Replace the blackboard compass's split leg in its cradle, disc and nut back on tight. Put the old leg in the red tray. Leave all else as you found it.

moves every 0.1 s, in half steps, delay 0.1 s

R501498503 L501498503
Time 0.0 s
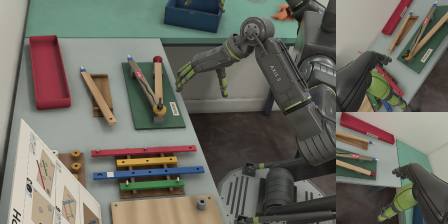C536 R540639588500600500403500525096t515488623i521606624m504606625r487607622l472604602e593610651 L535658493500600500597500474096t515512623i521394624m504394625r487393622l472396602e598655442

B502500504
B509502515
B518504531
B526506545
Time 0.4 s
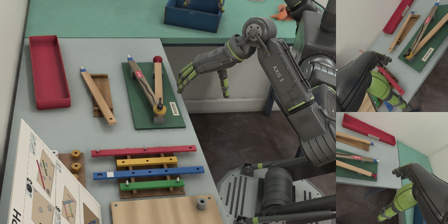C536 R538639585500600500402500522096t515488623i521606624m504606625r487607622l472604602e590610651 L536657490500600500597500477096t515512623i521394624m504394625r487393622l472396602e599655441

B533508557
B538509566
B541510571
B542511573
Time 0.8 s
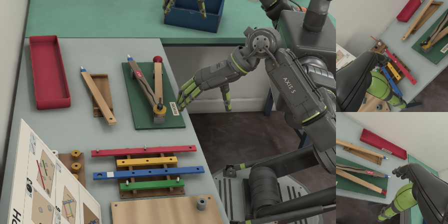C536 R521639565500600500400500505096t515488623i521606624m504606625r487607622l472604602e564610641 L535658472500600500600500495096t515512623i521394624m504394625r487393622l472396602e606655436

B541511571
B537509566
B533508558
B527506547
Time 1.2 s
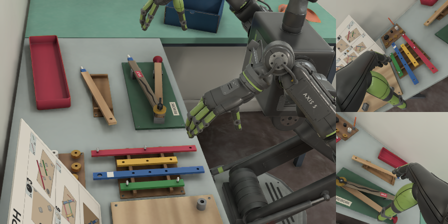C536 R506639539500600501401500484096t515488623i521606624m504606625r487607622l472604602e533610622 L539658451500600500599500515096t515512623i521394624m504394625r487393622l472396602e617656430

B519504533
B510502518
hold
hold
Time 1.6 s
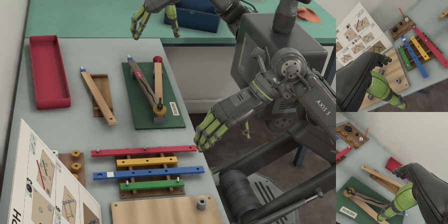C536 R502639528500600501403500476096t515488623i521606624m504606625r487607622l472604602e519610610 L543658443500600500597500524096t515512623i521394624m504394625r487393622l472396602e623656428

hold
hold
hold
hold
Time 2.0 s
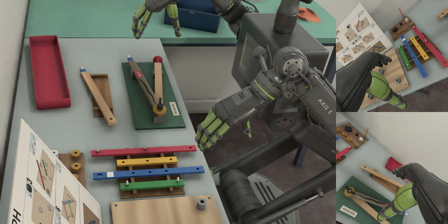C536 R503639529500600500403500476096t515488623i521606624m504606625r487607622l472604602e519610610 L543658443500600500597500523096t515512623i521394624m504394625r487393622l472396602e623655428

hold
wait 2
Lr500502500
Li501500500m501500500r500520501l501508504
Li502500500r501551487l503537506
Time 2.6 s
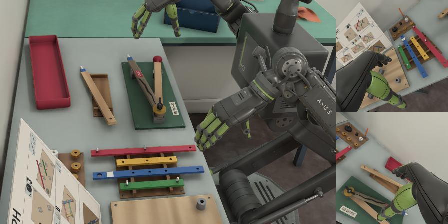C536 R502639528500600500403500476096t515488623i521606624m504606625r487607622l472604602e519610610 L543658443500600500597500523096t515512623i521394624m504394625r487395622l472396602e623655428

Li502500500m502500500r502562458l507561486
Lr502542447l506553460
Lr502516462l505527456
Lr501502486l501504474
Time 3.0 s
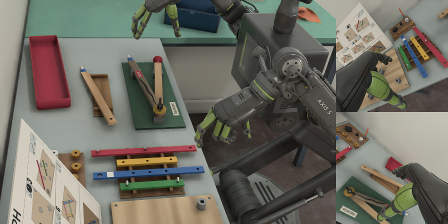C536 R502639528500600500403500476096t515488623i521606624m504606625r487607622l472604602e519610610 L543658443500600500597500523096t515512623i523394624m506394625r489460576l479461579e623655428

Lr500500498l500500491
R500500504t500505501i500495501m500495500r500495500l500497502 L498498504t500495501i501507501m500506500r500499496l500499494
R501514512498496499500 L490500518500502500500t500488501i501515501m500512500l500500496
R504530521498492499500i500493501m500495500r500495500l500497502 L479504537500506500500t500487501i500514501m500512500
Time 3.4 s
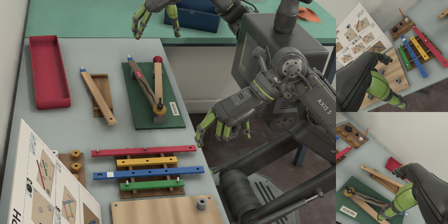C536 R502640529500600500403500476096t515491624i521602625m504604625r488604622l472603603e519610610 L543658443500600500597500523096t515509624i524399625m506397625r490460568l479461561e623655428

R506550536496488498500t500506500i500494500m500495500r500495500l500496502 L464508563500510500500t500487500i500511500m500512500
R510568546495484498500t500506500i500495500m500495500r500495500 L451510581500514500500t500488500i500511500m500512500
R511582555495482498500t500506500i500496500m500495500r500495500l500497501 L444514593499516502500t500487500i500511500m500512500
R512586558495480498500t500506500i500495500m500495500r500495500l500499501e482554580 L440514596499516502500t500494500i500505500
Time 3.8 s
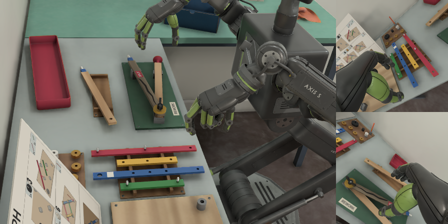C536 R504650535501600498405500468085t515497624i521595625m504598625r488598622l472599605e515617620 L536660455500600500599500517067t515495624i524414626m506411625r490460566l479461560e623642430

R513588556493480497500t500506500m500495500r500495500 L439516598500516500500t500494500m500502500l500500499
R513586554495480498500t500506500i500496500m500495500r500495500l501491504 L441516599502518501500t500497500i500503500m500504500l501500500
R511584549496484498500t500506500i500495500m500495500r500495500l500499501 L441516599501518503500t500497500m500504500l501500500e427430536
R508578536496488498500t500506500m500495500r500495500l500498501 L441516599501516503500t500497500m500503500e419438541
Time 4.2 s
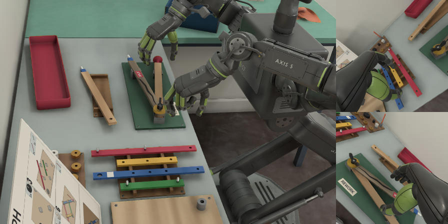C536 R507671548503600494412500453071t515505624i521590625m504591625r488591622l472593608e512630637 L522664477501600499600499503050t515485624i524421626m506420625r490460566l479461560e613620438

R505562519t500505500i500496500m500495500r500495500l500495501 L441516601502516501500t500491499i500505499m500505499r500500498l500500498
R503542508t500505500i500495500m500495500r500495500l500495502 L441516599502516501500t500498500i500502500m500502500r499500500l499500500
R501520503t500505500m500495500r500495500l500495501 L444518593501516503500t500501500i500499500m501500500r500500501e408482536
Ri500495500m500495500r500495500l500494500 L450522583501514503500m500498500r500500501l500500501e407512518
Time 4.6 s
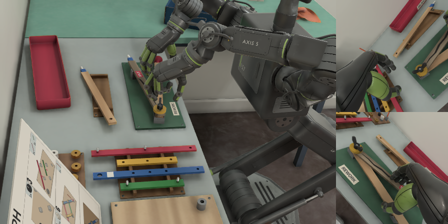C536 R507683551504600492414500449058t515511624i521584625m504585625r488585622l472589609e511639644 L510668498501600499600499492041t515480624i524425625m506424625r490460565l478461559e595607448

Rt500504500i500495500m500495500r500495500l500496500 L468528554502508501500e432526501
Rt500503500i500495500m500495500r500495500l500496500 L488530523e460528491
Rt500504500i500495500m500495500r500495500l500495500 L498518505e485520489
Ri500495500m500495500r500495500 L502504501501500503500
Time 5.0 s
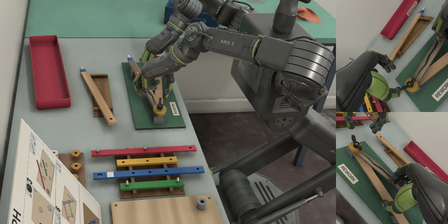C536 R507683552504600492414500449049t515515624i521578625m504580625r488580622l472584609e511639644 L504674507501600499599499487046t515483624i524423625m506423625r490460566l479461560e580611450

Rt500504500i500495500m500495500r500495500l500496500
Ri500495500m500495500r500495500l500495500
Rt500504500i500495500m500495500r500495500
Rt500504500i500495500m500495500r500495500l500495500
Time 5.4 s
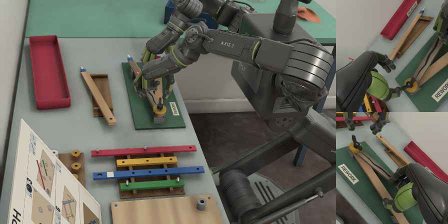C536 R507683551504600492414500449039t515519624i521572626m504573625r488573622l472578609e511639644 L504675507500600500599500487046t515483624i524423625m506422625r490460566l479461560e580612449

Rt500504500i500494500m500495500r500495500l500495500
R504496502t500504500i500494500m500495500r500495500l500495500 L502496501
Rt500504500i500494500m500495500r500495500l500495500
R502498501t500504500i500494500m500495500r500495500l500495500
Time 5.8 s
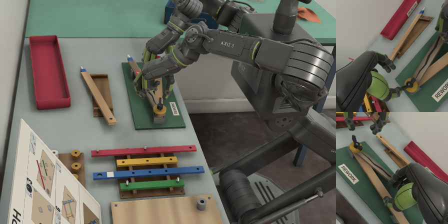C536 R507683551504600492414500449026t515524624i521564626m504566625r488566622l472571609e511639644 L504674507500600500599500487046t515483624i524423625m506422625r490460566l479461560e580612449

Rt500504500i500494500m500495500r500495500l500495500
Rt500504500i500494500m500495500r500495500l500495500
Rt500504500i500494500m500495500r500495500l500494500
Rt500505500i500494500m500495500r500495500l500494500
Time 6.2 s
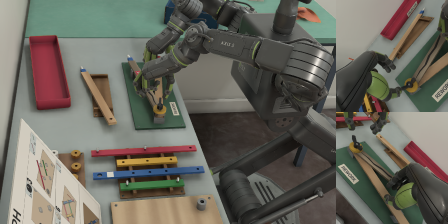C536 R507683551504600492414500449015t515529624i521557626m504560625r488560622l472564609e511639644 L504674507500600500599500487046t515483624i524423625m506422625r490460566l479461560e580612449

Rt500505500i500494500m500495500r500495500l500494500
Rt500505500m500495500r500495500l500494500
Rt499505500m500495500r500495500l500494500
R502502501t499505500m500496500 L495502502
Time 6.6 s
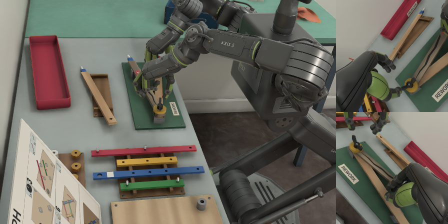C536 R507683551504600492414500449003t516534624i521551626m504554626r488554622l472557609e511639644 L504674507500600500599500487046t515483624i524423625m506422625r490460566l479461560e580612449

R501508503t500505500 L481510505e475516498
R500514504t500505500 L467520505e461524498
R498518505t500504500 L463530504e461520505
R500518504t501505498i500497498m500498499 L472536505
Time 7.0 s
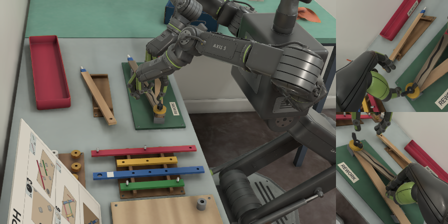C536 R507685552504600492414500449000t515539625i521551626m504551626r488551622l472553609e511640645 L499677508500600500599500487046t515483624i524423625m506422625r490460566l479461560e575615449

R500516504t501508497i500495498 L488536503
R501516503t501509497i500494498m500497499 L499526502
R503518497500498500500t500503499i500497499m500499500 L504512502
R502516495 L511502494
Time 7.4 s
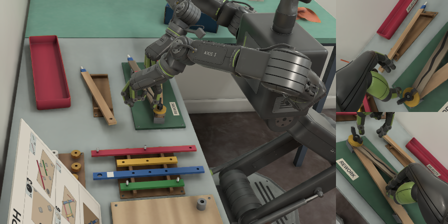C536 R507689552504600492414500449000t515542624i522551626m504550625r488551622l472553609e510642645 L496684509500600500599500487046t515483624i524423625m506422625r490460566l479461560e570617450

L530498481
Rt501508497i499495498 L546496481
Rt502513495i499492497m500499499 L554498502
Rt502514495 L545498531t500503500
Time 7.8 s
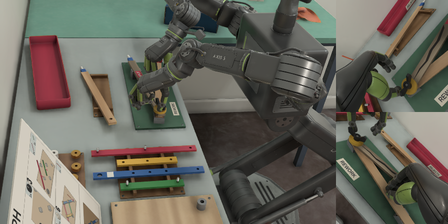C536 R507690552504600492414499449000t515541624i521550625m504548624r488551622l472553609e510643645 L501684506500600500599500487044t515481624i524423625m506422625r490460566l479461560e575617447

L525498552e483486519
L498498558t501504500e456502525
L469498550e447508527
L451498527t502501501
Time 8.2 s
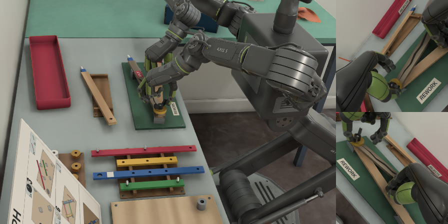C536 R507690552504600492414499449000t515543623i522550625m504548624r488551622l472553609e510643645 L507684515500600499599500487047t513485624i524423625m506422625r490460566l479461560e572616450

L444498497t503499501
L452500470t502497501
L472500449t501495500
L499498443t499494500
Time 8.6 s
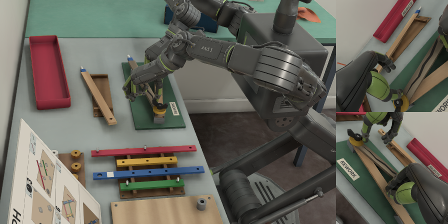C536 R507690552504600492414499449000t515543623i522550625m504548624r488551622l472553609e510643645 L496684516500600500599500487051t517489625i524423625m506422625r490460566l479461560e566618453

L529498449t497495499
L549498469t496497499e545512463
L558498497t495500499e535506476
L550498526t497502500
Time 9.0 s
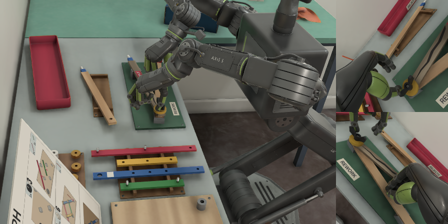C536 R507690552504600492414499449000t515543623i522550625m504548624r488551622l472553609e510643645 L502684506500600500599500487042t515479624i524423625m506422625r490460566l479461560e574620446

L531498549t499504500
L505498559t501504500
L477498553t502504500
L454498535t503502501
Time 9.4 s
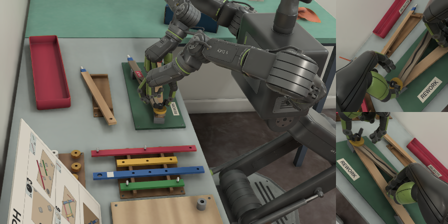C536 R507690552504600492414499449000t514543623i522550625m504548624r488551622l472553609e510643645 L506684515500600499599500487046t512484624i524423625m506422625r490460566l479461560e573617449

L445498506t504500501
L451498478
L466498452t502496500e505524478
L490498443t500495500
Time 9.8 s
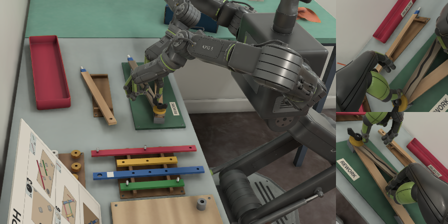C536 R507690552504600492414499449000t515543623i522550625m504549624r488551622l472553609e510643645 L496684515500600500599500487050t517488625i524423625m506422625r490460566l479461560e566617454

L521500446t498495499
L545498463
L558498488t496500499
L553498519t497502500
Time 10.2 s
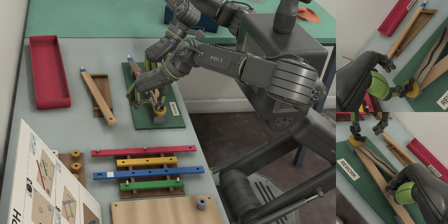C536 R507690552504600492414499449000t515543623i522550625m504548624r488551622l472553609e510643645 L500684506500600500599500487043t517480624i524423625m506422625r490460566l479461560e573620446

L537498545t498503500
L512498558t500504501e470482528
L484498556
L460498541t503503501
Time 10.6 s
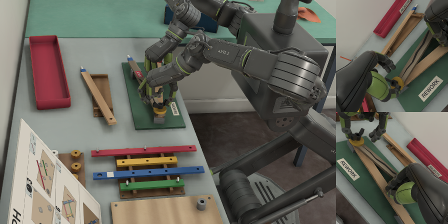C536 R507690552504600492414499449000t514543623i522550625m504549624r488551622l472553609e510643645 L507684513500600499599500487045t512482624i524423625m506422625r490460566l479461560e574617448

L445498515
L447500486t503498500
L462500457t502496500
L486498443
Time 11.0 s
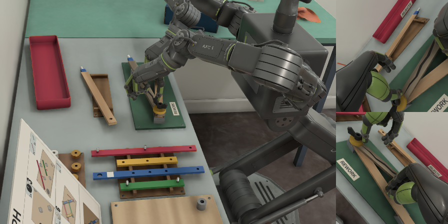C536 R507690552504600492414499449000t515543623i522550625m504549624r488551622l472553609e510643645 L497684516500600500599500487050t516488625i524423625m506422625r490460566l479461560e566617454

L514498443t499495499
L538498458t497497499e544516460
L554498482t496499499e540510469
L556498512e528498486
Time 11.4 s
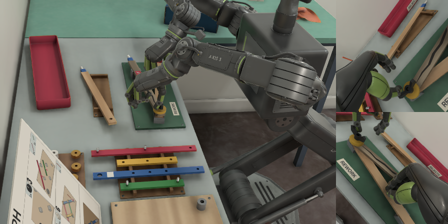C536 R507690552504600492414499449000t515543623i522550625m504548624r488551622l472553609e510643645 L499683506500600500599500487043t518481624i524423625m506422625r490460566l479461560e573620446

L544498539t498503500
L520498555t500504501
L489498559t501504501
L465498546t502503501
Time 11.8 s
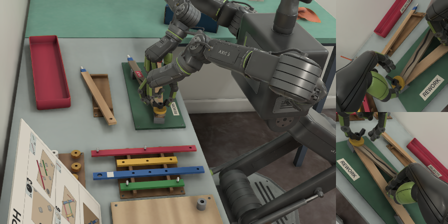C536 R507690552504600492414499449000t514543623i522550625m504549624r488551622l472553609e510643645 L507683512500600500599500487044t512482624i524423625m506422625r490460566l479461560e574618447

L448500523t503501500
L446498494t503499500
L455498463t503497500e493522486
L478498446
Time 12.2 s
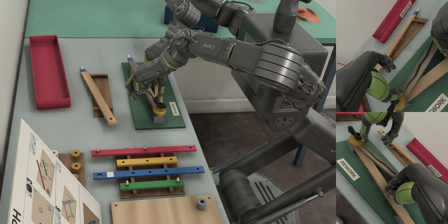C536 R507690552504600492414499449000t515543623i522550625m504549624r488551622l472553609e510643645 L497683516500600499599500487050t516488625i524423625m506422625r490460566l479461560e566616454

L506500441t500495500
L532498453t497496500
L552498475t496498500
L557498503t496501500
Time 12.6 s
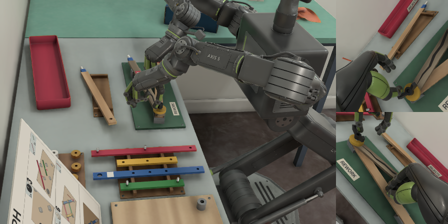C536 R507690552504600492414499449000t514543623i522550625m504548624r488551622l472553609e510643645 L498683507500600500599500487044t518482625i524423625m506422625r490460566l479461560e572620447

L546498534t499502500
L524498550
L496498555e463484534
L479498543
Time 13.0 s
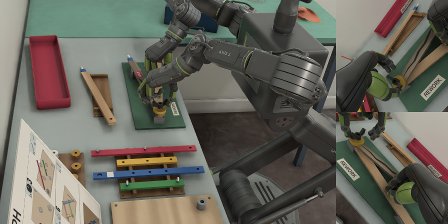C536 R507690552504600492414499449000t514543623i522550625m504549624r488551622l472553609e510643645 L507683513500600500599500487046t515483625i524423625m506422625r490460566l479461560e575618447

L479500523
L494498504
L514500493
L525500483
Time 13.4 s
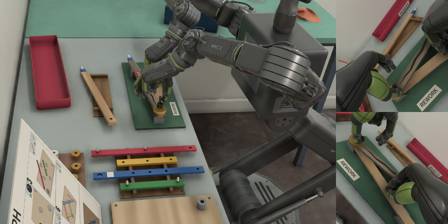C536 R507690552504600492414499449000t514543623i522550625m504548624r488551622l472553609e510643645 L504683517500600500599500487046t515483625i524423625m506422625r490460566l479461560e569616452

L527502468
L520502465
L509502480
hold
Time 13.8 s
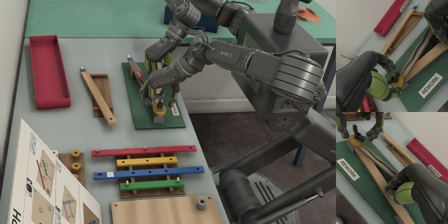C536 R507690552504600492414499449000t514543623i522550625m504549624r488551622l472553609e510643645 L509684511500600500599500487046t515483625i524423625m506422625r490460566l479461560e575618447

hold
Lt500495500i500505500m500504501
hold
Lt500495500i500505500m500505500
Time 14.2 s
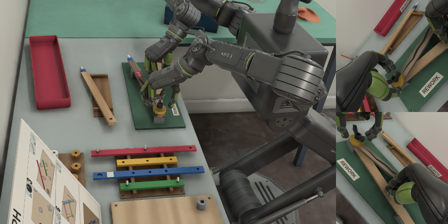C536 R507690552504600492414499449000t514543623i522550625m504549624r488551622l472553609e510643645 L509684511500600500599500487042t515481625i524425625m506424625r490460566l479461560e576618446

Lt500495500i500505500m500506500
Lt500496500i500505500m500506500
Lt500495500i500505500m500505500
Lt500495500i500505500m500506500
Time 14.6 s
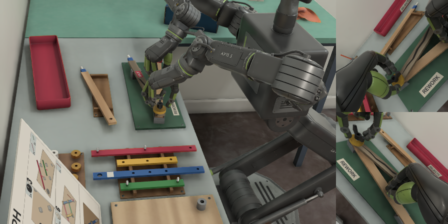C536 R507690552504600492414499449000t514543623i522550625m504549624r488551622l472553609e510643645 L509684511500600500599500487030t515476625i524431625m506431626r490460566l479461560e576618446

Lt500495500i500505500m500506500
Lt500495500i500505500m500506500
Lt500495500i500506500m500506500
Lt500495500i500506500m500506500
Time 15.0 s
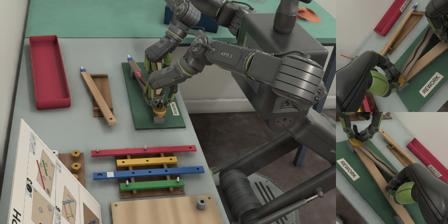C536 R507690552504600492414499449000t514543623i522550625m504549624r488551622l472553609e510643645 L509684511500600500599500487019t515471625i524437626m506437626r490460566l479461560e576618446

Lt500495500i500506500m500506500
Lt500499500i500506500m500501500
Lt500496499i500502500m500502499
Lt500490497i499503498m500505497r500500499l500500499
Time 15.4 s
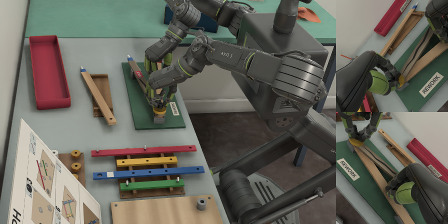C536 R507690552504600492414499449000t514543623i522550625m504549624r488551622l472553609e510643645 L509684511500600500599500487011t515468625i524442626m506442626r490460566l479461560e576618446

Lt501485495i498505497m500507496r500500497l501500497
L500496500t501488496i499504498m500506497
L500486500r500500497l501499497
L500482500r500500497l501499497
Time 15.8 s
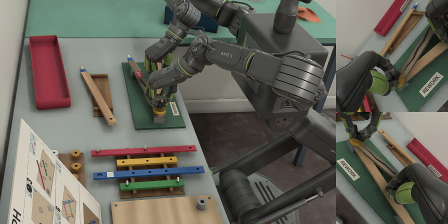C536 R507690552504600492414499449000t514543623i522550625m504549624r488551622l472553609e510643645 L509683511500600500599500487009t515466624i524442625m506442625r490460563l479461557e576618446

hold
Li499505498r500500497l500500498
hold
Lr500499497l500500498
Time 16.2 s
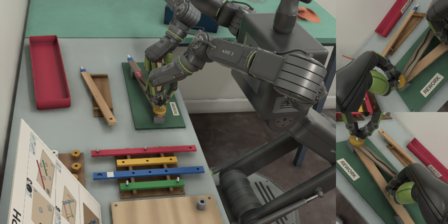C536 R507690552504600492414499449000t514543623i522550625m504549624r488551622l472553609e510643645 L509682511500600500599500487009t515466624i524443625m506442625r490460560l479460554e577617446

hold
L501496498
R502498501 L499488493r500499498l500499499
R502488501 L494478480
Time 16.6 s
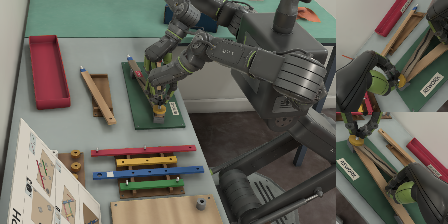C536 R507690552504600492414499449000t514543623i522550625m504549624r488551622l472553609e510643645 L509681511500600500599500487009t515466624i524443625m506442625r490459558l479460552e577617446

R500474500t502505498i499498499m500503501r499504500l500504500 L485482450e523522473
R498464499500502500500t501491500i500512501m500510500r499512500l499509501 L478492420r499499499l500499499e530538461
R485470494500504500500t501480501i501519500m500522502r500515500l500517500 L476514411e529544463
R470480489500508500500t500479501i500517500m500516500r501517500e500486489 L480534421e522542470
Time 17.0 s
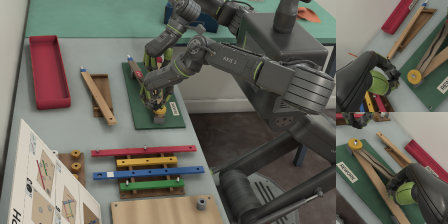C536 R506685552504600492414500450001t515540623i522556626m504555624r487559622l471560610e511641645 L505679498500600500599500487009t515466624i524443625m506442625r490458556l478459551e581622441

R459490489500512500500i499513499m500513500 L488556453t502488496m499507497r500499500e506536481
R456496490500514500500l501506499 L496568483t502486496i498506498e491528490
R460502491500512500500r500502500 L500560500
R466500494499510502500l500503500 L501542503t501489497i499505499m500506498
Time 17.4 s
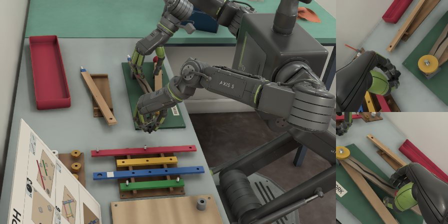C536 R498683549504600492410501457035t515522624i521572625m504572625r488572622l472573609e510639642 L502691490500600500599500487009t516466624i524442625m506442625r490457556l478458551e583629437

R479500497499508502500 L503526503t501490497
L504520502i499506498
R502498501500500500500 L502510501e496494505
Le498492505
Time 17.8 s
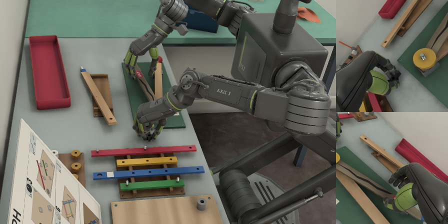C536 R494684548503600492408500461036t515521624i521573625m504572625r488573622l472575609e509639640 L502697490500600500599501487009t516467624i524443625m506443626r490457556l478458551e582631436

Lt501488496m500506497
Lt501486496i499506498m500507497
Lt501488496i499505498m500506497
R502502501 Lt500496499i500502499m500502499
R502506501 L502500501t500501500i500499500m500499500
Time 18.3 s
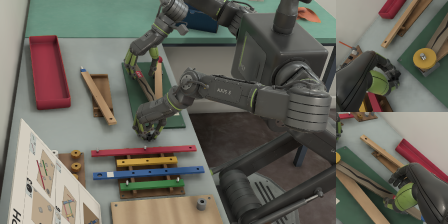C536 R494684548504600492408500461036t515521624i521573625m504572625r488573622l472575609e509640640 L502697490500600500599500487009t516467624i524443625m506443625r490457556l478458551e582630437

R502508501 L502498501t500503500i500497500m500497500
R502508501 L502494501t500505500i500495500m500495500
R502508501 L501480503t500516500i500484500m499483500r500502503l500501501
R502508501 L502460505t499517500i500481500m500481500r500502506l501502505
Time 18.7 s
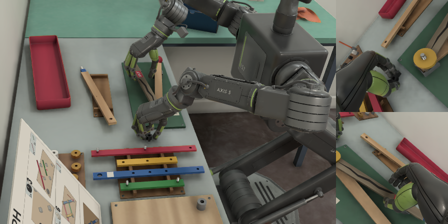C536 R494686548504600492408500461036t515521624i521573625m504572625r488573622l472575609e509640640 L502697490500600500599500487017t516471624i524438625m506438626r490457556l478458551e582630437

R502506501 L506440516t499512500i500486500r500500505l500501504
R502506501 L509428528m500494500r500500503l500501503
R502506501 L517446560m500499500r500500502l501502503e488464523
R501506503 L525474587500498500500r500500502l501502503e469462535
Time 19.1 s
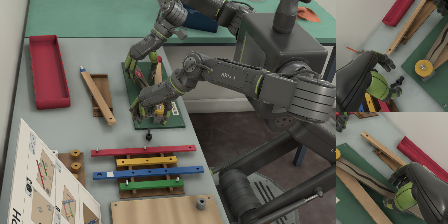C536 R494688548504600492408500461036t515521624i521573625m504572625r488573622l472575609e508641639 L503684494499600500599501487049t515485624i524422625m506421626r490459562l478460555e583625439

R501506503 L526498586r500500502e464466537
R501508503 L522508569r500500502e468476532
R502506501 L514520539l500499501
R503506499 L506528516r500500502
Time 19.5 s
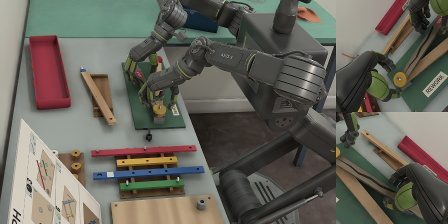C536 R494690548504600492408500461036t515521624i521573625m504572625r488573622l472575609e508642639 L508685510500600499599500488049t515485625i524422625m506421626r490459564l479462558e577618446

R503504499 L503520503r500501501l500499501
Lr500501501
hold
hold
hold
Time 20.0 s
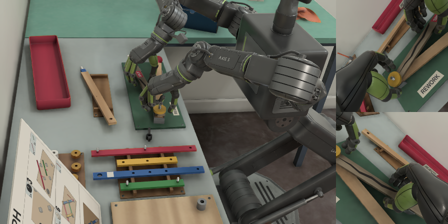C536 R494691548504600492408500461036t515521624i521573625m504572625r488573622l472575609e508643639 L508688511500600500599500488049t515485625i524422625m506421626r490460566l479461559e574619447

Rt500504500i500496500m500496500r500496500l500496500 L503500499t500495500i500504500m500504500
Rt500505500r500495500l500495500 L503500497t500496500i500502500m500503500
Ri500496500m500496500r500495500l500495500 L503500497t500496500i500504500m500505500
Rt500504500i500496500m500496500r500495500l500495500 Lt500495500i500505500m500506500
Rt500503500i500496500m500496500r500495500l500495500
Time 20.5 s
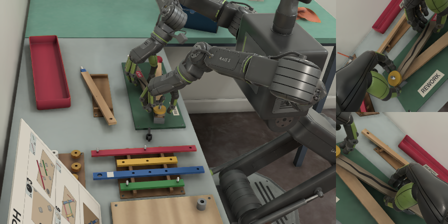C536 R494691548504600492408500461028t515525624i521569625m504568625r488568622l472570609e508643639 L509689510500600500599500488042t515482625i524424625m506425626r490460566l479461559e575619446

Rt500503500i500496500m500496500r500495500l500495500 Lt500496500i500505500m500506500
Rt500498500i500496500m500496500r500495500l500494500 Lt500496500i500505500m500506500
Rt500498500i500496500m500496500r500495500l500494500 Lt500495500i500501500m500506500
Ri500496500m500496500r500495500l501494500 Lt500498499i499501499m500501499
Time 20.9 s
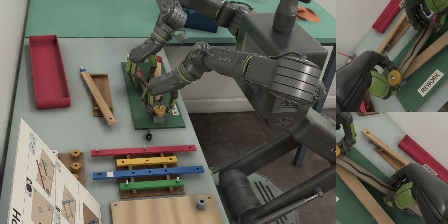C536 R494690548504600492408500461023t515526624i521564625m504564625r488562622l472564609e508643639 L509689510500600500599500488032t515478625i524430626m506432626r490460566l479461559e575619446

Ri500495500m500496500r500494500l501494500 Lt500493498i499503499m500502498r500500499l500500499
Ri500501500m500495500r500500499l500494500 Lt501489498i499505499m500504498r500500497l501500497
Rt500506499i500499499m500501500r500498499l500501500 Lt501489498m500505498
Rt501511498i500497499m500500499r500498499 Li500505499r500500497
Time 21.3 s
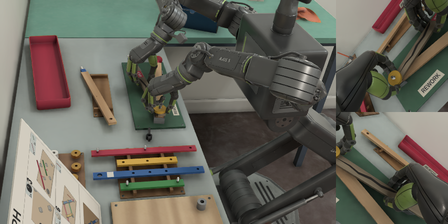C536 R494690548503600492408500461022t515524624i521561626m504560625r488558623l473557609e508643639 L509689510500600500599500488030t515477624i524430625m506432625r490460565l478461559e575619446

Rt501514497i500494498m500499498r500498499l500503500 L502496501m500505498r500500497l501499498
Rt501512497m500497498r500497499 L502488501l501500498
Rt501512497i500493498m500496498l500499500 L502476501m500505499r500500497l500500498
Rm500496499 L502468501r500500497l500500498
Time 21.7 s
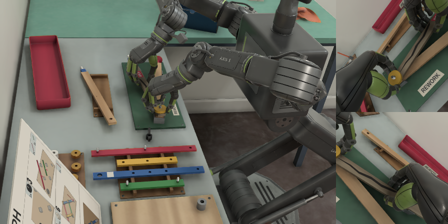C536 R494690548504600492408500460020t515526624i521561625m504561625r487559622l472558609e508643639 L509688510500600500599500488029t515476624i524431625m506433625r490460561l479460555e575619446

L502466496
L509472475r500499498l500499498
L516478453
L523486432
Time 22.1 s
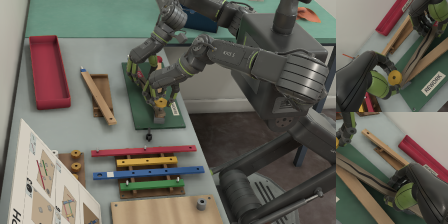C536 R494690548504600492408500460020t515526624i521561625m504561625r487559622l472558609e508643639 L509682508500600500599500488029t515476624i524431625m506433625r490460558l479460553e579617445

L526492426r499499499l500499499e560544454
L519496441e547540464
L512496462e531526479
L508496482r500499499
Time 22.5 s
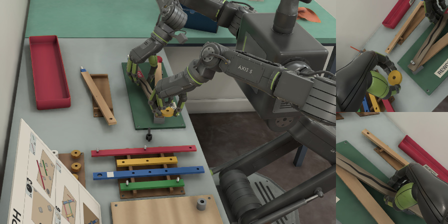C536 R494690547504600492408500460020t515526624i521561625m504561625r487559622l472558609e508643640 L514680494500600500599500487029t515476624i524431625m506433625r490459557l478459551e591625436

hold
hold
hold
hold
hold
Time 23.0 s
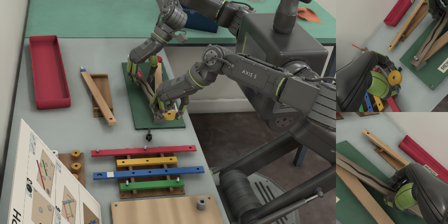C536 R494690548504600492408500460020t515526624i521561625m504561625r487559622l472558609e508643639 L515680492500600500599500487029t515476624i524431625m506433625r490458556l478459551e594627435

L501498503
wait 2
R501484503
R501472503
R502464501t500512497i499493498
R502462501
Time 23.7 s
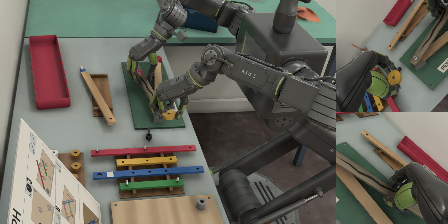C536 R494688548504600492408500460020t515526624i521561625m504560625r487559622l472558609e508642640 L514680492500600500599500487029t515476624i524431625m506433625r490458556l478459551e593627435

R494454504
R482452507
R451468513e507492510
R421488520e504506515
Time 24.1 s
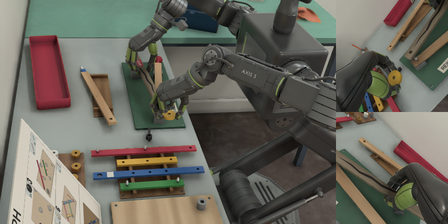C536 R492679548504600492408500461019t515526624i521561625m504560625r487559622l472558609e509638640 L515680492500600500599500487029t515476624i524431625m506433625r490458556l478459551e593627435

R403500527e501518513
R398504527e497522507
R397504527e496516500
R397504527
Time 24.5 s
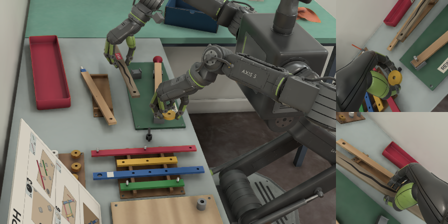C536 R473678553504600492408501460019t515526624i521561625m504560625r487559622l472557609e509641642 L514680492500600500599500487029t515476624i524431625m506433625r490458556l478459551e593627435

R397502527
R397502527t499512498r501497499
R397502527499498502500
R397502527
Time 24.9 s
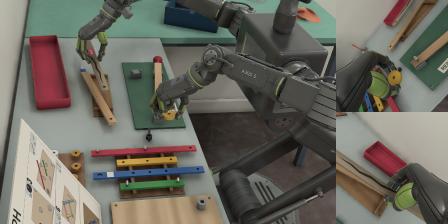C536 R450679558505600492408501460020t515526624i521561625m504560625r487559622l472557609e507645639 L514680492500600500599500487029t515476624i524431625m506433625r490458556l478459551e593627435

R397502527
R399502526501500503500
R408504521
R420510517
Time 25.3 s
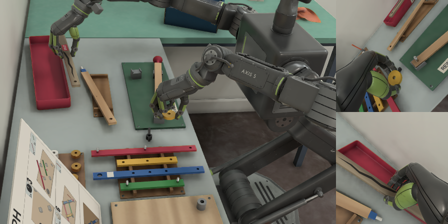C536 R428680564505600492409501459020t515526625i521561625m504560625r488558622l472557609e504648628 L514680492500600500599500487029t515476624i524431625m506433625r490458556l478459551e593627435

R451518511
R481526505
R497518501
R502506501
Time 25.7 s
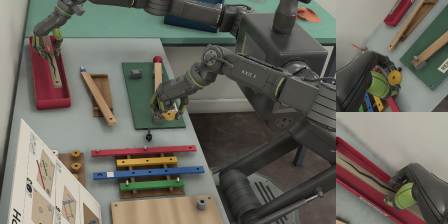C536 R416685566504600492409501459020t515526625i521561625m504560625r488558622l472557609e502650617 L514680492500600500599500487029t515476624i524431625m506433625r490458556l478459551e594627435

hold
hold
hold
Rt498513497r500498499
hold
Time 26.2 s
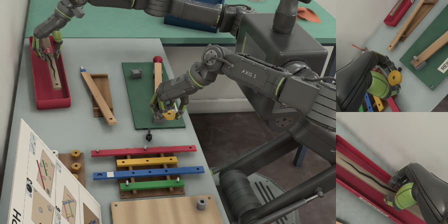C536 R416686566504600492409500459020t515526625i521561625m504560625r488558622l472557609e502651617 L514680492500600500599500487029t515476624i524431625m506433625r490458556l478459551e594627435

hold
R504496502
hold
hold
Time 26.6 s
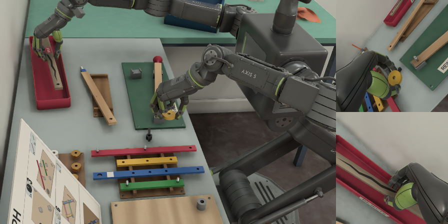C536 R416686566504600492409500459020t514526625i521561625m504560625r488559622l472557609e502651618 L514680492500600500599500487029t515476624i524431625m506433625r490458556l478459551e594627435

hold
R500512496500506500500e500500496
R500526489498510499500e501506498
R500536489
R501538498
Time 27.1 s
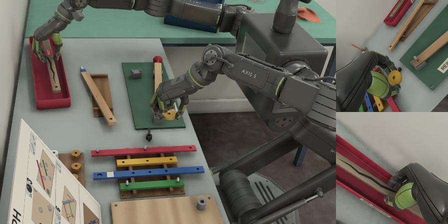C536 R416688565504600492407500463020t514526625i521561625m504560625r488559622l472557609e502651617 L515680492500600500599500487029t515476624i524431625m506433625r490458556l478459551e594627435

R502532501
R501522503499502502500
R502510501
R503502503500500500500
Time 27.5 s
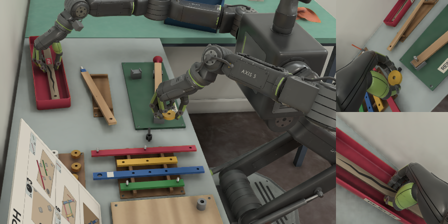C536 R416696564503600491407500464020t514526625i521561625m504560625r488559622l472557609e501655618 L514680492500600500599500487029t515476624i524431625m506433625r490458556l478459551e594627435

hold
R502498501
hold
Rt500510497i500495498r500499500
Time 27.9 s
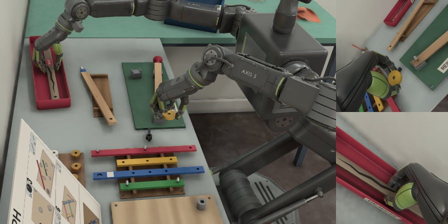C536 R416696564503600491407500464019t514526625i521561625m504560625r488559622l472557609e501655619 L515680492500600500599500487029t515476624i524431625m506433625r490458556l478459551e594627435

Rt500503500i500498500m500499500
Rt500499500i500501500m500501500r500501500l500501500
Rt500497500i500503500m500504500r500503500l500504500
Rt500496500i500506500m500506500r500505500l500506500
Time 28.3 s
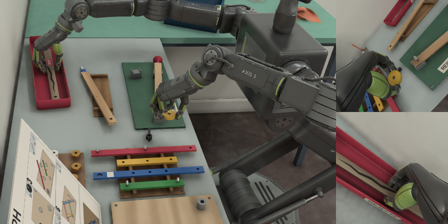C536 R416696564503600491407500464021t514524625i521561626m504560625r487559622l472558609e501655619 L515680492500600500599500487029t515476624i524431625m506433625r490458556l478459551e594627435

Rt500493499i500511500m500513500r500513500l500512500
Rt500497499i500508500m500512500r500510500
Rt501500499m501510500r500508500l500510500
R501496503t501499500m501509501l500506500
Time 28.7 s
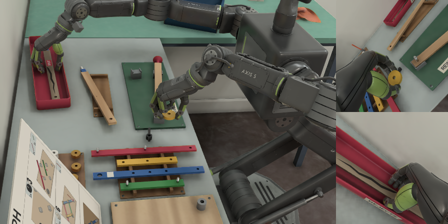C536 R416696564503600491407500464033t514522624i521571625m504569624r487570622l472569609e501655618 L515680492500600500599500487029t515476624i524431625m506433625r490458556l478459551e594627435

hold
Rt500495501m500507501
Rt500494501
R502494501t500493501m499506501
R502482501t501492501
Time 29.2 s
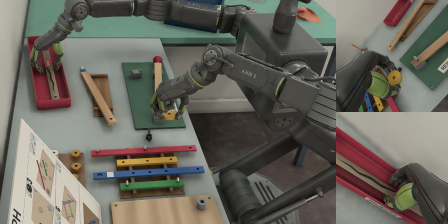C536 R416696564503600491407500464032t515525624i521572625m505573625r487573622l472574609e501655618 L514680492500600500599500487029t515476624i524431625m506433625r490458556l478459551e594627435

R504464502
R507444499t501494501m499503501
R512432492t500501500m500497500
R537448475500498500500t499503500m500495500
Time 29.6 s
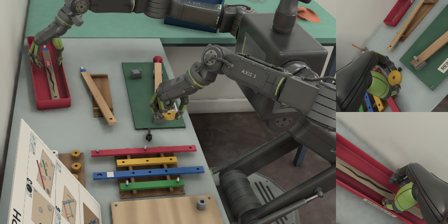C536 R416691564503600491407500464041t516518625i521572625m504578626r487573622l472575609e501652618 L514680492500600500599500487029t515476624i524431625m506433625r490458556l478459551e594627435

R565472456498496499500e506478536
R579488450496494498500
R582494447496494498500m500499500 L501496503
R584498443496494498500
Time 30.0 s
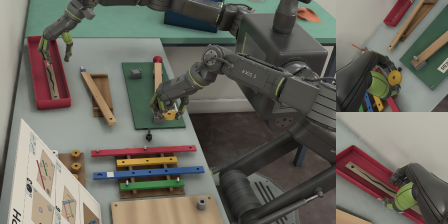C536 R427682556504599490408500461037t515521625i521572625m504573626r487573622l472575609e503647624 L515680492500600500599500487029t515476624i524431625m506433625r490458556l478459551e594627435

R584500443497494497500
R584498443497494497500
R581498446496496498500e503486499
R571504453496496498500
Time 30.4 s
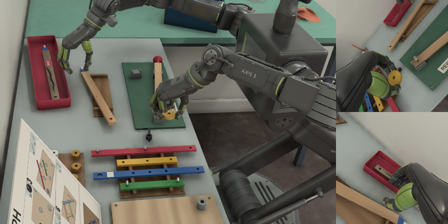C536 R443682545505599489409500458037t515521625i521572625m504573626r487573622l472575609e503646627 L514680492500600500599500487029t515476624i524431625m506433625r490458556l478459551e593627435

R558514462
R534524478499498497500
R512528492
R502518501
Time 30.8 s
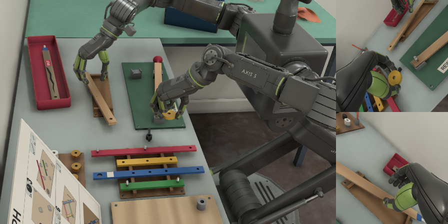C536 R457685536506599487410500456037t515521625i521572625m504573626r487573622l472575609e503646626 L515680492500600500599500487029t515476624i524431625m506433625r490458556l478459551e593627435

hold
hold
hold
hold
hold
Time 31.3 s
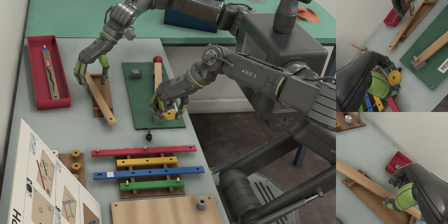C536 R457688535507599487410500456037t515521625i521572625m504573626r487573622l472575609e503647626 L514680492500600500599500487029t515476624i524431625m506433625r490458556l478459551e593627435

R501498503
R500498504
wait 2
R502498501
R502500501
R503508499
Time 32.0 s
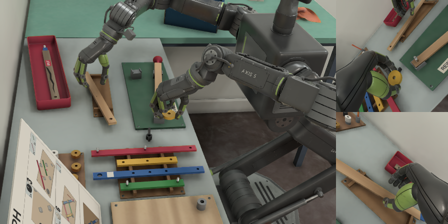C536 R457688536507599487410500456037t515521625i521572625m504573626r487573622l472575609e503647626 L514680492500600500599500487029t515476624i524431625m506433625r490458556l478459551e593627435

R504518500
R504522500
R502524501
R501522503
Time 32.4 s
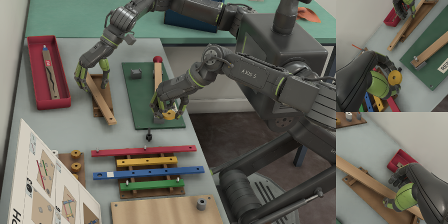C536 R458692535507599487410500456037t515521625i521572625m504573626r487573622l472575609e503649626 L514680492500600500599500487029t515476624i524431625m506433625r490458556l478459551e593627435

R501518503
R501508503
hold
R502498501
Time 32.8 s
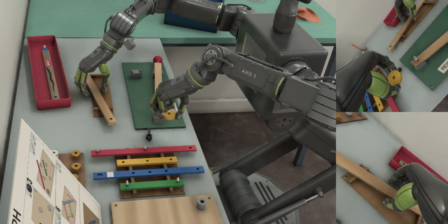C536 R457695535507599487410500456037t515521625i521572625m504573626r487573622l472575609e503651626 L514680492500600500599500487029t515476624i524431625m506433625r490458556l478459551e593627435

Rt500507500i500495500m500494500r500494499l500496500
hold
Rt500507500i500495500m500494500r500494500l500495500
Rt500506499i500495500m500494499r500495500l500495500
Rt500506500i500495500m500494500r500495500l500495500
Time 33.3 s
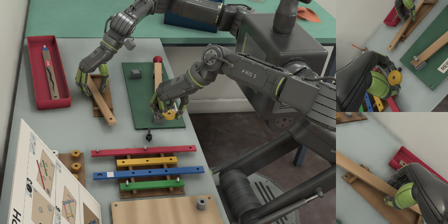C536 R458696535507599487410500456025t515527625i521567625m504567626r487567621l472571609e503651626 L514680492500600500599500487029t515476624i524431625m506433625r490458556l478459551e593627435

Rt500501500i500495500m500494500r500495500l500494500
Rt500504498i500499499m500500499r500496500l500495500
Rt501510497i500498499m500500499
Rt501513497i500497499
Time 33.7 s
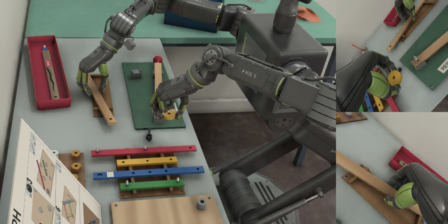C536 R457695535507599487410500456021t515528625i521564625m504564625r487562622l472563610e503651626 L514680492500600500599500487029t515476624i524431625m506433625r490458556l478459551e593627435

Rt501511497i500496499m501498499
Ri500494499m501497499r500497499l500499500
R501498503
Rt500509498m500497499
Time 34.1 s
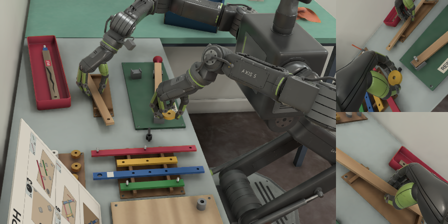C536 R457696535507599487410500456020t516530624i521565626m504564625r487562622l472562610e503651626 L514680492500600500599500487029t515476624i524431625m506433625r490458556l478459551e593627435

hold
hold
R501482503
R501464503
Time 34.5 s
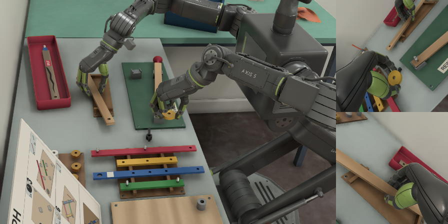C536 R457695535507599487410500456020t515529624i521564626m504564625r487562622l472561609e503651626 L514680492500600500599500487029t515476624i524431625m506433625r490458556l478459551e593627435

R504442502e505466498
R509430504
R534434513501500503500
R562454523504500502500
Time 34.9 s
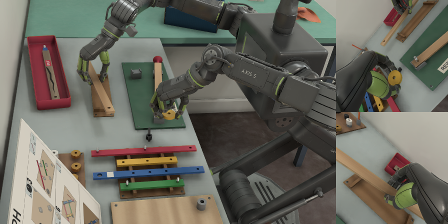C536 R459683536506599487410500456020t516529624i521565626m504564625r487562622l472561609e504645626 L514680492500600500599500487029t515476624i524431625m506433625r490458556l478459551e593626435

R581474529504502502500
R591490531504502502500
R597498532505502502500e516480538
R595498533505502502500e517478531
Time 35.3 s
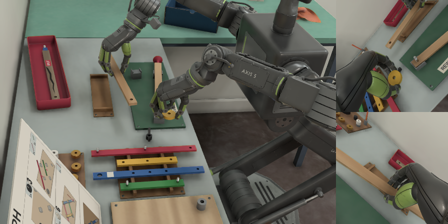C536 R473679541505599489410499457020t516529625i521565626m504564625r487562622l472561609e506641634 L515680492500600500599500487029t515476624i524431625m506433625r490458556l478459551e593627435

R584500528506502501500t499510497i500495498r501498499e514482523
R568502523504502500500e510488517
R547508516
R528510510
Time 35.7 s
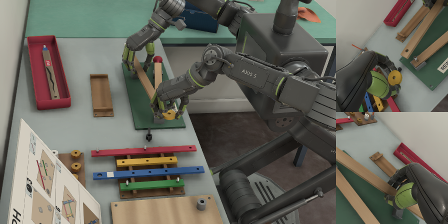C536 R492679547502600493409499458020t516529624i521565625m504564625r488562622l472561609e509637639 L515680492500600500599500487029t515476624i524431625m506433625r490458556l478459551e593627435

R513508506
hold
hold
hold
R503506499
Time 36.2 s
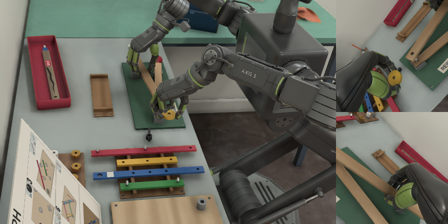C536 R494681548503600493409500458020t516529624i521565625m504564625r488562622l472561609e510637640 L514680492500600500599500487029t515476624i524431625m506433625r490458556l478459551e593626435

R502512496502498501500
R501512498
R500508500
R501506503
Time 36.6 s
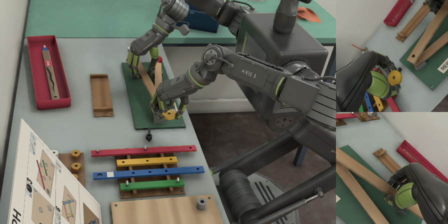C536 R494683548503600494409500458020t516529624i521565625m504564625r488562622l472561609e509638639 L514680492500600500599500487029t515476624i524431625m506433625r490458556l478459551e593626435

R501504503
R502502501
R502500501
hold
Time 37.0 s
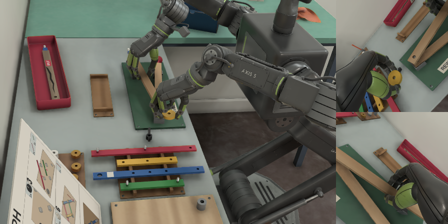C536 R494685548503600494409500458020t516529624i521565625m504564625r488562622l472561609e509639639 L514680492500600500599500487029t515476624i524431625m506433625r490458556l478459551e593626435

hold
R501498503
R501500503
R501512503
R502522501
R502520501
R502514501
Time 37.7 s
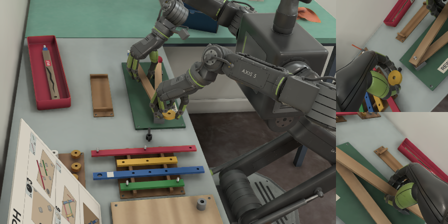C536 R494687548503600494409500458020t516529624i521565625m504564625r488562621l472561609e509640639 L514680492500600500599500487029t515476624i524431625m506433625r490458556l478459551e593626435

R501508503
R503504503
R503504503
R504504502
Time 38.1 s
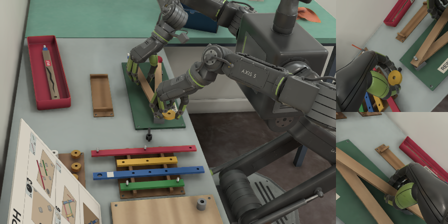C536 R494690548503600494409500458020t516529624i521565625m504564625r488562621l472561609e508642639 L514680492500600500599500487029t515476624i524431625m506433625r490458556l478459551e593626435

R502502501
R501502498
hold
hold
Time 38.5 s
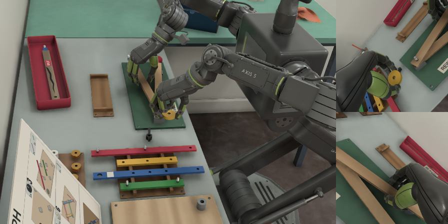C536 R494691548503600494409500458020t515529624i521565625m504564625r488562621l472561609e508642639 L514680492500600500599500487029t515476624i524431625m506433625r490458556l478459551e593626435

hold
L496500514
L492500529
L487502549
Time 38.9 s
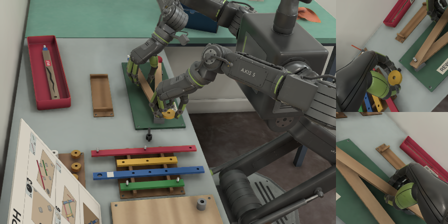C536 R494691548502600494409500458020t515529624i521564625m504564625r488562621l472561609e508642639 L514680494500600500599500487029t515476624i524431625m506433625r490458556l478459551e592626436

L483502563
L482504566
L482506560
L489510541
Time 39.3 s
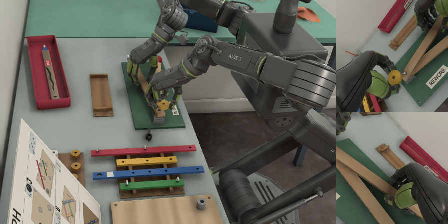C536 R494691548503600494409500458020t515529624i521564625m504564625r488562621l472561609e508642639 L511681504500600500599500488029t515476624i524431625m506433625r490458556l478459551e583619443

L495512522e479500508
L500508509
hold
hold
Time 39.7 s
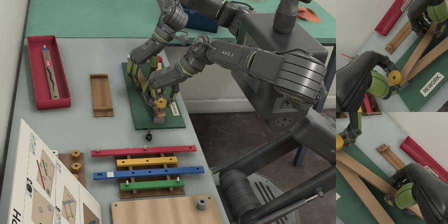C536 R494691548503600494409500458020t515529624i521564625m504564625r488562621l472561609e508642639 L509683510500600500599500488029t515476624i524431625m506433625r490458556l478459551e577617447

hold
hold
hold
L501498498
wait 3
L500500500
L500502500
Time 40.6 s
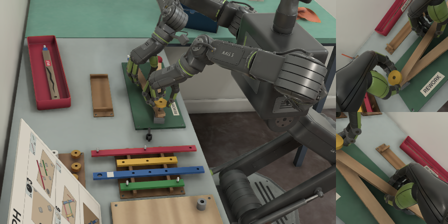C536 R494691548503600494409500458020t515529624i521564625m504564625r488562621l472561609e508642639 L509683510500600500599500488029t515476624i524431625m506433625r490458556l478459551e577617446

L502504501
L502506501
L502506501
Rt498510498m500499500 L502506501
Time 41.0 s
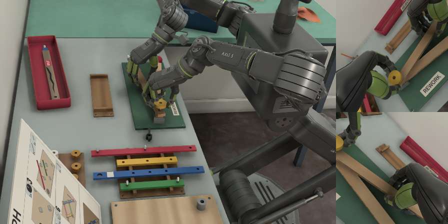C536 R494691548503600494409500458020t515529624i521564625m504564625r488562621l472561609e508642639 L509684510500600500599500488029t515476624i524431625m506433625r490458556l478459551e577617446

hold
hold
Lt502490497i499505499r500499499
hold
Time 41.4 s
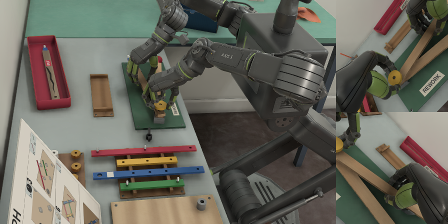C536 R494691548503600494409500458020t515529625i521564625m504564625r488562621l472561609e508642639 L509685510500600500599500488029t515476624i524431625m506433625r490458556l478459551e576618446

Rt499507498i500496499r500499500 L500498500
Rt500502500i500499500m500499500 L500504500
R501498503t500499500i500501500m500501500r500501500l500501500 L502512501
Rt500497500i500503500m500504500r500503500l500504500 L502516501t500492499i499504499m500503499
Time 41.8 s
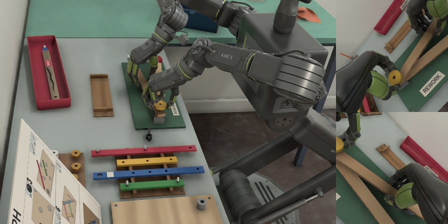C536 R494691548503600494409500458021t515529625i521565625m504564625r488562622l472561609e508642639 L509686510500600500599500488029t516476624i524431625m506433625r490457556l478459551e576618446

R502494501t500496500i500505500m500505500r500505500l500505500 L502512501t500494499i499503499m500502499
R502484501i500504500 L502506501t500498500i500501500m500501500
R502476501i500501500r500505500l500508500 Lt500501500i500499500m500499500
R502472501l500506500 Lt500503500i500497500m500497500
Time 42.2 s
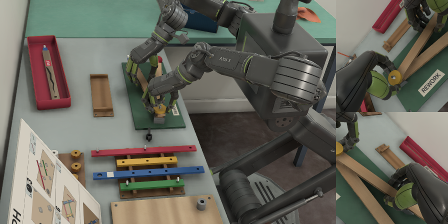C536 R494690548503600494409500458029t515525625i521569625m504569626r488566622l472566610e508642639 L509689510500600500599500488030t516476624i524430625m506432625r490457556l478459551e575619446

R502472501t500508500i500496500m500494500r500495500l500494500e505482498 L502494501t500504500i500495500m500495500
R502476501t500507500i500496501r500495500l500494500e504484500 L501480498
R504482502t500507499i500496500r500495500l501494500e504490502 L499468488i500498500m500495500r500501502l501502502
R516492507498496499500t500506500i500494500m500494500r500495500l501493499e506496507 L488472458r500502506l500502505
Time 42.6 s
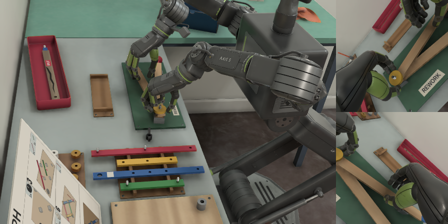C536 R494684548503600494409500458021t515530625i521567626m504565626r488565622l472565610e509638639 L509687510500600500599500488038t516480624i524426625m506428626r490457556l478459551e576618446

R534498513498494499500t500505500i500493500m500494500r500495500 L478488427t499495500i500505500m500505499r500502510l500502508
R542500514498492499500t500504500m500494500r500495500l500494500 L474510414500506500500m500506500
R541502516498490499500t500505500i500494500m500494500r500495500l500496500 L477526418500512500500e525552463
R539502515498490499500t500505500i500493500m500494500r500495500l500496500 L485532445500510500500i500501500m500501500r500500501
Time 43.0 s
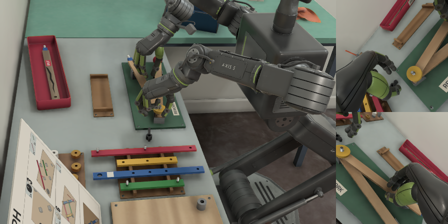C536 R500684550503600493411500454008t515535625i521560626m504558626r488559622l473558609e510638642 L504685497500600500599500486033t515477624i524429625m506430625r490460565l478461558e582623440

R537504514498492499500t500505500i500493500m500494500r500494500l500496500 L492528473t501494499i500503500m500502499r500500499l501500499
R526508511i500496499m500499499r500495500 L499516493t500499500i500501500r500501500l501500500
R510514507t500507498i499495498m500497499 Lt500496499i500503499m500503499r500500499l501500499
R501518503t501511496i499494497m500496498 Lt500501500i500501500m500500501r500500501l500500501
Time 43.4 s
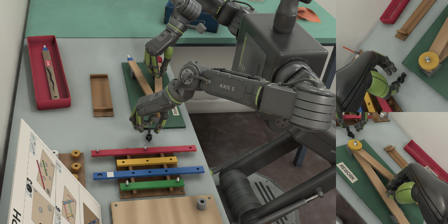C536 R507685552504600492414499449000t515540625i521553626m504552626r488553622l472554609e512639646 L502690489500600501598500481027t515473624i524431625m506432625r490459565l479461559e584629437

R500520500t501511496i499494498m500496499 Lt500502501i500500501m500499501
R502520496t501504499i500497499m500499500 Li500499501
R502518495 Lm500499500
R503510497
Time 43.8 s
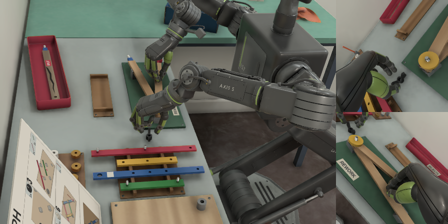C536 R507689552504600492414500449000t515543624i521553626m504550625r488551622l472553609e511642645 L502691489500600500598500482027t515474624i524432626m506432625r490460566l479461560e584629437

R504506500501498498500t501506498i500496499
Rt501510497i499493498m500499500
R503506499
L500500500
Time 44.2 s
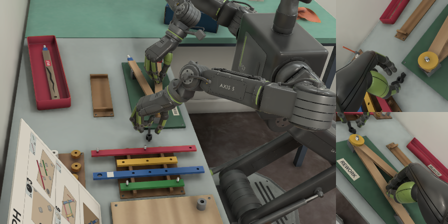C536 R507690552504600492414500449000t515543624i521552626m504549624r488551622l472553609e510642645 L502691489500600500598500482028t515475625i524432626m506432625r490460566l479461560e584629437

Rt501508497i500494498 L499510502
Rt501507498i500495498 L498524504
L498530504
L501526503
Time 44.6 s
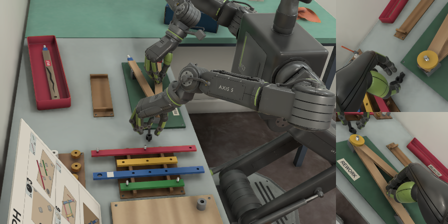C536 R507690552504600492414500449000t514543624i521552626m504549624r488551622l472553609e510642645 L502692489500600500598500482028t515475625i524432626m506432625r490460566l479461560e583629437

L501514503
hold
hold
Lt500494500i500506500m500505500
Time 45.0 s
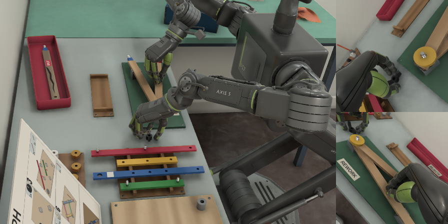C536 R507690552504600492414500449000t514543624i521552626m504549624r488551622l472553609e510642645 L502697490500600500598500482028t515475625i524432626m506432625r490460566l479461560e582630437

hold
Lt500494500i500506500m500505500
Lt500495500i500507500m500505500
Lt500495500i500506500m500505500
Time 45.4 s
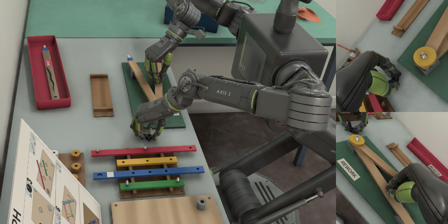C536 R507690552504600492414500449000t514543624i521552626m504549624r488551622l472553609e510642645 L502697490500600500598500482017t515469625i524438626m506437625r490460566l479461560e582630437

Lt500495500i500507500m500505500
Lt500499499i500502499m500505500
Lm500505500
Lt500494498i499505498m500501499
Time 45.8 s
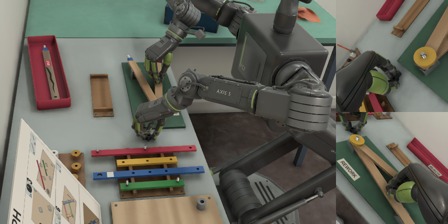C536 R507690552504600492414500449000t514543624i521552626m504549624r488551622l472553609e510642645 L502697490500600500598500482010t515468625i525442626m506442626r490460566l479461560e582630437

Lt501488497i499507498m500502498r500500498l500500499
Lt501485496i498508498m500503497r500500497l501500497
hold
Li498508498m500505498r500500497l501499497
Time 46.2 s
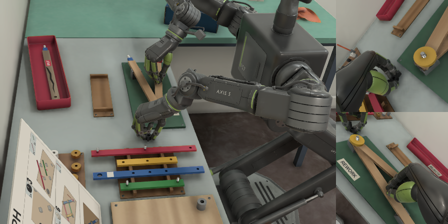C536 R507690552504600492414500449000t514543624i521552626m504549624r488551622l472553609e510642645 L502697490500600500598500482009t514466624i525443626m506443625r490460565l479461559e582630437

Lt502488497r500500497l501500497
Lr500500497
Lr500500497l500500498
hold
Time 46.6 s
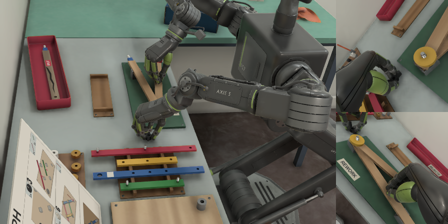C536 R507690552504600492414500449000t514543624i521552626m504549624r488551622l472553609e510642645 L502697490500600500598500482008t514466625i525443626m507443625r490460561l480461555e582630437

Lt503487496r500499497l500499498
hold
L500500500
L500502500r499499498l500499499
hold
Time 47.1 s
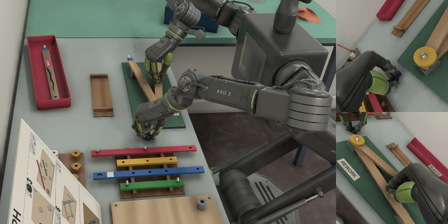C536 R507690552504600492414500449000t514543624i521552626m504549624r488551622l472553609e510642645 L502697490500600500598500482008t515466625i525443626m507443625r491459558l479460552e582630437

hold
L500482500t503484495i498509496m499506497r500498499l500499499
L500460500t503483495i497510496
L499434502
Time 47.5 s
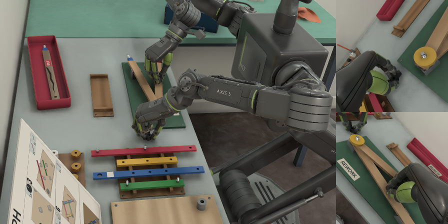C536 R507690552504600492414500449000t514543624i521552626m504549624r488551622l472553609e510642645 L502696490500600500598500482008t515466625i525443626m507443625r490458556l478459551e582630437

L502422510e512476507
L511430540500494500500e496466518
L521454571500486500500e481452533
L526478586500482500500e471446546
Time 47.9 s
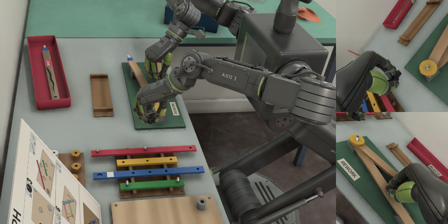C536 R507690552504600492414500449000t514543624i521552626m504549624r488551622l472553609e510642645 L502683491500600500598500482008t515466625i524443626m506443625r490457556l478458551e584624439

L525494583500482500500e466452548
L519504561500488500500
L511512535
L504510515
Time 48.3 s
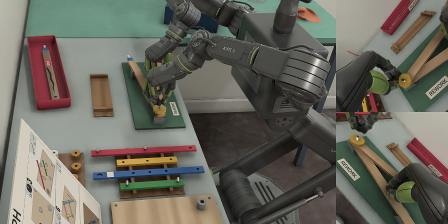C536 R507690552504600492414500449000t514543624i521552626m504549624r488551622l472553609e510642645 L507679508500600500600500494008t515466625i524443626m506443625r490457556l478458551e578615448

L503504503501500498500
hold
hold
L503502499
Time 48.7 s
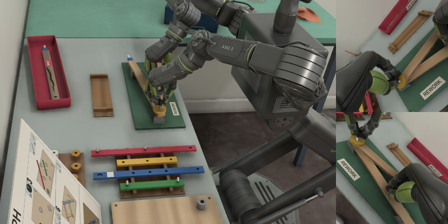C536 R507690552504600492414500449000t514543624i521552626m504549624r488551622l472553609e510642645 L508681511500600500600500495008t515466625i524443626m506443625r490457556l478458551e576614449

L505506498
L503508499
L500508500
L502508501
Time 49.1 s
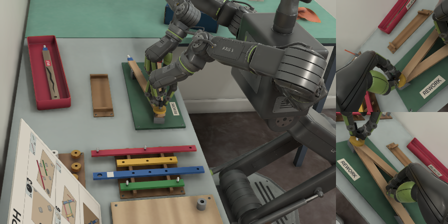C536 R507690552504600492414500449000t514543624i521552626m504549624r488551622l472553609e510642645 L509682510500600500600500495008t515466625i524443626m506443625r490457556l478458551e576614449

L503508499
hold
hold
hold
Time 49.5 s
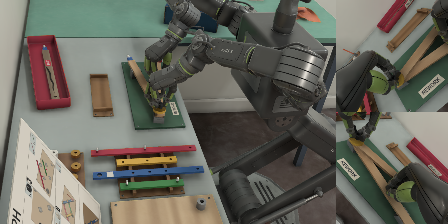C536 R507690552504600492414500449000t514543624i521552626m504549624r488551622l472553609e510642645 L509684510500600500600500495008t515466625i524443626m506443625r490457556l478458551e576615449

Lt501492498i499506498m500503499
Lt500501500i500501500m500501500
Lt500502500i500498500m500498500
Lt500504500i500496500m500496500
Lt500509499i501487499m500489499r500501502l500501501
Lt500517499i499477498m500481500r500504504l501503503
Lt500514500i499484499r500501505l501502505
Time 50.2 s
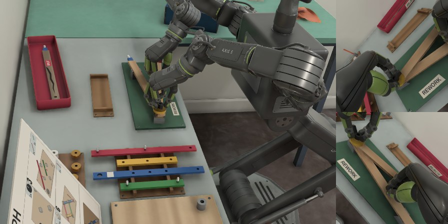C536 R507690552504600492414500449000t514543624i521552626m504549624r488551622l472553609e510642645 L509684510500600500600500495018t515471625i524437626m506438625r490457556l478458551e576615449

Lt500508500i499493500m500491501r500501503
Lr500499504l500500502
Lr500499503l500500503
Li500501500r500499503
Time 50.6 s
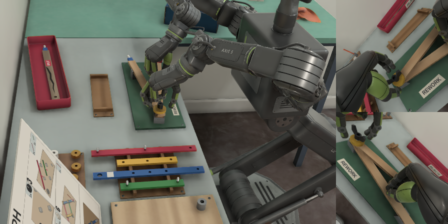C536 R507690552504600492414500449000t514543624i521552626m504549624r488551622l472553609e510642645 L509684510500600500600500495046t515484624i524422626m506423626r490459561l479461556e576615449

Lr500500502l500500503
L495498496
L488496488r500501501
L477496477
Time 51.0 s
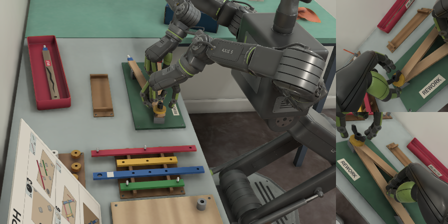C536 R507690552504600492414500449000t514543624i521552626m504549624r488551622l472553609e510642645 L509684510500600500600500495046t515484624i524423626m506423626r490458564l478461559e576615449

L466498468r500501501
L455500474
L447500496
L453498523499500502500
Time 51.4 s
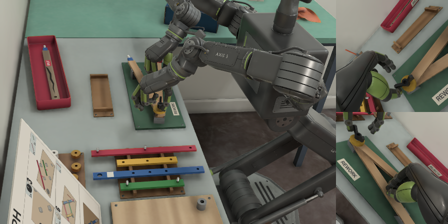C536 R507690552504600492414500449000t514543624i521552626m504549624r488551622l472553609e510642645 L502684505501600500600499495048t515486625i524423626m506423626r490460566l478461559e575617448

L468498547t500497500e456494535
L494498554t501496500e466496529
L521498553e478502515
L543498536t503497500e498504499
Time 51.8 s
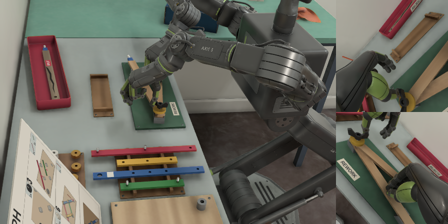C536 R507690552504600492414500449000t514543624i521552626m504549624r488551622l472553609e510642645 L495684512500600500600500495047t513485624i524423626m506423626r490460566l478461559e567616454

L559500511e520502485
L555500480t503502500e537504470
L538498458t501503500e544512460
L513500445t500504500
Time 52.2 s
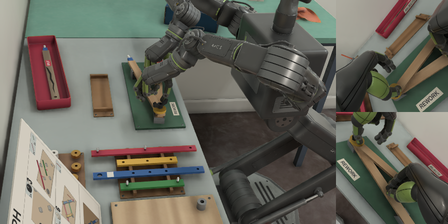C536 R507690552505600492414500449000t514543624i521552626m504549624r488551622l472553609e510642645 L504683516500600500600500495042t516480624i524423626m506423626r490460566l478461559e570616451

L486500443t498504500
L463500460t497503500
L448500484t496501500
L447500512t496499500
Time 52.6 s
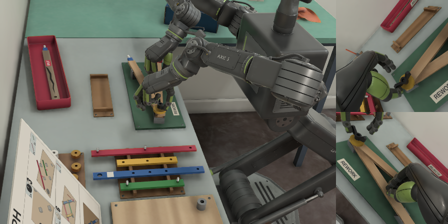C536 R507690552504600492414500449000t514543624i521552626m504549624r488551622l472553609e510642645 L503684505500600500600500495048t518486624i524423626m506423626r490460566l478461559e575620445

L457500538
L481498553t499496500e458492536
L508498556
L533498545t502496500
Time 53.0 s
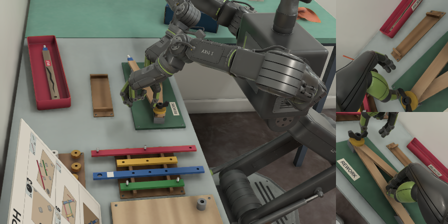C536 R507690552504600492414500449000t514543624i521552626m504549624r488551622l472553609e510642645 L495684511500600500600500495049t512487624i524423626m506423626r490460566l478461559e567619452

L552498525t504497500
L556500496t505499500
L549500469t504502500
L526500450e543520458
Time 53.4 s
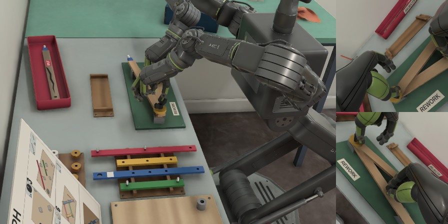C536 R507690552505600492414500449000t514543625i521552626m504549624r488551622l472553609e510642645 L502684517500600500600500495043t514480624i524423626m506423626r490460566l478461559e569616452

L500500441t500504500e532528462
L473500451t498504500e512522477
L452500470t496503500e487512499
L444500497e468502519
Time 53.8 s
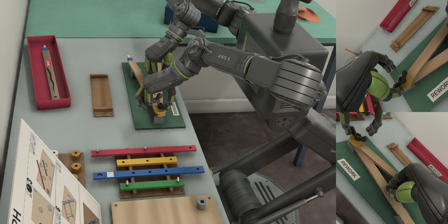C536 R507690552504600492414500449000t514543624i521552626m504549624r488551622l472553609e510642645 L506684507500600500600500496046t519483624i524423626m506423626r490460566l478461559e575620445

L449500526t497498500e455494533
L470498548t498497500e455488537
L497498557t499496500
L523498552t501496500
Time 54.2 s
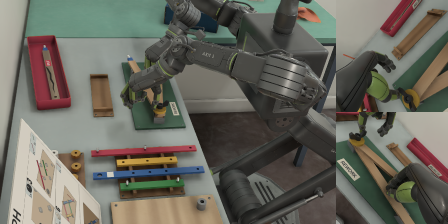C536 R507690552504600492414500449000t514543624i521552626m504549624r488551622l472553609e510642645 L495684508500600500600500495050t514487624i524423626m506423626r490460566l478461559e567620450

L546498535t503496500
L555498509t505498500
L555498480
L536500457t503502501
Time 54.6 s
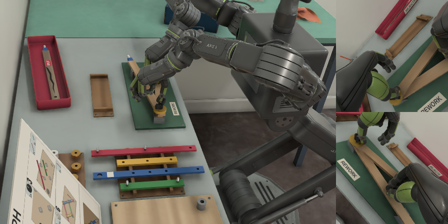C536 R507690552505600492414500449000t514543624i521552626m504549624r488551622l472553609e510642645 L502684516500600500600500495042t514480624i524423626m506423626r490460566l478461559e567616453

L512500444t500503501e540526459
L484500447t499504501
L461500459t497503500
L448500484t496502500
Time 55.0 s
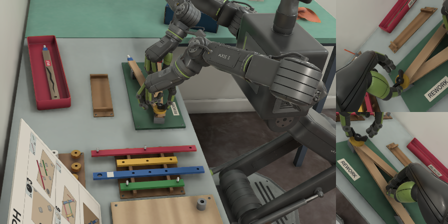C536 R507690552504600492414500449000t514543624i521552626m504549624r488551622l472553609e510642645 L505684507500600500600500495046t519483625i524423626m506423626r490460566l478461559e575620445

L446500513t496499499
L459500539
L482498556t499496499
L511498555
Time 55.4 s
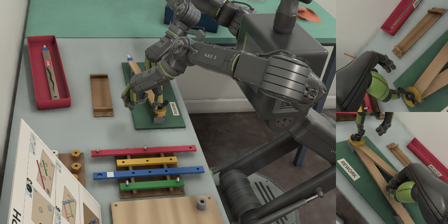C536 R507690552504600492414500449000t514543624i521552626m504549624r488551622l472553609e510642645 L495684508500600500600500495049t513487624i524423626m506423626r490460566l478461559e568620450

L537498545t502496500e494488515
L551498523t504498500e511494496
L557500494t505500500
L544500469
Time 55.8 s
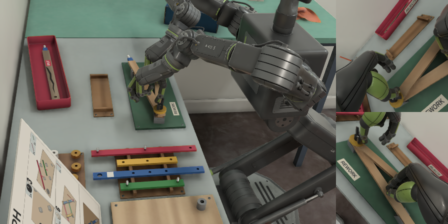C536 R507690552505600492414500449000t514543624i521552626m504549624r488551622l472553609e510642645 L501684517500600500600500495043t513481624i524423626m506423626r490460566l478461559e566617453

L522500451t501503501
L502500451t499503501
L494498469t498504501
L494498489500496500500t497502500
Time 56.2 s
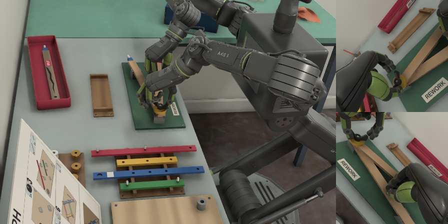C536 R507690552504600492414500449000t514543624i521552626m504549624r488551622l472553609e510642645 L506685510500600500600500495044t518482624i524423626m506423626r490460566l478461559e574619447

L499500502500488500500t497501500
L506500507500482500500t496500500
L508500508500480500500t497499500
L508500508500480500500t499499500
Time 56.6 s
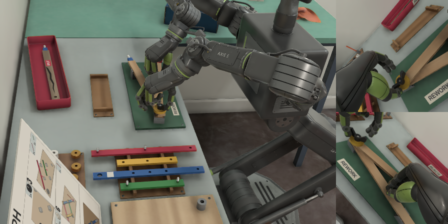C536 R507690552504600492414500449000t514543624i521552626m504549624r488551622l472553609e510642645 L506685508500600500600500501048t516485625i524423626m506423626r490460566l478461559e574618448

L508500508500480500500t501499500
L509498508500480500500e486490518
L509498510500480500500e483496514
L506500507500484500500e484502511
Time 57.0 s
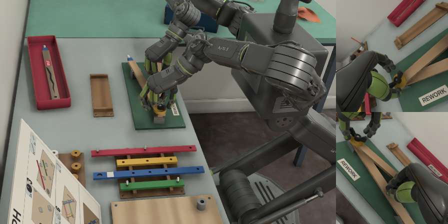C536 R507690552504600492414500449000t514543624i521552626m504549624r488551622l472553609e510642645 L508685509500600500598500518047t515484625i524423626m506423626r490460566l478461559e572615451

hold
hold
hold
Lt500494500i500505500m500506500
hold
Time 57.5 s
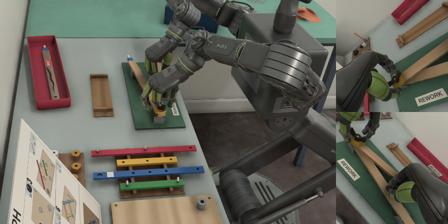C536 R507690552504600492414500449000t514543624i521552626m504549624r488551622l472553609e510642645 L508685510500600500597500525047t515484625i524423626m506423626r490460566l478461559e570615453

Li500506500m500506500
Lt500495500i500506500m500506500
Lt500495500i500506500m500506500
Lt500495500i500506500m500506500
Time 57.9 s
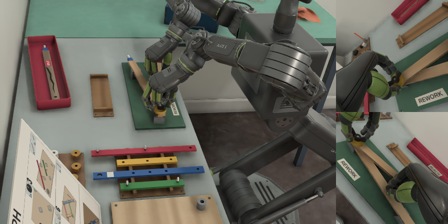C536 R507690552504600492414500449000t514543624i521552626m504549624r488551622l472553609e510642645 L508685510500600500597500525033t515478625i524430626m506430626r490460566l478461559e570615453

Lt500494500i500506500m500506500
Lt500494500i500506500m500506500
Lt500494500i500506500m500506500
Lt500494500i500506500m500506500
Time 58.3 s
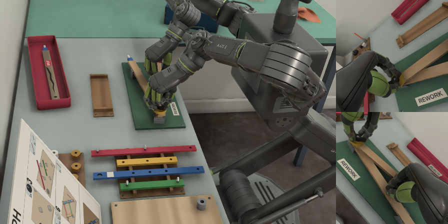C536 R507690552504600492414500449000t514543624i521552626m504549624r488551622l472553609e510642645 L508685510500600500597500525019t515471625i524437626m506438626r490460566l478461559e570615453

Lt500499499i500506499m500506499
Li500506499m500506499
Li500501500m500506500
Lt500498500m501500500
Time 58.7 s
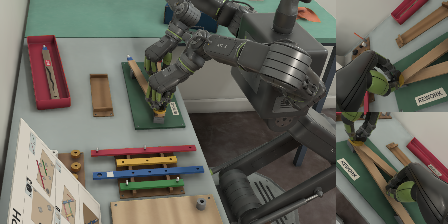C536 R507690552504600492414500449000t514543624i521552626m504549624r488551622l472553609e510642645 L508685510500600500597500525011t515470625i524443626m506445625r490460566l478461559e570615452

Lt501487497i499505498m500503498r500500499l501500499
Lt502477493i498510496m499507495r500500497l501500497
Lm499509495
Lt502478492i497511496m499509495r500500497
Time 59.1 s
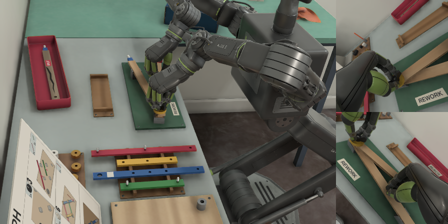C536 R507690552504600492414500449000t514543624i521552626m504549624r488551622l472553609e510642645 L508685510500600500597500525008t515468624i524444625m506446625r490460564l479461557e570615452

L500498500500522500500r500500497l501500498
L500498500498560499500t502478492i498512495m499509495l501499498
L499498497500584500500i498513495m500510495r500500497l500499498e537552442
L499498497500586500500t502477491i497514494r500500497l500500498
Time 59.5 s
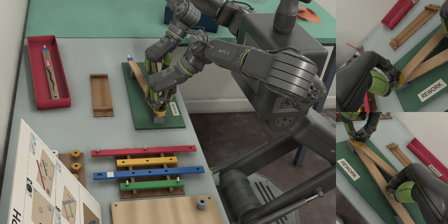C536 R507690552504600492414500449000t514543624i521552626m504549624r488551622l472553609e510642645 L508685510500600500600500506007t515467624i524443626m506446625r490460561l479460555e573618448

L499498497500582500500t502474489i496514494m499511494l500500498e520554459
L499500497500580500500t501472488i496516493r500499498l500499498
L499500497500580500500t500473489
L497500497500582500500i497518492m501507496r499499499l500499499
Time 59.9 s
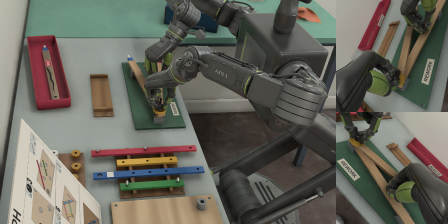C536 R507690552504600492414500449000t514543624i521552626m504549624r488551622l472553609e510642645 L508685510500600500581500441004t517466624i523442626m504451622r491459558l479459552e577629439

L497500497500584500500t499474489i497520492m501505498r499499499l500499499e467552494
L499502497500588500500e459530508
L499502497498592499500e453496527
L499502497498580499500t496475490i497519493m500504498r500499499e453478536
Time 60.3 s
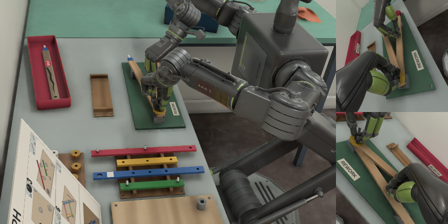C536 R507690552504600492414500449000t514543624i521552626m504549624r488551622l472553609e510642645 L508685510500600500539500408004t519465624i524440626m505451623r490458557l478458551e571637439

L501502498501546498500
Lt493476489r500499499
L503502497498504499500
hold
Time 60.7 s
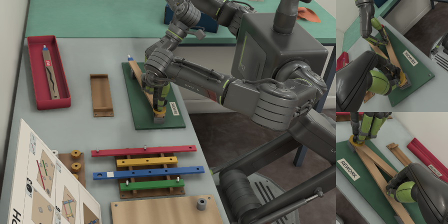C536 R507690552504600492414500449000t514543624i521552626m504549624r488551622l472553609e510642645 L508685510500600501504501400004t520464624i525439627m506451623r490458556l478458551e566635443

Lt495486495i497512496m500502499
Lt499498500i499502500m500501500
Lt500502500i500498500m500498500
Lt501504500i500496500m500496500
Lt499508500i500493499m500488500r500501502l500501501
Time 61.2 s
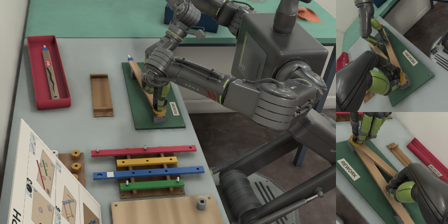C536 R507690552504600492414500449000t514543624i521552626m504549624r488551622l472553609e510642645 L508684510499600501503501400008t520466624i525437627m506450623r490457556l478458551e566635443

Lt497519500i499483498m500477501l500500503
L502502501t496517500i499479497m500469500r500502506l500502505
Li499484498m500481501r500501504l500501503
Li500497500m500493501l501502505
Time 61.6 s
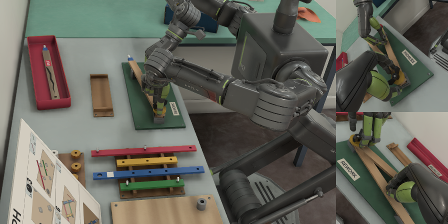C536 R507690552504600492414500449000t514543624i521552626m504549624r488551622l472553609e510642645 L508685510500600500503500400041t518481624i524422625m506428624r490459559l478459554e566635443

Lt499502500i500503501r500500502
Li500504501l501501503
Lt499500500i500503500r500500502
R502504501 Lr500500502l500500501
R502494501 Lr500500502
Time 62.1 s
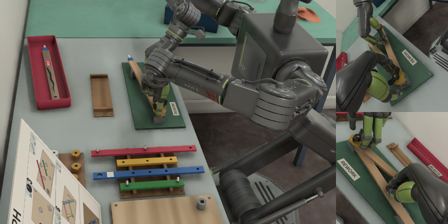C536 R507690552504600492414500449000t514543624i521552626m504549624r488551622l472553609e510642645 L508685510500600500503500400051t516486624i524420625m506421625r490460563l479461559e565635443

R502482501t501505498i500496499m500501500r500501500l500501500 L502490501r500500502
R503470499t501495500i500505500m500509501r499509501l499508501 L502474501
R503460503t501482500i500515500m499520502r500515500l499518501 L506456496r500500501
R506448511t500476500i500519500m500521500r500518500l500520500e516470509 L515446485
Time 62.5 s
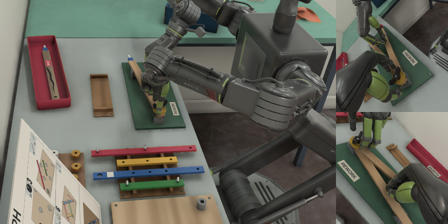C536 R507687552505600492414500449000t515543624i521553626m504552625r487553622l472555610e511640645 L507683510500600500503500400050t515486624i524421625m506421625r490460565l478461560e566634443

R510440522t500481500i500518500m500516500r501511499l501511499 L527442468
R517434531m501508499r500510499l501508499 L540448450
R517440536 L544456445
R514456528r500504500 L535468456
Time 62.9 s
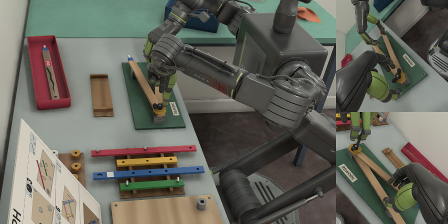C536 R508677555505600492414500449036t515521624i521572626m504573626r488570622l472573610e515635649 L511673505499600500503500400050t515486624i524421625m506421625r490460566l478461560e573631440

R507472518 L523480473
R502488510 L509492489
hold
L500498500
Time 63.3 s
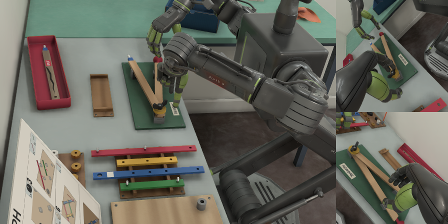C536 R511668560505600492414500449040t515519624i521575626m504575625r488575621l472577609e518633653 L518667497499600500502500400050t515486624i524421625m506421625r490460566l478461560e579631437

R502498501 L502498501
hold
hold
L503496503
hold
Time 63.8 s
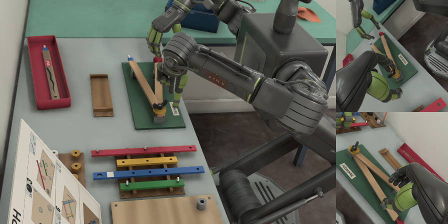C536 R511668560505600492414500449040t515519624i521575626m504575625r488575621l472577609e518633653 L518667497500600500502500400050t515486624i524421625m506421625r490460566l478461560e579631437

hold
hold
hold
hold
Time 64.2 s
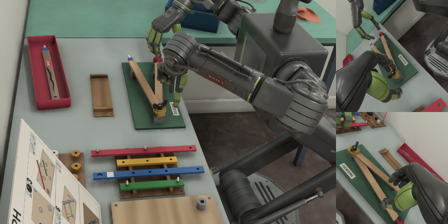C536 R511668560505600492414500449040t515519624i521575626m504575625r488575621l472577609e518633653 L518667497500600500502500400050t515486624i524421625m506421625r490460566l478461560e579631437

hold
hold
hold
hold
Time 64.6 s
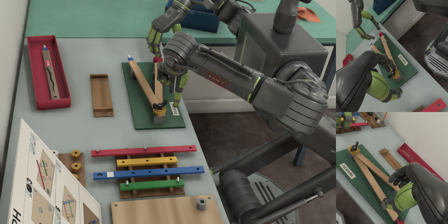C536 R511668560505600492414500449040t515519624i521575626m504575625r488575621l472577609e518633653 L518667497500600500502500400050t515486624i524421625m506421625r490460566l478461560e579631437

done
